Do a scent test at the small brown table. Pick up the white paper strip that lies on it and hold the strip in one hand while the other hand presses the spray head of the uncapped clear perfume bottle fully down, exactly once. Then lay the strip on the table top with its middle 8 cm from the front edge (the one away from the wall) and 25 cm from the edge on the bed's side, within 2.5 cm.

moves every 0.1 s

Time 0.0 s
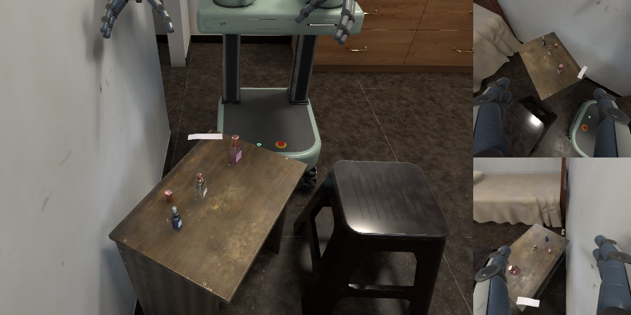C543 R447586456510556418401500487126t500425646i512574647m488574647e455559525 L557589467447577464449505586126t500575645i512426647m488426647e589552512

R500499500t500501500i500499500m500499500 Lt500499500i500501500m500501500
R502503501502500500500t500512500i500488500m500488500 L498501498t500488500i500512500m500512500
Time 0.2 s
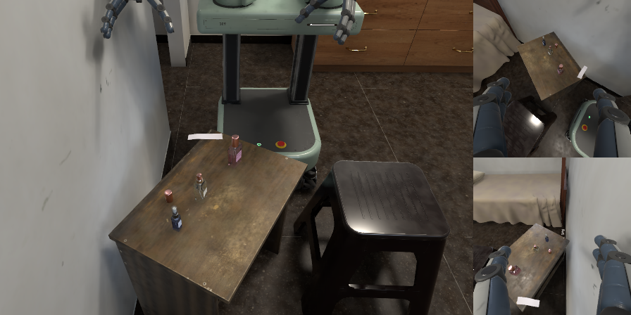C543 R447586456510557418401500487126t500426646i512573647m488573647e455559525 L557589467447577464449505586126t500574646i512427647m488427647e590552512

R504508502504500499500 L495504496500499500500i500512500m500512500
R507513503507501498500t500511499i500489499m500489499 L491508493500498501500t500489500i500511500m500511500
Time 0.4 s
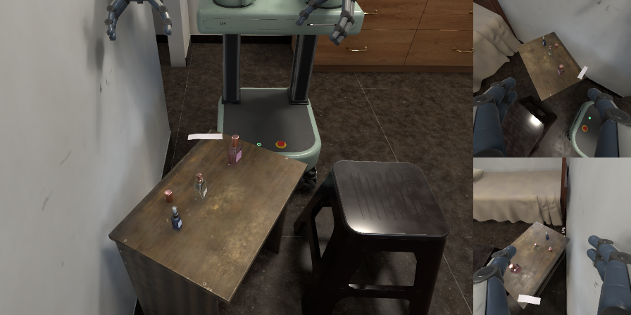C543 R448588456511559420401501488110t500436646i512563647m488563647e456559525 L556590466447577464448505586110t500564646i512437647m488437647e589552511

R508516504510501498500t500507499i500490499m500490499 L487512490500497501500t500492499i500511499m500511499
R511521506513501498500t500506500i500489500m500489500 L484516488500497501500t500494500i500511500m500511500
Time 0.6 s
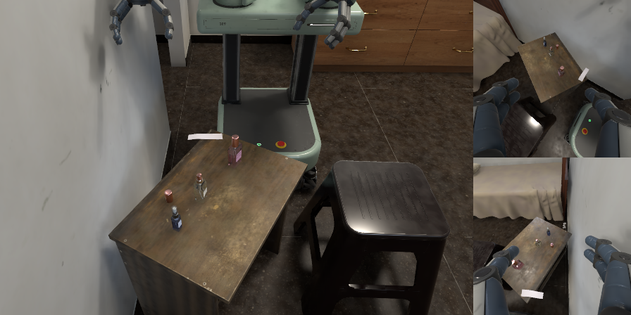C543 R450592457511564424401503488100t500440645i512557646m488557646e457560524 L554592464447576463447504585101t500560646i512443647m488443647e587554511

R513526507515501497500t500506500i500488500m500488500 L481518486499496501500t500494500i500511500m500511500
R516532509516502498500t500506500i500488500m500488500 L478520484498495502500t500494500i500512500m500512500
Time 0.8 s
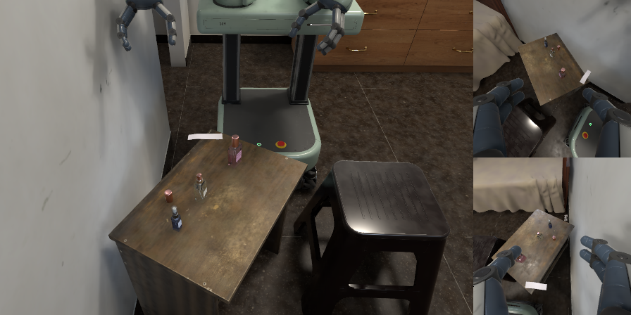C543 R452597459512570430401506490090t500443646i512550647m488550647e458560522 L550596461448576461445504583091t500557646i512449647m488449647e584557509

R518535510517502498500t500507500i500488500m500488500 L477521483498494502500t500493500i500512500m500512500
R519538510517502499500t500508500i500488500m500488500 L477522482499494502500t500492500i500512500m500512500
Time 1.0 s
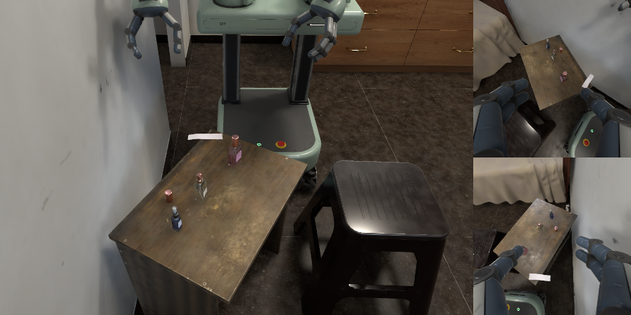C543 R455604461511577438401508492079t500447646i512543647m488543647e461562520 L545600458448575458442505581080t500553646i512456647m488456647e581560508

R519539510517502500500t500509500i500488500m500488500 L477522483499494502500t500492500i500512500m500512500
R520541511516502501500t500509500i500488500m500488500 L476523483498493502500t500491500i500512500m500512500
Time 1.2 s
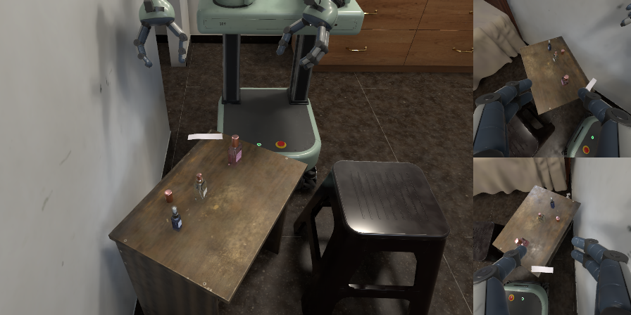C543 R459611463511583446401509494067t500452646i512537647m488537647e463565518 L541604455449574456439504579068t500548646i512463647m488463647e577564506

R520540511516502501500t500509500i500488500m500488500 L476523483498493503500t500491500i500512500m500512500
R520541511516502501500t500509500i500488500m500488500 L476522483498493503500t500491500i500512500m500512500
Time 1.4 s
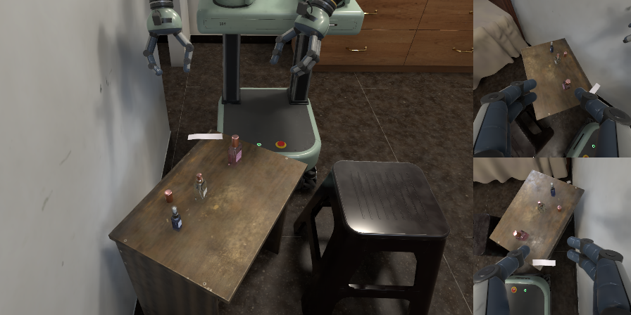C543 R462619465510588454400509496055t500458646i512530647m488530647e467569516 L537609452449572453435504576056t500543646i512470647m488470647e573568505

R520541511516502501500t500511500i500495500m500495500 L476522482498492503500t500489500i500512500m500512500
R520541511515503502500t500512500i500495500m500495500 L476522482498492502500t500488500i500512500m500512500
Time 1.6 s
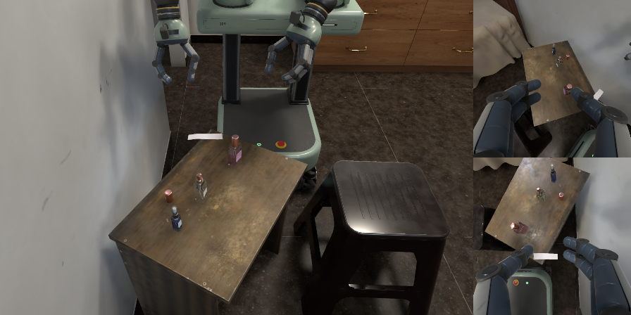C543 R466627467508592463400508498045t500464646i512525647m488525647e470572513 L532613448451571450431504573043t500537646i512477647m488477647e569571503

R520541511515503502500t500512500i500496500m500496500 L476522483499492502500t500488500i500511500m500511500
R520541511514503502500t500506500i500499500m500499500 L476522483499493502500t500487500i500506500m500506500
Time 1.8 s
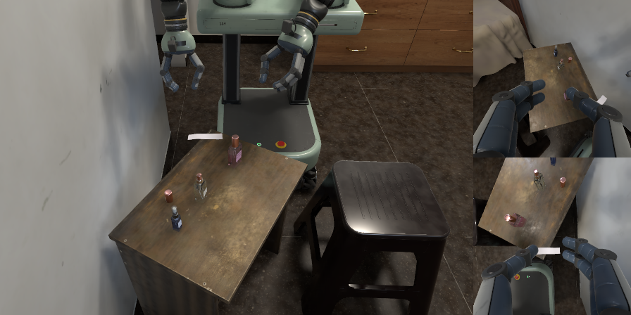C543 R470635469507596471400507501035t500471646i512523647m488523647e474577511 L528617445452570447428503569029t500529646i512483647m488483647e565575502

R521541511513502502500t500508498i500492498m500492498 L477523483499493503500t500487500i500504500m500504500
R521541511511502502500t500505500i500499500m500499500 L476522482498493503500t500488500i500502500m500502500
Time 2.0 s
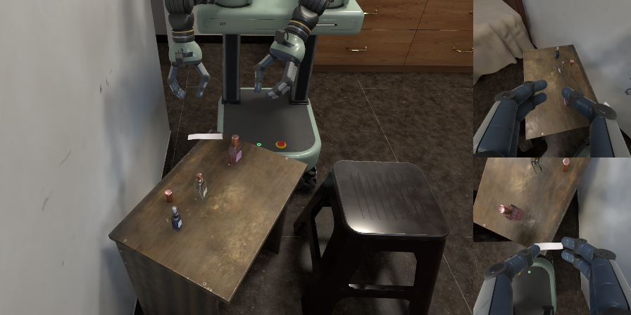C543 R473642472505598479400506503030t500474645i512521646m488521646e477582509 L524621442454569445425502566020t500521646i512485647m488485647e561579500

R520542511510503502500t500509497i500493498m500493498 L476523483498493503500t500493498i500508498m500508498
R519542511509503503500t500517494i500488496m500488496 L476522483498493502500t500495500i500501500m500501500
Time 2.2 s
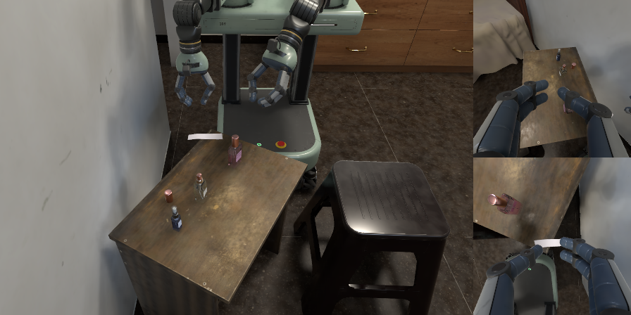C543 R477650474503599485400504505023t500479644i512519645m488519645e481587507 L519625439455568442422502563012t500517645i512488646m488488646e556583498

R518543511507503503500t500500501i500502501m500502501 L476522483499493502500t500491497i500506498m500506498
R517543511506502502500 L477521483499494502500t500499501i500497501m500497501
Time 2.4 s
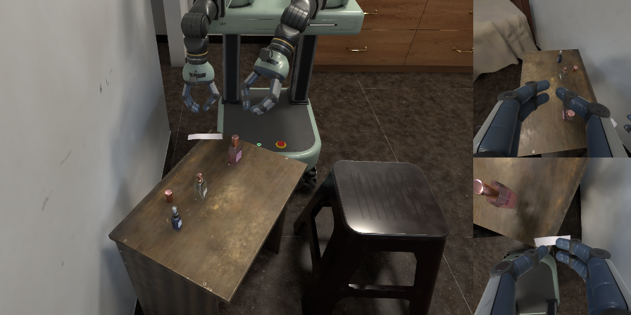C543 R480658476501599489400502507015t500484643i512515645m488515645e484593507 L515629435457567439419501559006t500513644i512489646m488489646e552587496

R516543510506502501500 L478520484499495502500
R515541508506502501500t500496501 L480518486499495502500
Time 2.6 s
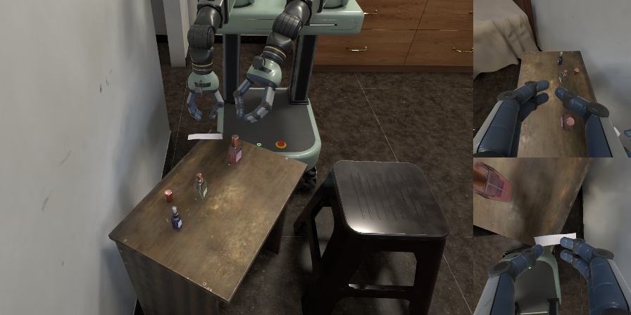C543 R483666478501600493400501509026t500478646i512521647m488521647e487599506 L511633433458566438418501557010t500514645i512487647m488487647e548590494

R513538507507502501500 L483517487499496501500
R510534505506502500500 L485514489499497501500
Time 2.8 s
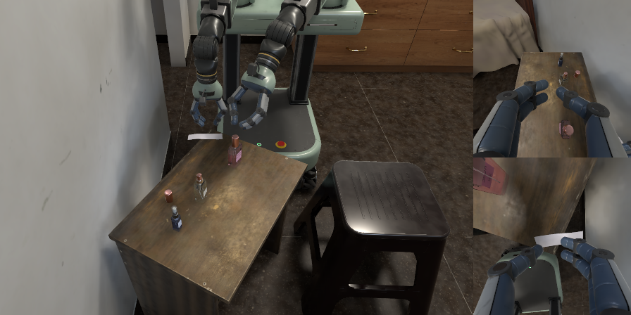C543 R485673479500600497400500510027t500477645i512521647m488521647e489605505 L508636430459565436416500554012t500515646i512486647m488486647e544593492

R507529504504501500500 L487512490499498501500
R506524503 L490509492499498501500
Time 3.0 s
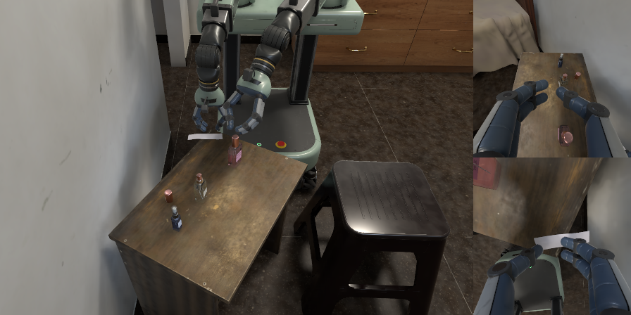C543 R486679480500600499401500511027t500477645i512522647m488522647e490609504 L505639428459565435415500553012t500515646i512486647m488486647e541596491

R504518503501500500500 L492507494
R503511502 L495504496500499500500
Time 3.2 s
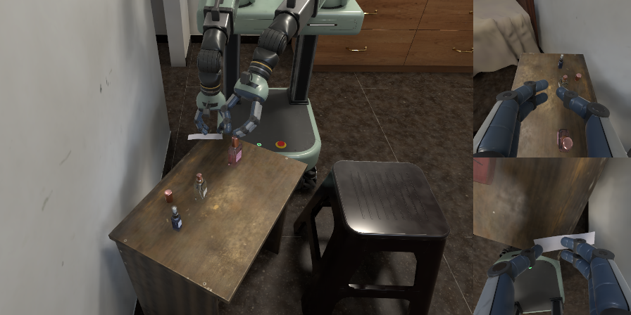C543 R487682480500600500401500510027t500477645i512522647m488522647e491612504 L504640427460564435415500553012t500515646i512486647m488486647e540597490

R501505501
hold
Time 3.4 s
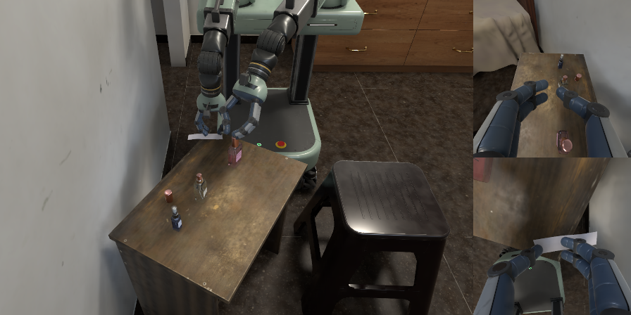C543 R487683480500600500401500511027t500477645i512522647m488522647e491613504 L503640427460564435415500552012t500515646i512486647m488486647e539597489

hold
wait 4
R501498500
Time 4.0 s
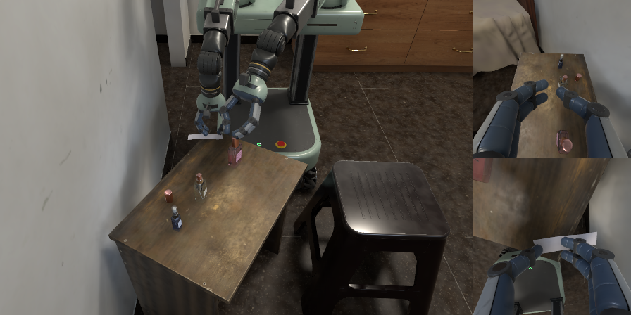C543 R487683480500600500401500511027t500477645i512522647m488522647e491614504 L503640427460564435415500552012t500515646i512486647m488486647e539597489

hold
hold
R500499500
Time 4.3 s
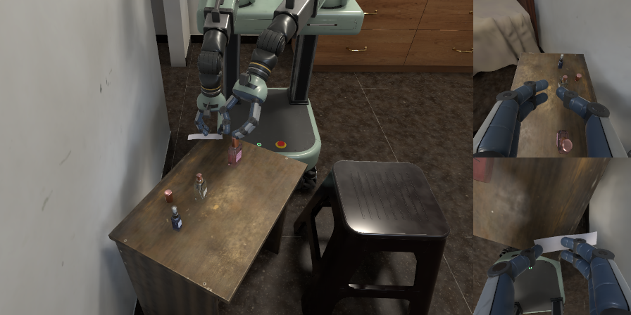C543 R487683480500600500401500511027t500477645i512522647m488522647e491613504 L503640427460564435415500552012t500515646i512486647m488486647e539597489

hold
R500501500
R500505500
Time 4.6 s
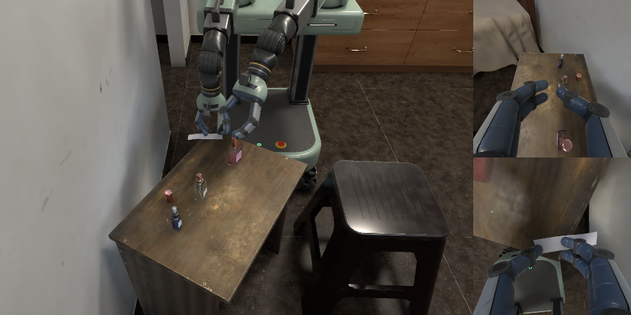C543 R487683480500600500401500511027t500477645i512522647m488522647e491613504 L503640427460564435415500552012t500515646i512486647m488486647e539597489

R500509501
R500510501
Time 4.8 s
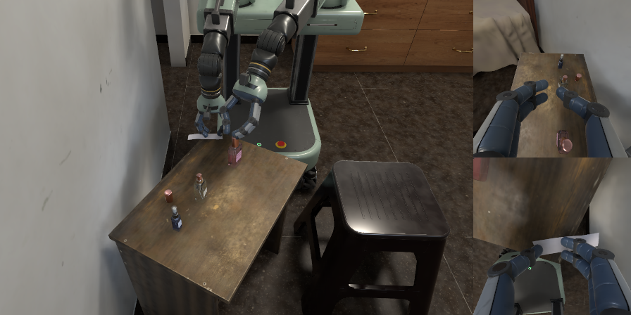C543 R487685480500600500401500511027t500477645i512522647m488522647e491615503 L503640427460564435415500552012t500515646i512486647m488486647e539597489

R500508501
R500505501
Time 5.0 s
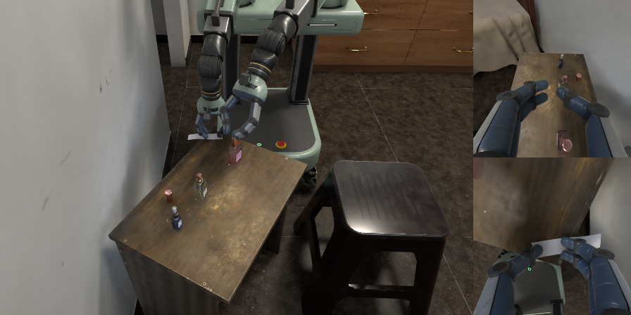C543 R487686480500600500401500511027t500477645i512521647m488521647e491616503 L503640427460564435415500552012t500515646i512486647m488486647e539597489

R500503501
Ri500501500 L500499500
Rm500501500
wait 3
R500501500m500501501
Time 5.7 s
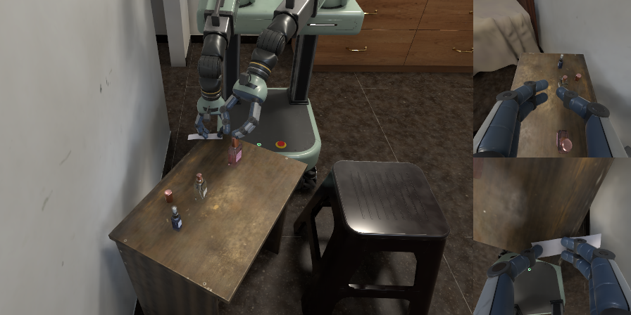C543 R487686480500600500401500511027t500477645i512522646m488522646e491616504 L503640427460564435415500552012t500515646i512486647m488486647e539597489

R500500500t500504501i500496501m500496501
Rt500504500i500496500
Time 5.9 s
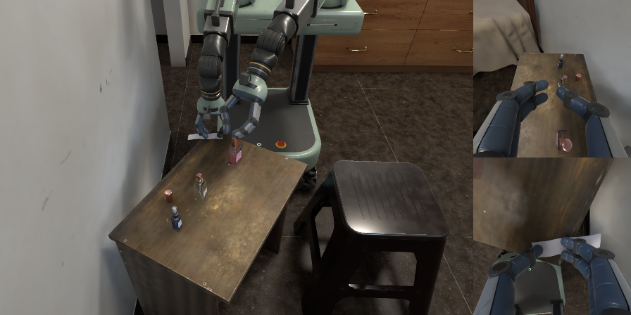C543 R487686480500600500401500511025t500478646i512521647m488521647e491616504 L503640427460564435415500552012t500515646i512486647m488486647e539597489

Rt500505500i500495500m500495500
Rt500506500i500494500m500494500
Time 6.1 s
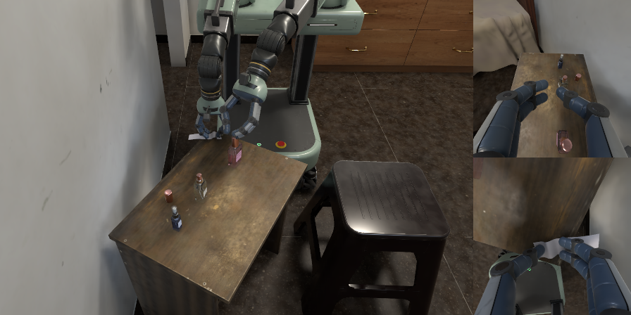C543 R487686480500600500401500511020t500481645i512518647m488518647e491616504 L503640427460564435415500552012t500515646i512486647m488486647e539597489

Rm500494500
Rt500505500i500495500m500495500
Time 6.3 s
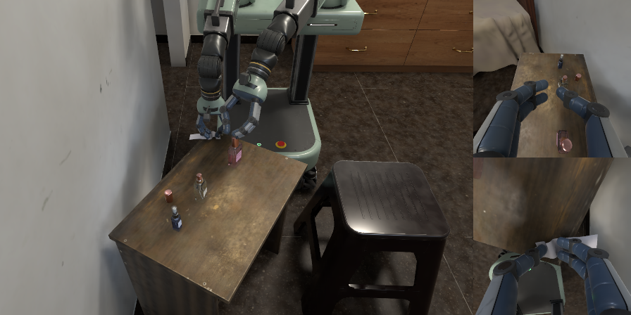C543 R487686480500600500401500511013t500484646i512515647m488515647e491616504 L503640427460564435415500552012t500515646i512486647m488486647e539597489

Rt500505500i500495500m500495500
Rt500505500i500495500m500495500
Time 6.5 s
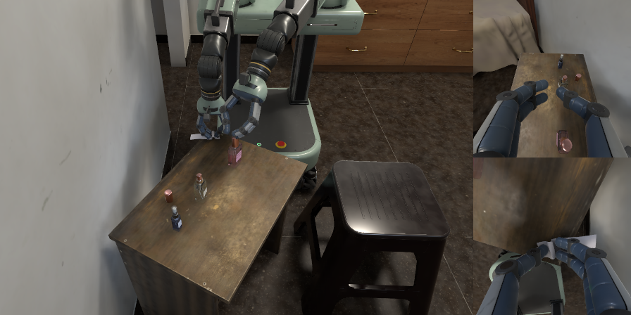C543 R487686480500600500401500511008t500487646i512512647m488512647e491616504 L503640427460564435415500552012t500515646i512486647m488486647e539597489

Rt500505500i500495500m500495500
Rt500505500i500495500m500495500
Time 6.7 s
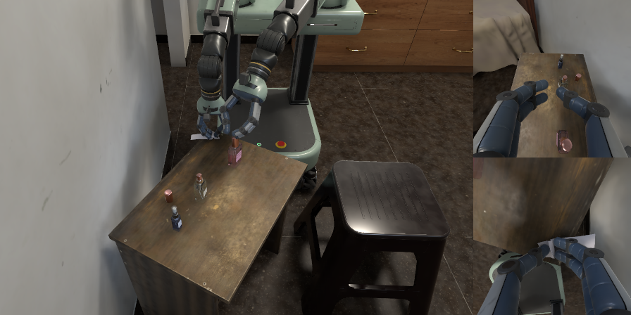C543 R487686480500600500401500511005t500488646i512510647m488511647e491616504 L503640427460564435415500552012t500515646i512486647m488486647e539597489

Rt500506500i500494500m500494500
Rt500501499i500493499m500493499
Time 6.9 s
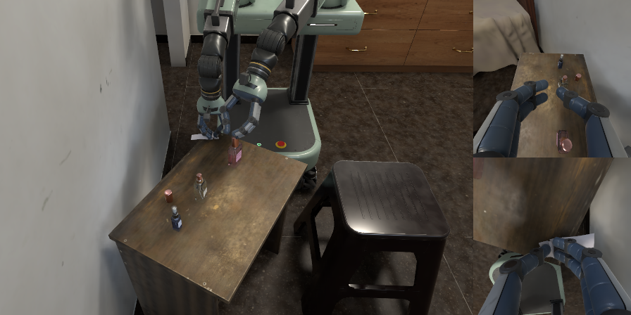C543 R487686480500600500401500511001t500490646i512508647m488509648e491616504 L503640427460564435415500552012t500515646i512486647m488486647e539597489

R500500500i500493499m500493499
Ri500493499m500493499
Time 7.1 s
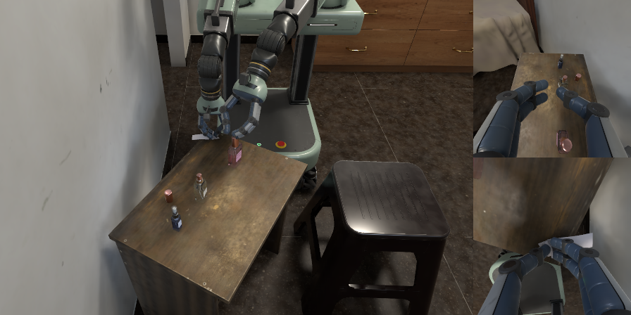C543 R487686480500600500401500511000t500489646i512504647m488506647e491616504 L503640427460564435415500552012t500515646i512486647m488486647e539597489

R501500500m500494500
R501501500t500504499i500498499m500498499
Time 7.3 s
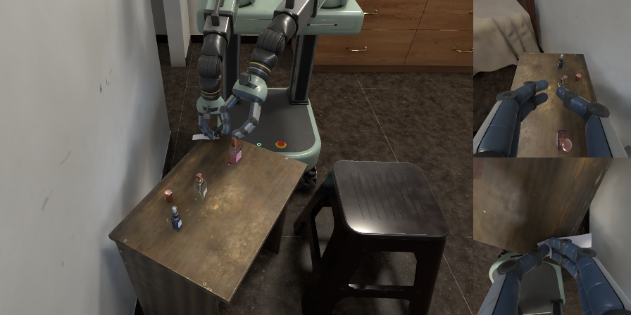C543 R487686480500600500401500511000t500488646i512502647m488504648e491616504 L503640427460564435415500552012t500515646i512486647m488486647e539597489

Rt500508497i500496497m500496497
Rt500511496i500494496m500493496
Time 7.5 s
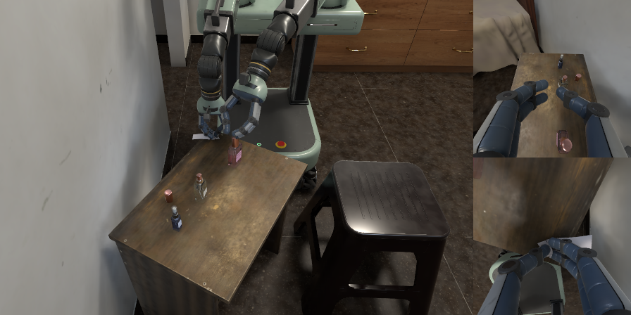C543 R487686480500600500401500511000t500489645i512502646m488504647e491616503 L503640427460564435415500552012t500515646i512486647m488486647e539597489

R500500500t500511496
hold
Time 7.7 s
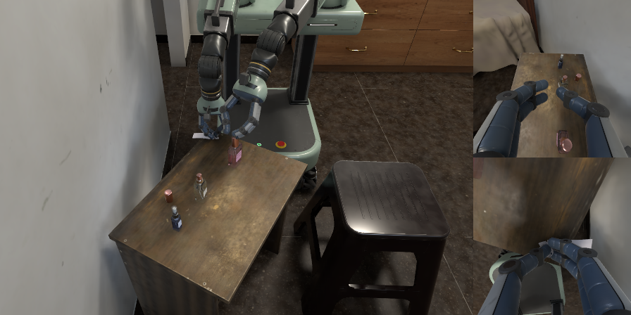C543 R487686480500600500401500511000t500490645i512502646m488504646e491616504 L503640427460564435415500552012t500515646i512486647m488486647e539597489

hold
hold
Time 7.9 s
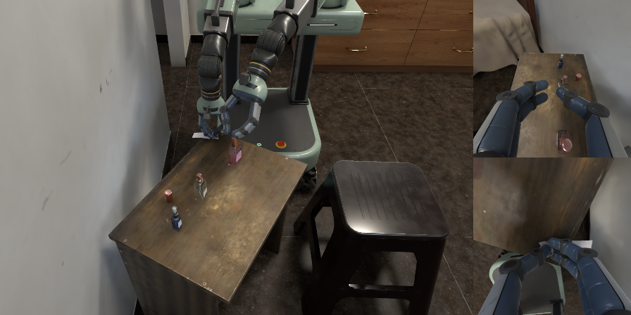C543 R487686480500600500401500511000t500491645i512502646m488504647e491616504 L503640427460564435415500552012t500515646i512486647m488486647e539597489

hold
R500498500
R500489499
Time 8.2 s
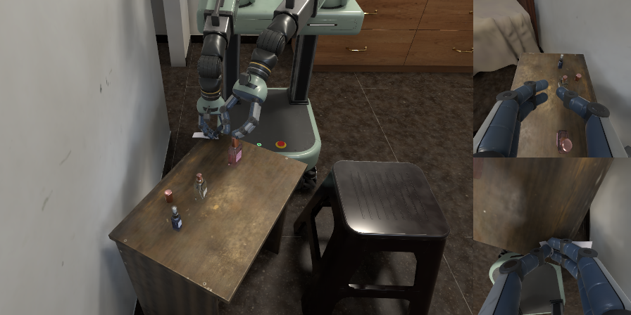C543 R487686480500600500401500511000t500491645i512502646m488504647e491616504 L503640427460564435415500552012t500515646i512486647m488486647e539597489

R499479497499500500500
R496470489495496500500
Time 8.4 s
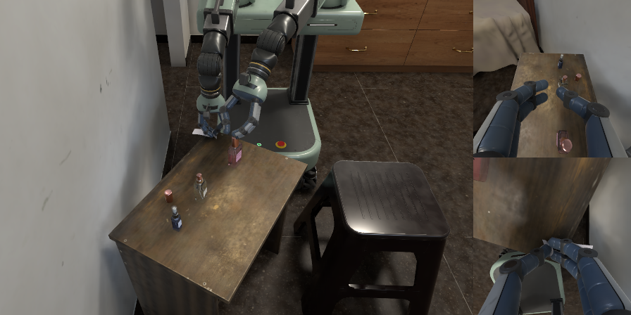C543 R487683480500600500401500511000t500491645i512503646m488504646e490613504 L503640427460564435415500552012t500515646i512486647m488486647e539597489

R492467481490492500500
R488472473487489500500
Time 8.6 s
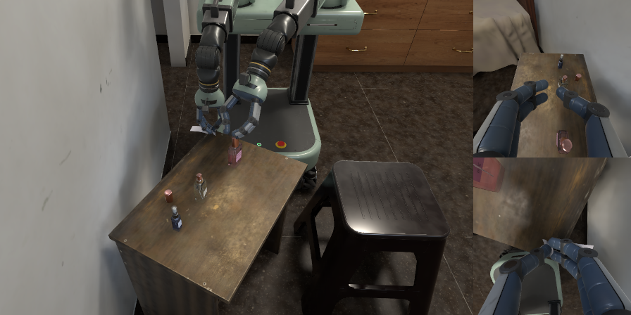C543 R486677477500600494400501506000t500491645i512503646m488504646e489609504 L503640427460564435415500552012t500515646i512486647m488486647e539597489

R486480468485487500500
R486488467484487499500
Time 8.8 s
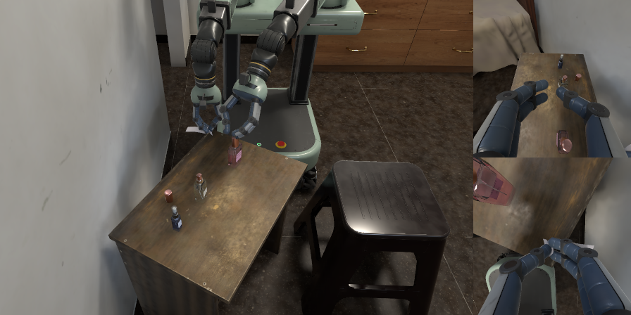C543 R483673471501599486400501498000t500491645i512503646m488504646e487606504 L503640427460564435415500552012t500515646i512486647m488486647e539597489

R486492468483487499500 L500500500
R486494469483487499500 L496502498
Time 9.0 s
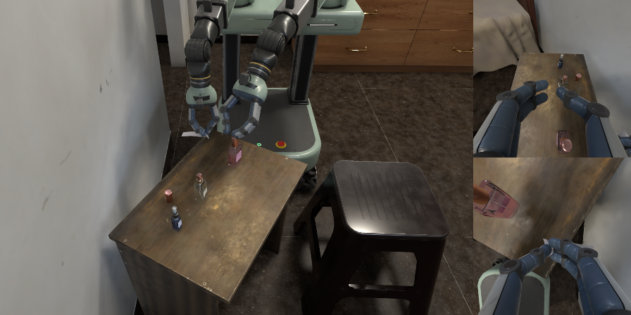C543 R480672465503597476401501490000t500491645i512503646m488504646e484606503 L503640427460564435415500552012t500515646i512486647m488486647e539597489

R487495469483486500500 L490504495
R487496470484486500500 L484507492
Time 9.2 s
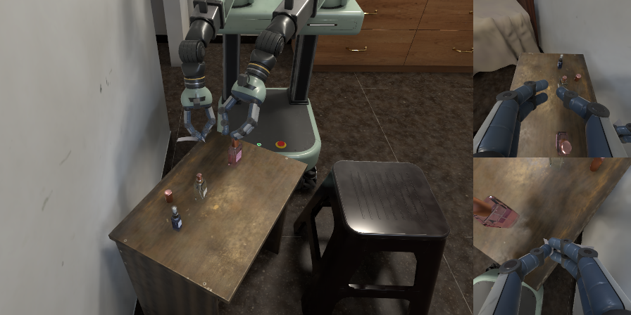C543 R478671459506594466402500481000t500491645i512503646m488504646e481607503 L502641426460565435415500552012t500515646i512486647m488486647e538598488

R487496471484487500500 L479510489
R486495471483487499500 L475512486
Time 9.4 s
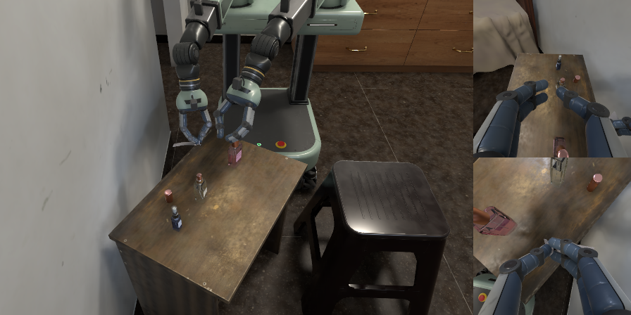C543 R476670453509590458404498473000t500491645i512503646m488504646e477608502 L498643425460565435415500552012t500515646i512486647m488486647e534600486

R486495470483487499500 L472514485
R486495469483487500500 L470516485
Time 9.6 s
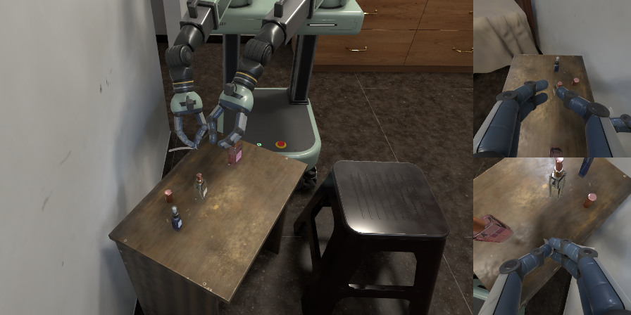C543 R473669448514585450406495466000t500491645i512503646m488504646e473610501 L493645422460565435415500552012t500515646i512486647m488486647e530602483

R486495469483487500500 L472517485
R486495468484487500500 L475517487
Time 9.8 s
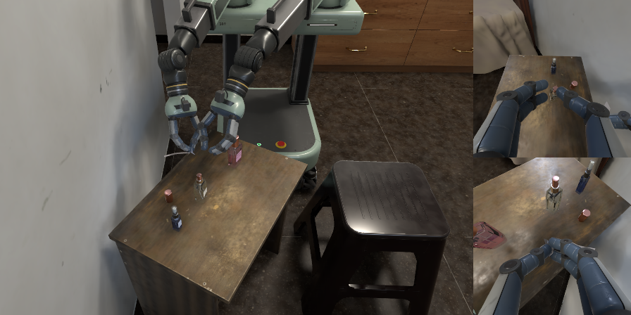C543 R471668442518580442409491459000t500491645i512503646m488504646e469612499 L488649419460565435415500552012t500515646i512486647m488486647e525605480

R485495467485487500500 L478516489
R486495468486489500500 L483516491
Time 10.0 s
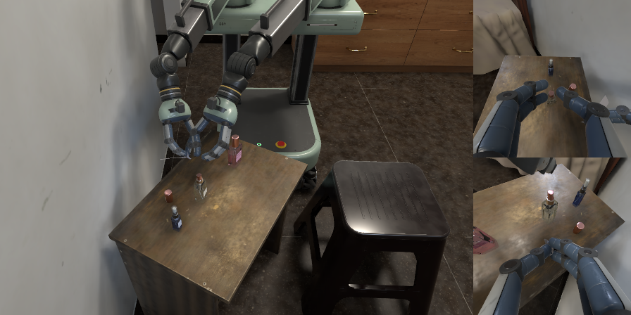C543 R468667436523574437413487453000t500491645i512503646m488504646e464615496 L484652417460565435415500552012t500515646i512486647m488486647e521607478

R487495471488490500500 L486515493
R489496475490492499500 L490512495
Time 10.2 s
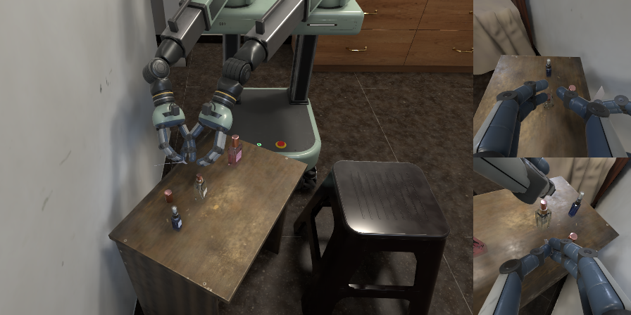C543 R466667430528569433416483448000t500491645i512503646m488504646e459617493 L481655416460565435415500552012t500515646i512486647m488486647e518610476

R492497480493494499500 L493509497
R496498488 L497505499
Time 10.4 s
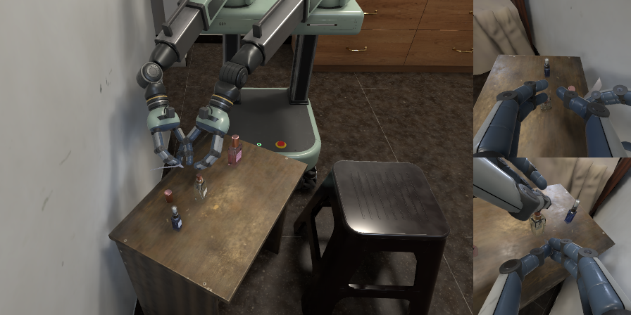C543 R464666426531565431418481445000t500491645i512503646m488504646e456618490 L479657415460565435415500552012t500515646i512486647m488486647e517612475

R498498495498499500500
hold
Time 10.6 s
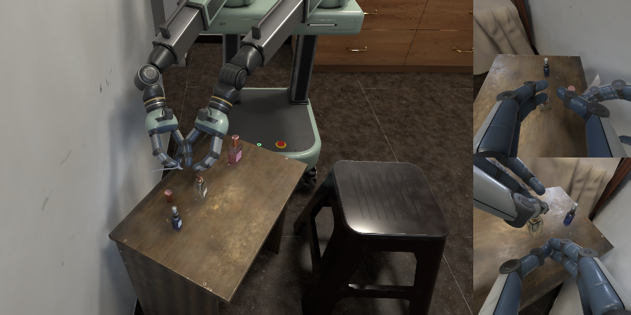C543 R463666425532564430419480445000t500491645i512503646m488503646e455619489 L479657415460564435415500552012t500515646i512486647m488486647e517612475

hold
hold
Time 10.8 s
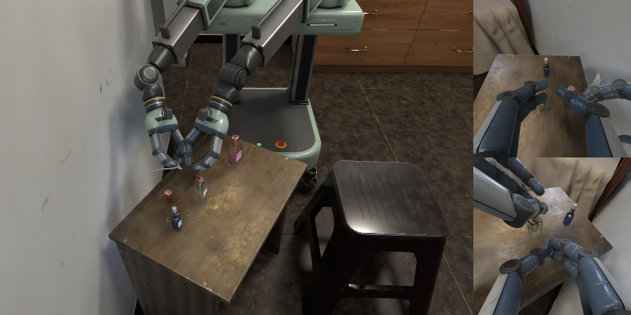C543 R463666425532564430419480445000t500491645i512503646m488503646e455619489 L479657415460564435415500552012t500515646i512486647m488486647e517612475

L501502499
L501506498
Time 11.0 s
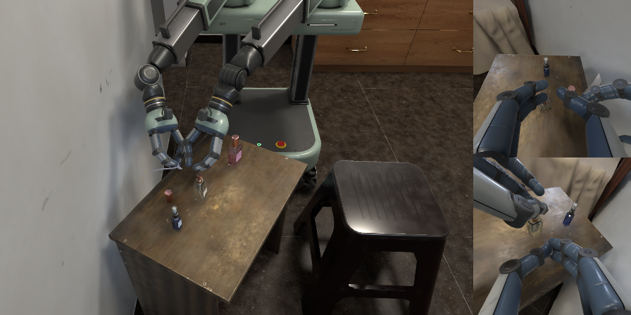C543 R463666425532564430419480445000t500491645i512503646m488503646e455619489 L479658415460565435415500552012t500515646i512486647m488486647e517613475

L501511498
L501512499
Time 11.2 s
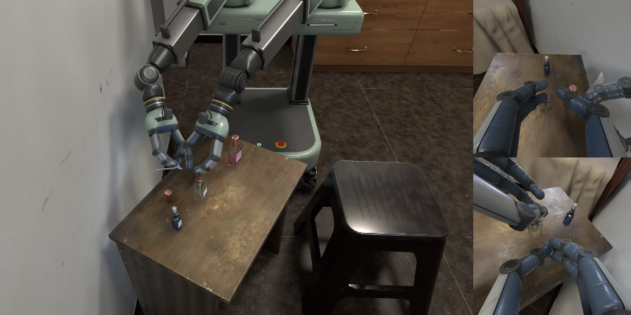C543 R463666425532564430419480445000t500491645i512503646m488503646e455619489 L479660414460564435415500552012t500515646i512486647m488486647e517614475

L501512500
L501514500
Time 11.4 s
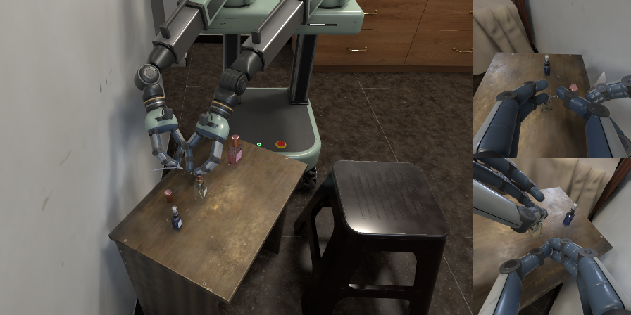C543 R463666425532564430419480445000t500491645i512503646m488503646e455619489 L479661414460564434415500552011t500515646i512486647m488487646e517616475

hold
L500510501
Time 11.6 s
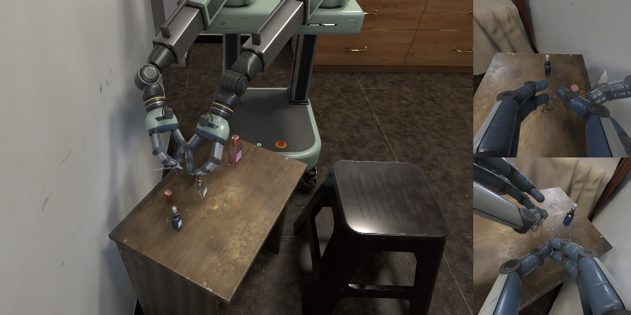C543 R463665425532564430419480445000t500491645i512503646m488503646e455619489 L479661414460563434415501552011t500515646i512486647m488488645e517617474

Lm500497502
L499510501
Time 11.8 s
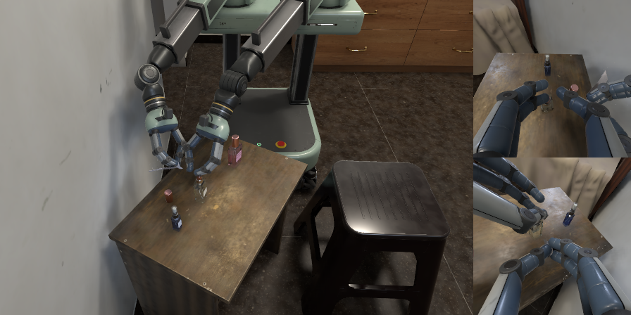C543 R463666425532564430419480445000t500491645i512503646m488503646e455619489 L479661414460563434415501552011t500515646i512486647m488488645e517617475

Lm500496503
Lm500495503
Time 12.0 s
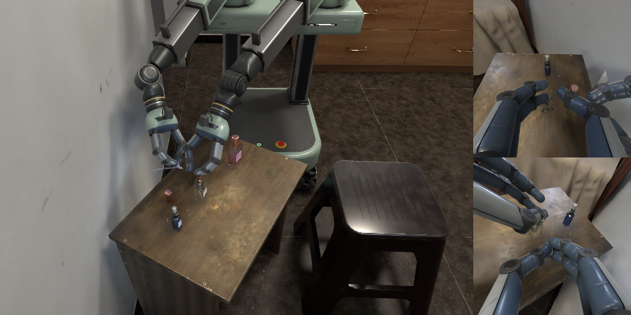C543 R463666425532564430419480445000t500491645i512503646m488503646e455619489 L479661414460563434415501552011t500515646i512486647m488488645e517617474

hold
hold
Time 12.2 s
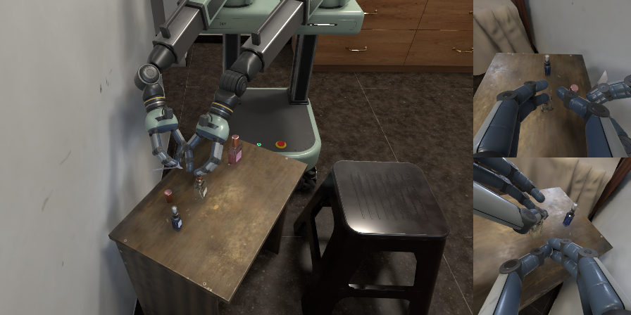C543 R463666425532564430419480445000t500491645i512503646m488503646e455619489 L479661414460563434415501552011t500515646i512486647m488488645e517617474

L500510501m500494504
hold
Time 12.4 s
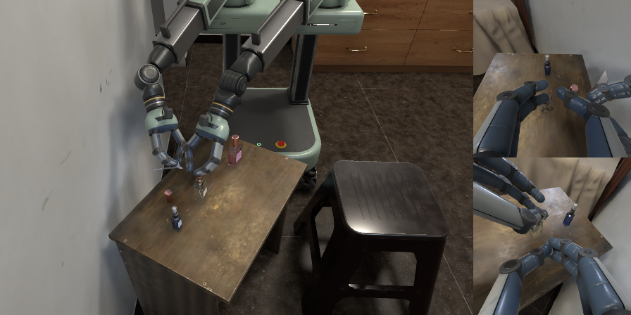C543 R463666425532564430419480445000t500491645i512503646m488503646e455619489 L479661414460563434415501552011t500515646i512486647m488488645e517617475

Lm500494504
Lm500493504
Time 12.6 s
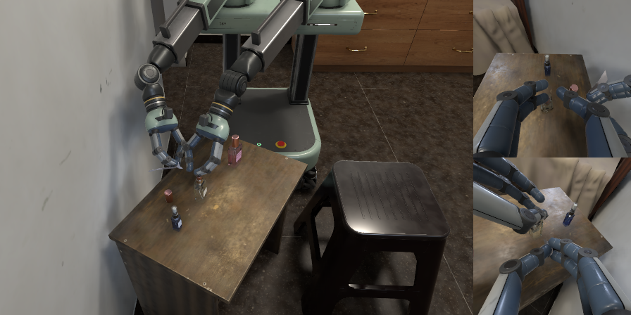C543 R463665425532564430419480445000t500491645i512503646m488503646e455619489 L479661414460563434415501552011t500515646i512486647m488488646e517617475

hold
hold
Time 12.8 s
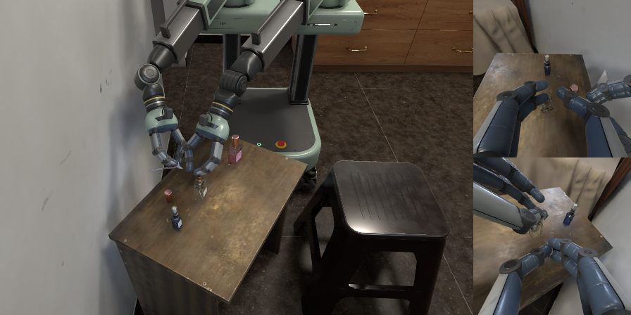C543 R463665425532564430419480445000t500491645i512503646m488503646e455619489 L479661414460563434415501552011t500515646i512486647m488487646e517617475

L500509501m500493504
L500507500m500492504
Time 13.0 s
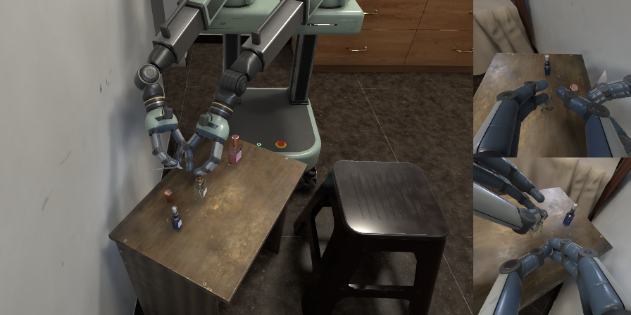C543 R463666425532564430419480445000t500491645i512503646m488503646e455619489 L479661414460563434415501552011t500515646i512486647m488487646e517616475

L500505500
L500503500
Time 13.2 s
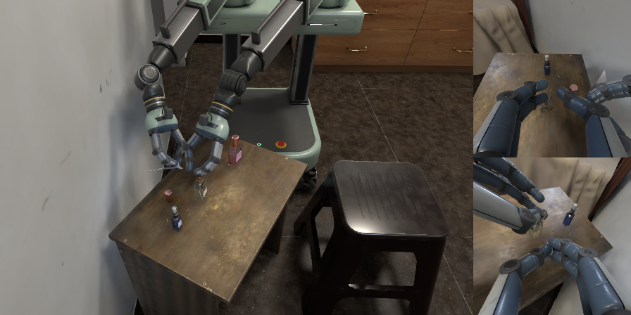C543 R463666425532564430419480445000t500491645i512503646m488503646e455619489 L479661414460564434415501552012t500515646i512486647m488486647e517616475

L500501500
L500499500
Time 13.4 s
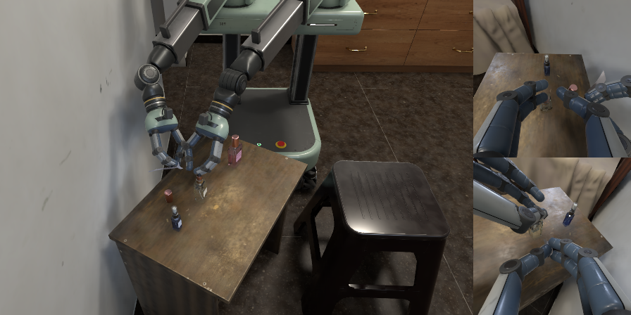C543 R463666425532564430419480445000t500491645i512503646m488503646e455619489 L479660414460564434415501552012t500515646i512486647m488486647e517616475

L500497499m500493503
L501493499
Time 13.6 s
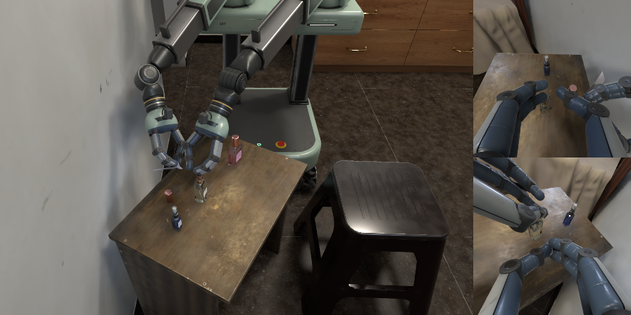C543 R463666425532564430419480445000t500491645i512503646m488503646e455619489 L479660414460564435415500552013t500515646i512486647m488484648e517615475

L504486499500499501500m500494502
L507477499500498501500m500497500
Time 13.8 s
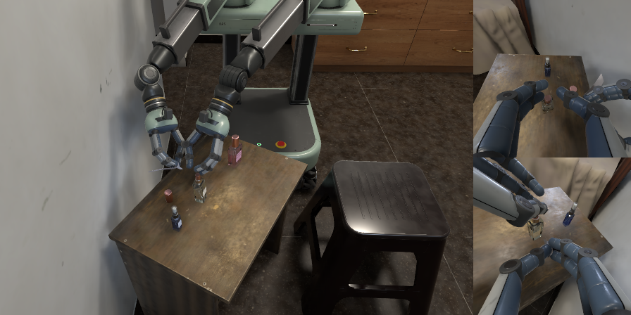C543 R463666425532564430419480445000t500491645i512503646m488503646e455619489 L480657414460564434414500552015t500515646i512486647m488480650e517613475

L516468500500497500500m500504498
R502498500 L525464499500496500500m500506497
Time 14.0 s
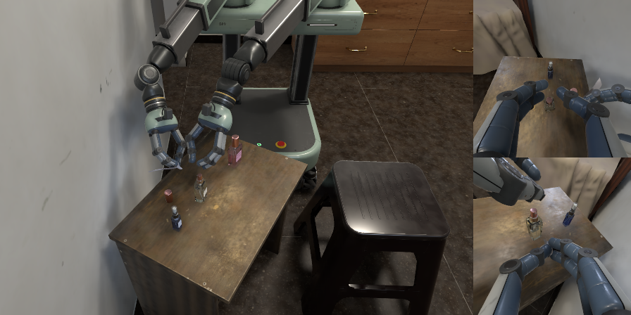C543 R463666425532564430419480445000t500491645i512503646m488503646e455619489 L483651414462564434413500550014t500515646i512486647m488482649e518609475

R510494502 L537465499500495500500
R520489503 L546470499500494500500
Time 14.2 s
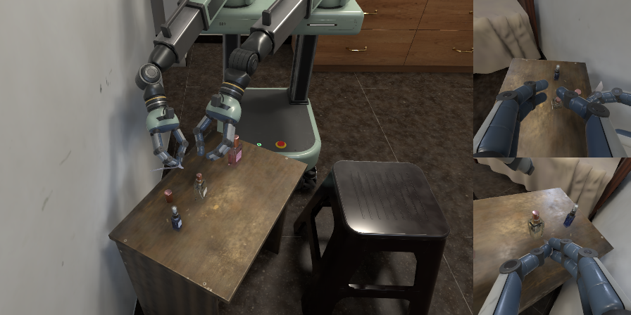C543 R465665425532564430419480445000t500491645i512503646m488503646e456618489 L490645413464564432412500547013t500515646i512486647m488485647e523603476

R534484502501503500500 L553475499501493500500
R546482499502506499500 L554477499501492500500
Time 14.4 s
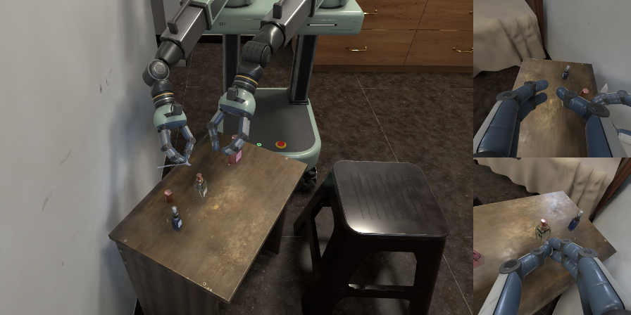C543 R471662425530565430418481447000t500491645i512503646m488503646e460616490 L499641413467565431410500543012t500515646i512486647m488485647e530599477

R554483494503510497500 L555478499500492500500
R558487489504513496500 L555477499500492500500
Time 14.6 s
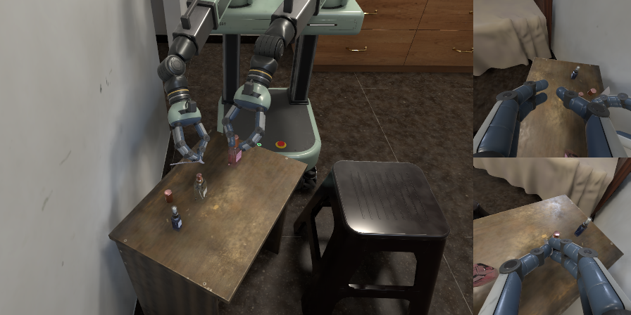C543 R481659424527566429414483452000t500491645i512503646m488503646e470613490 L509637413470565430408499539012t500515646i512486647m488485647e536596478

R559493482504515495500 L555477499500492500500
R558498477505517495500 L554478499501491500500
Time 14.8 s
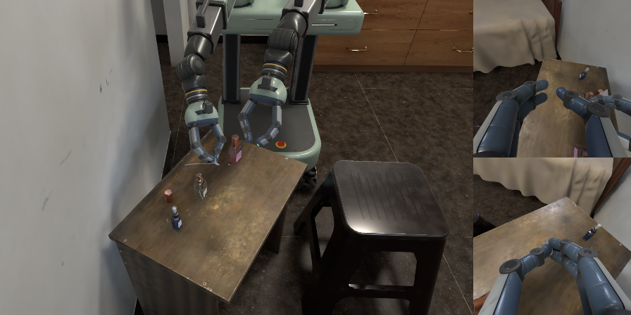C543 R492658420522567429409487460000t500491645i512503646m488503646e481611488 L519633413473565429406499534012t500515646i512486647m488485647e543592479

R557504474505518495500 L554478499500491500500
R556509473505518495500 L554479499500492500500
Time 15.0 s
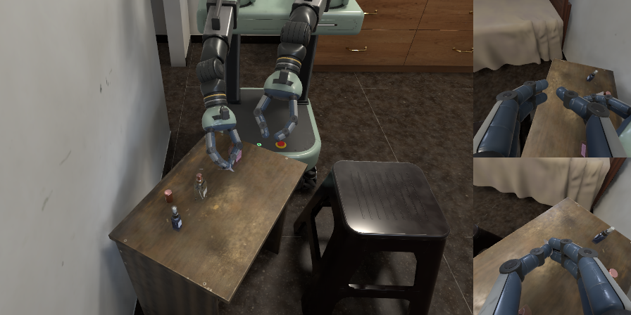C543 R502659415516569429405491470000t500491645i512503646m488503646e491611484 L529629412477565427404499529012t500515646i512486647m488485647e550589480

R553519476505518495500 L553479499500493499500
R548529480505517495500 L550480499500494499500
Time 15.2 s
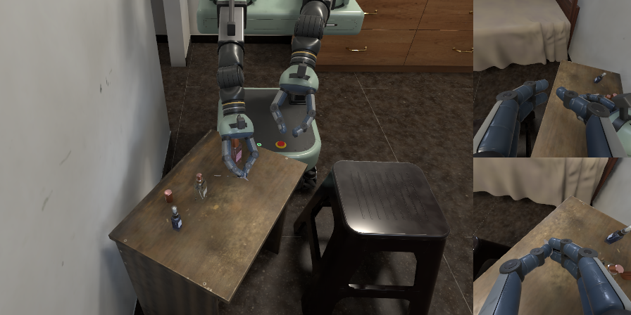C543 R511663411510571430402495480000t500491645i512503646m488503646e502612479 L539626412481565427403499525012t500515646i512486647m488485647e556586481

R537538486504515495500 L544482499500495500500
R526543491503512496500 L537484499500496500500
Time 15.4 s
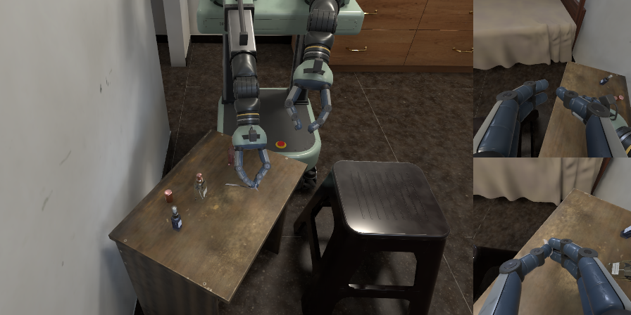C543 R518670408506572431401498489000t500491645i512503646m488503646e511617475 L547622412483565426402499522012t500515646i512486647m488485647e562583481

R514542496502508497500 L529488499500497500500
R506536498 L522491499500498500500
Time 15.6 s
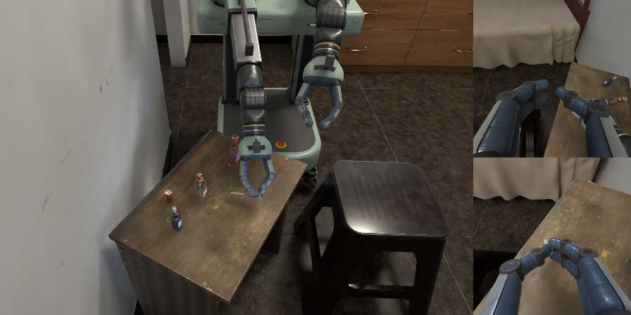C543 R520678408504573432400500494000t500491645i512503646m488503646e515624473 L552620411484565426402499520012t500515646i512486647m488485647e566581481

R500527500 L512494500
R498518500 L506497500
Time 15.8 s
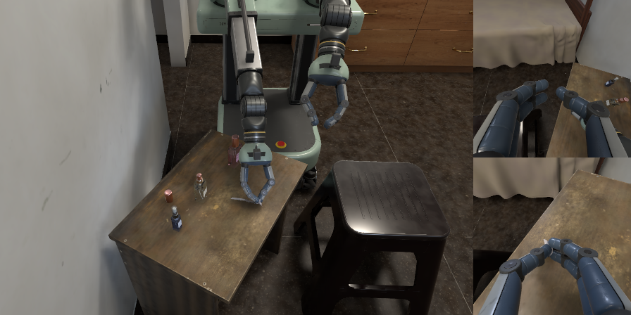C543 R520683407504573432400500494000t500491645i512503646m488503646e515628472 L554619411484565426402499520012t500515646i512486647m488485647e568580481

R497509500
hold
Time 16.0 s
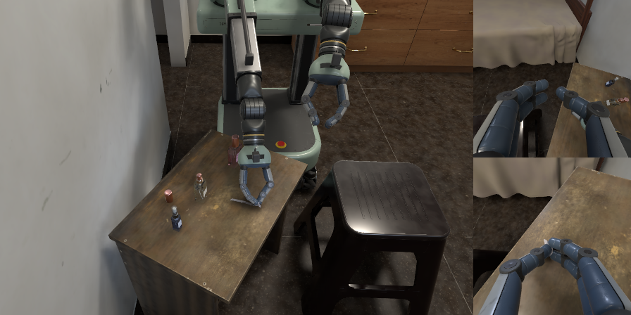C543 R519685407504573432400500494000t500491645i512503646m488503646e515630472 L554619411484565426402499520012t500515646i512486647m488485647e569580481

hold
hold
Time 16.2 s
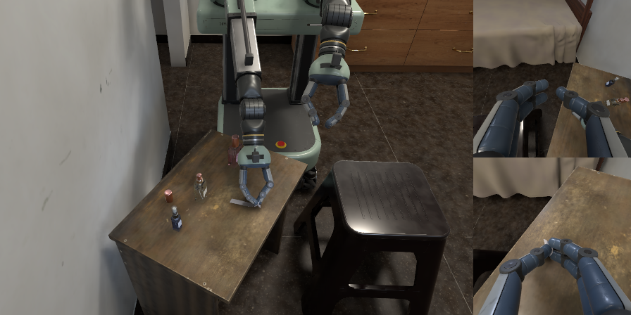C543 R519685407504573432400500494000t500491645i512503646m488503646e515631472 L554619411484565426402499520012t500515646i512486647m488485647e569580481

hold
hold
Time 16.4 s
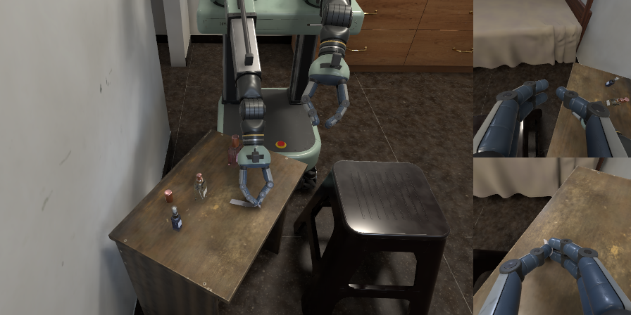C543 R519685407504573432400500494000t500491645i512503646m488503646e515631472 L554619411484565426402499520012t500515646i512486647m488485647e568580481

R500500500
L499499501
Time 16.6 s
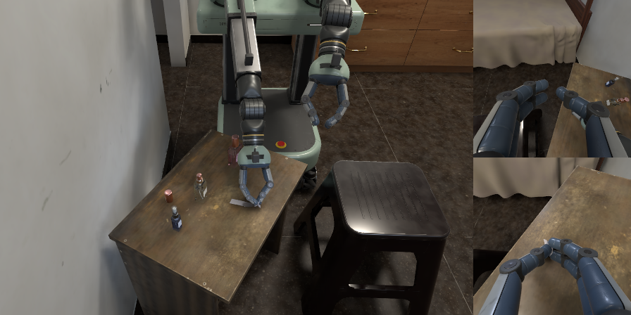C543 R519685407504573432400500494000t500491645i512503646m488503646e515631472 L554619411484565426402499520012t500515646i512486647m488485647e568580481

hold
hold
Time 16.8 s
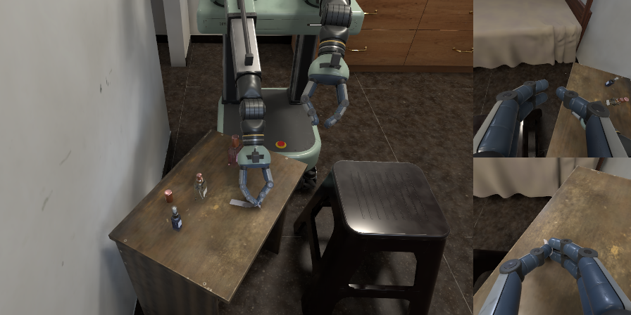C543 R519685407504573432400500494000t500491645i512503646m488503646e515631472 L554619412484565426402499520012t500515646i512486647m488485647e568580482

Rt500506497i500496498m500496498
Rt500505498i500496499m500497499
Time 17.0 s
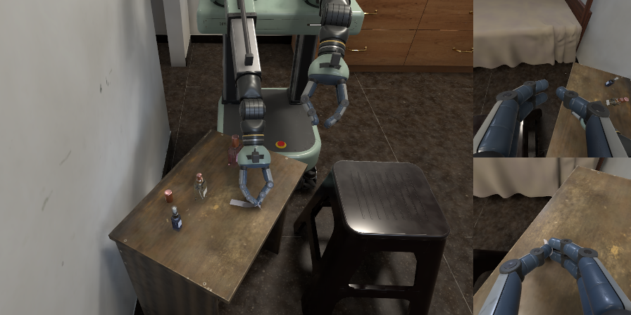C543 R519685407504573432400500494000t500491645i512503646m488503646e515631472 L554619412484565426402499520012t500515646i512486647m488485647e568580482

hold
Rt500502498i500501499m500501499
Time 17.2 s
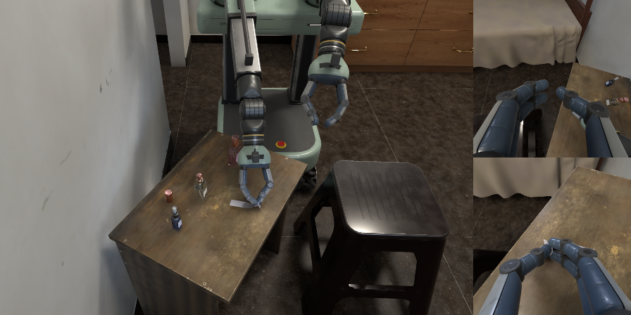C543 R519685407504573432400500494000t500491645i512503646m488503646e515631472 L554619412484565426402499520012t500515646i512486647m488485647e568580482

Rt500495499i500509500m500509500 L500500500
Rt500491500i500515500m500514500
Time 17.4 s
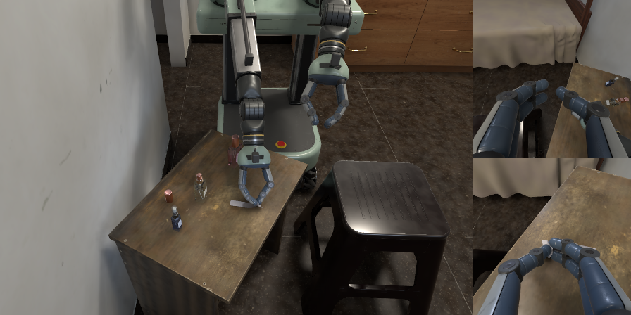C543 R519685407504573432400500494000t500489644i512506646m488506645e515631472 L554620412484565426402499520012t500515646i512486647m488485647e568580482

Rt500490501i500515501m500515501
Ri500509501m500513501 L500499500
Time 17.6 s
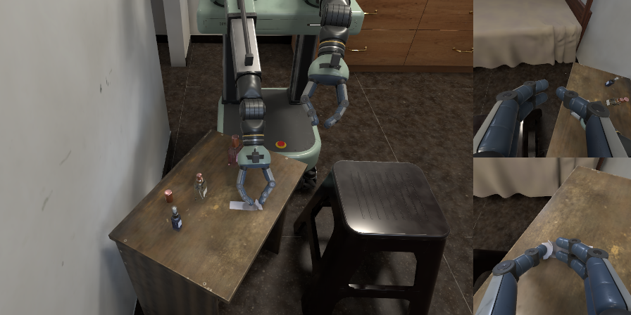C543 R519685407504573432400500494015t500483645i512516646m488514646e515631472 L554620412484565426402499520012t500515646i512486647m488485647e568580482

Rm500510501
Ri500501500m500508501
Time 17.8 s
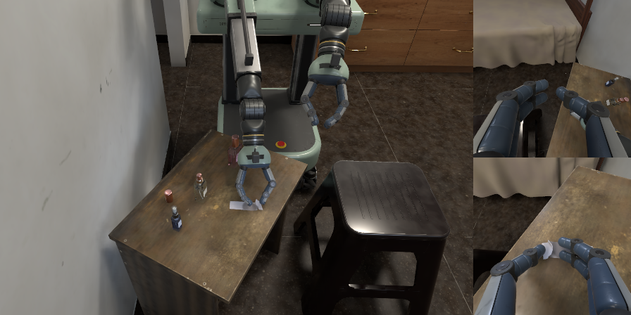C543 R519685407504573432400500494020t500481646i512517647m488519646e515631472 L554620412484565426402499520012t500515646i512486647m488485647e568580481

R500498500
R500491501m500504501
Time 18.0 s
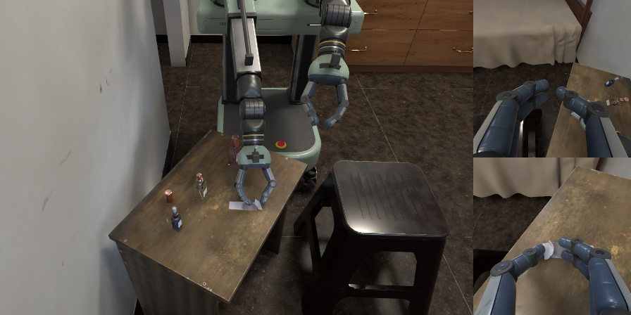C543 R519685408504573432400500494022t500481646i512518647m488522646e515631472 L554620412484565426402499520012t500515646i512486647m488485647e568580481

R500480501t500494500i500507500m500509501
R500467503t500482500i500519500m500515500
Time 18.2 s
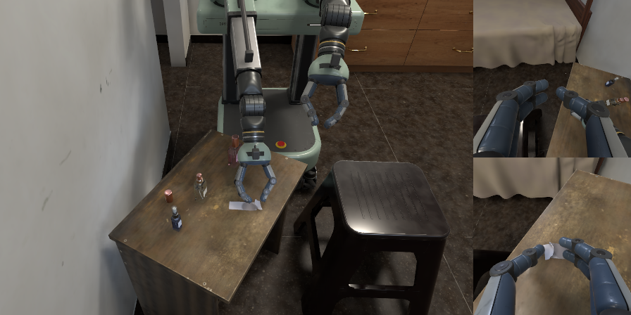C543 R519681408504573432400500494028t500478646i512520647m488526647e515628473 L554620411484565426402499520012t500515646i512486647m488485647e568580481

R499458506t500481500i500519500m500514500
R499452511499499500500
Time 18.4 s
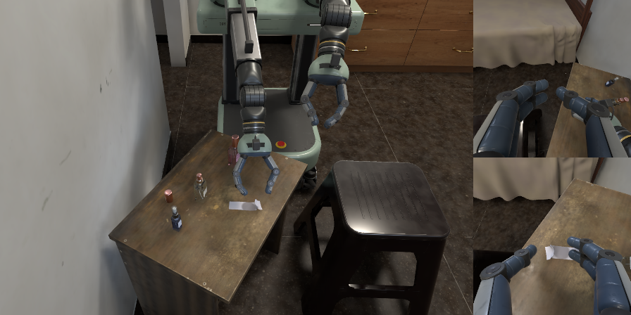C543 R519673409504573432400500494053t500465646i512534647m488536647e515622474 L554620411484565426402499520012t500515646i512486647m488485647e568580481

R498450514498498500500
R498454517498498500500
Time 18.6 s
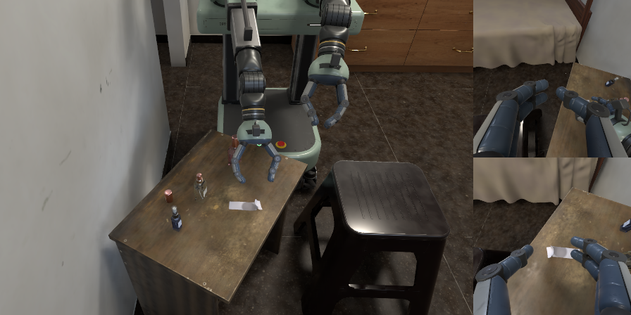C543 R519664412505572431400500493059t500461646i512537647m488538647e514615477 L554620411484565426402499520012t500515646i512486647m488485647e568580481

R499461517
R499469515499499500500i500501500
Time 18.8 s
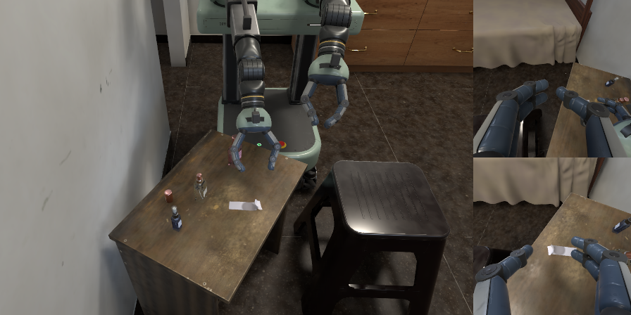C543 R519657415505572430400500492059t500461646i512537647m488538647e513609481 L554620412484565426402499520012t500515646i512486647m488485647e568580481

R499476512
R499486508
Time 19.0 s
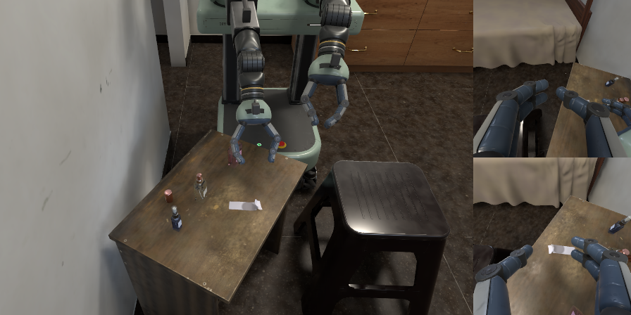C543 R518653417506571430400500492060t500461646i512538647m488538647e513605484 L554620412484565426402499520012t500515646i512486647m488485647e568580481

hold
hold
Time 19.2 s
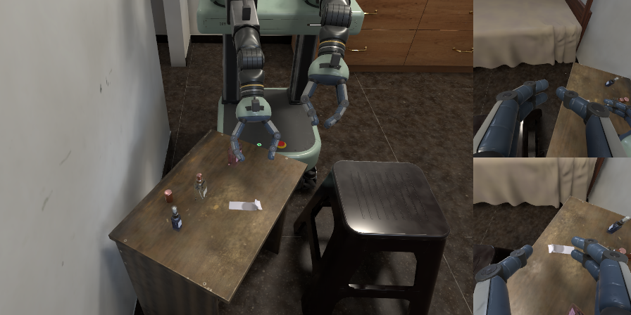C543 R518652417506571430400500492060t500461646i512538647m488538647e513604485 L554620412484565426402499520012t500515646i512486647m488485647e568580481

hold
hold
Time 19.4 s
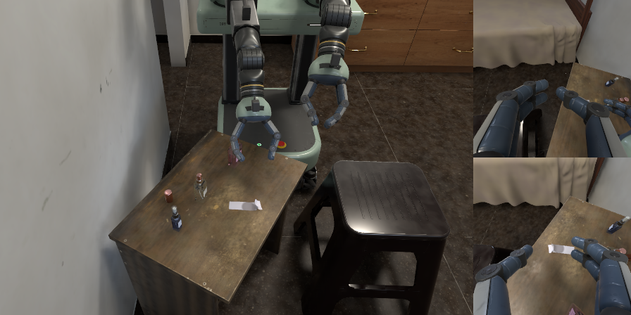C543 R518652417506571430400500492060t500461646i512538647m488538647e513604485 L554620412484565426402499520012t500515646i512486647m488485647e568580481

hold
hold
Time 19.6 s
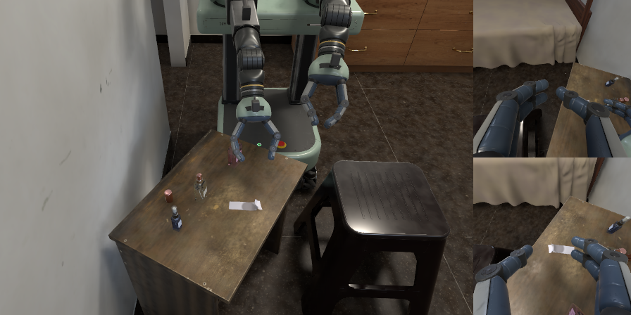C543 R518652417506571430400500492060t500461646i512538647m488538647e513604485 L554620412484565426402499520012t500515646i512486647m488485647e568580481

hold
hold
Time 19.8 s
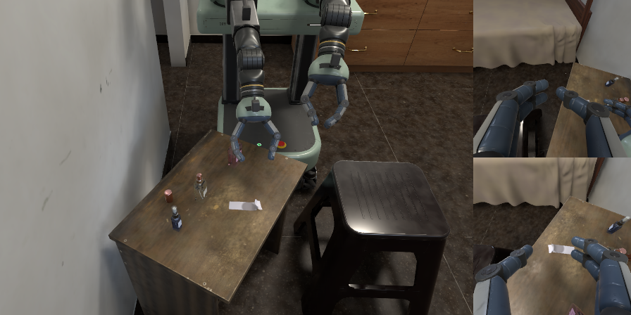C543 R518652417506571430400500492060t500461646i512538647m488538647e513604485 L554620412484565426402499520012t500515646i512486647m488485647e568580481

hold
hold
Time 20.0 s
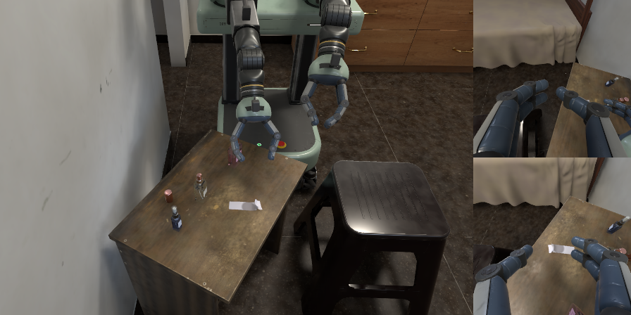C543 R518652417506571430400500492060t500461646i512538647m488538647e513604485 L554620412484565426402499520012t500515646i512486647m488485647e568580481

hold
hold
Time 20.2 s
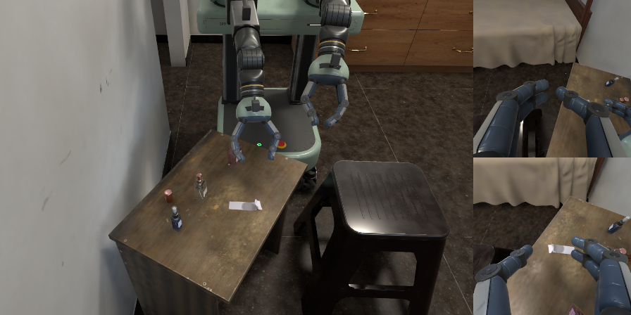C543 R518652417506571430400500492060t500461646i512538647m488538647e513604485 L554620412484565426402499520012t500515646i512486647m488485647e568580481

hold
hold
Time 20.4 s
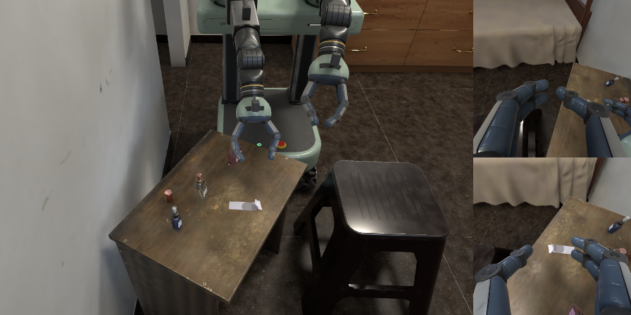C543 R518652417506571430400500492060t500461646i512538647m488538647e513604485 L554620412484565426402499520012t500515646i512486647m488485647e568580481

hold
hold
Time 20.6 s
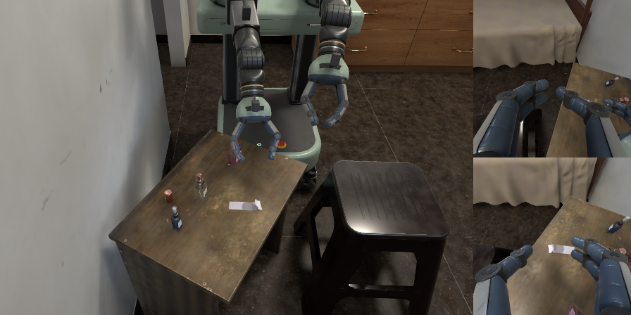C543 R518652417506571430400500492060t500461646i512538647m488538647e513604485 L554620412484565426402499520012t500515646i512486647m488485647e568580481

done
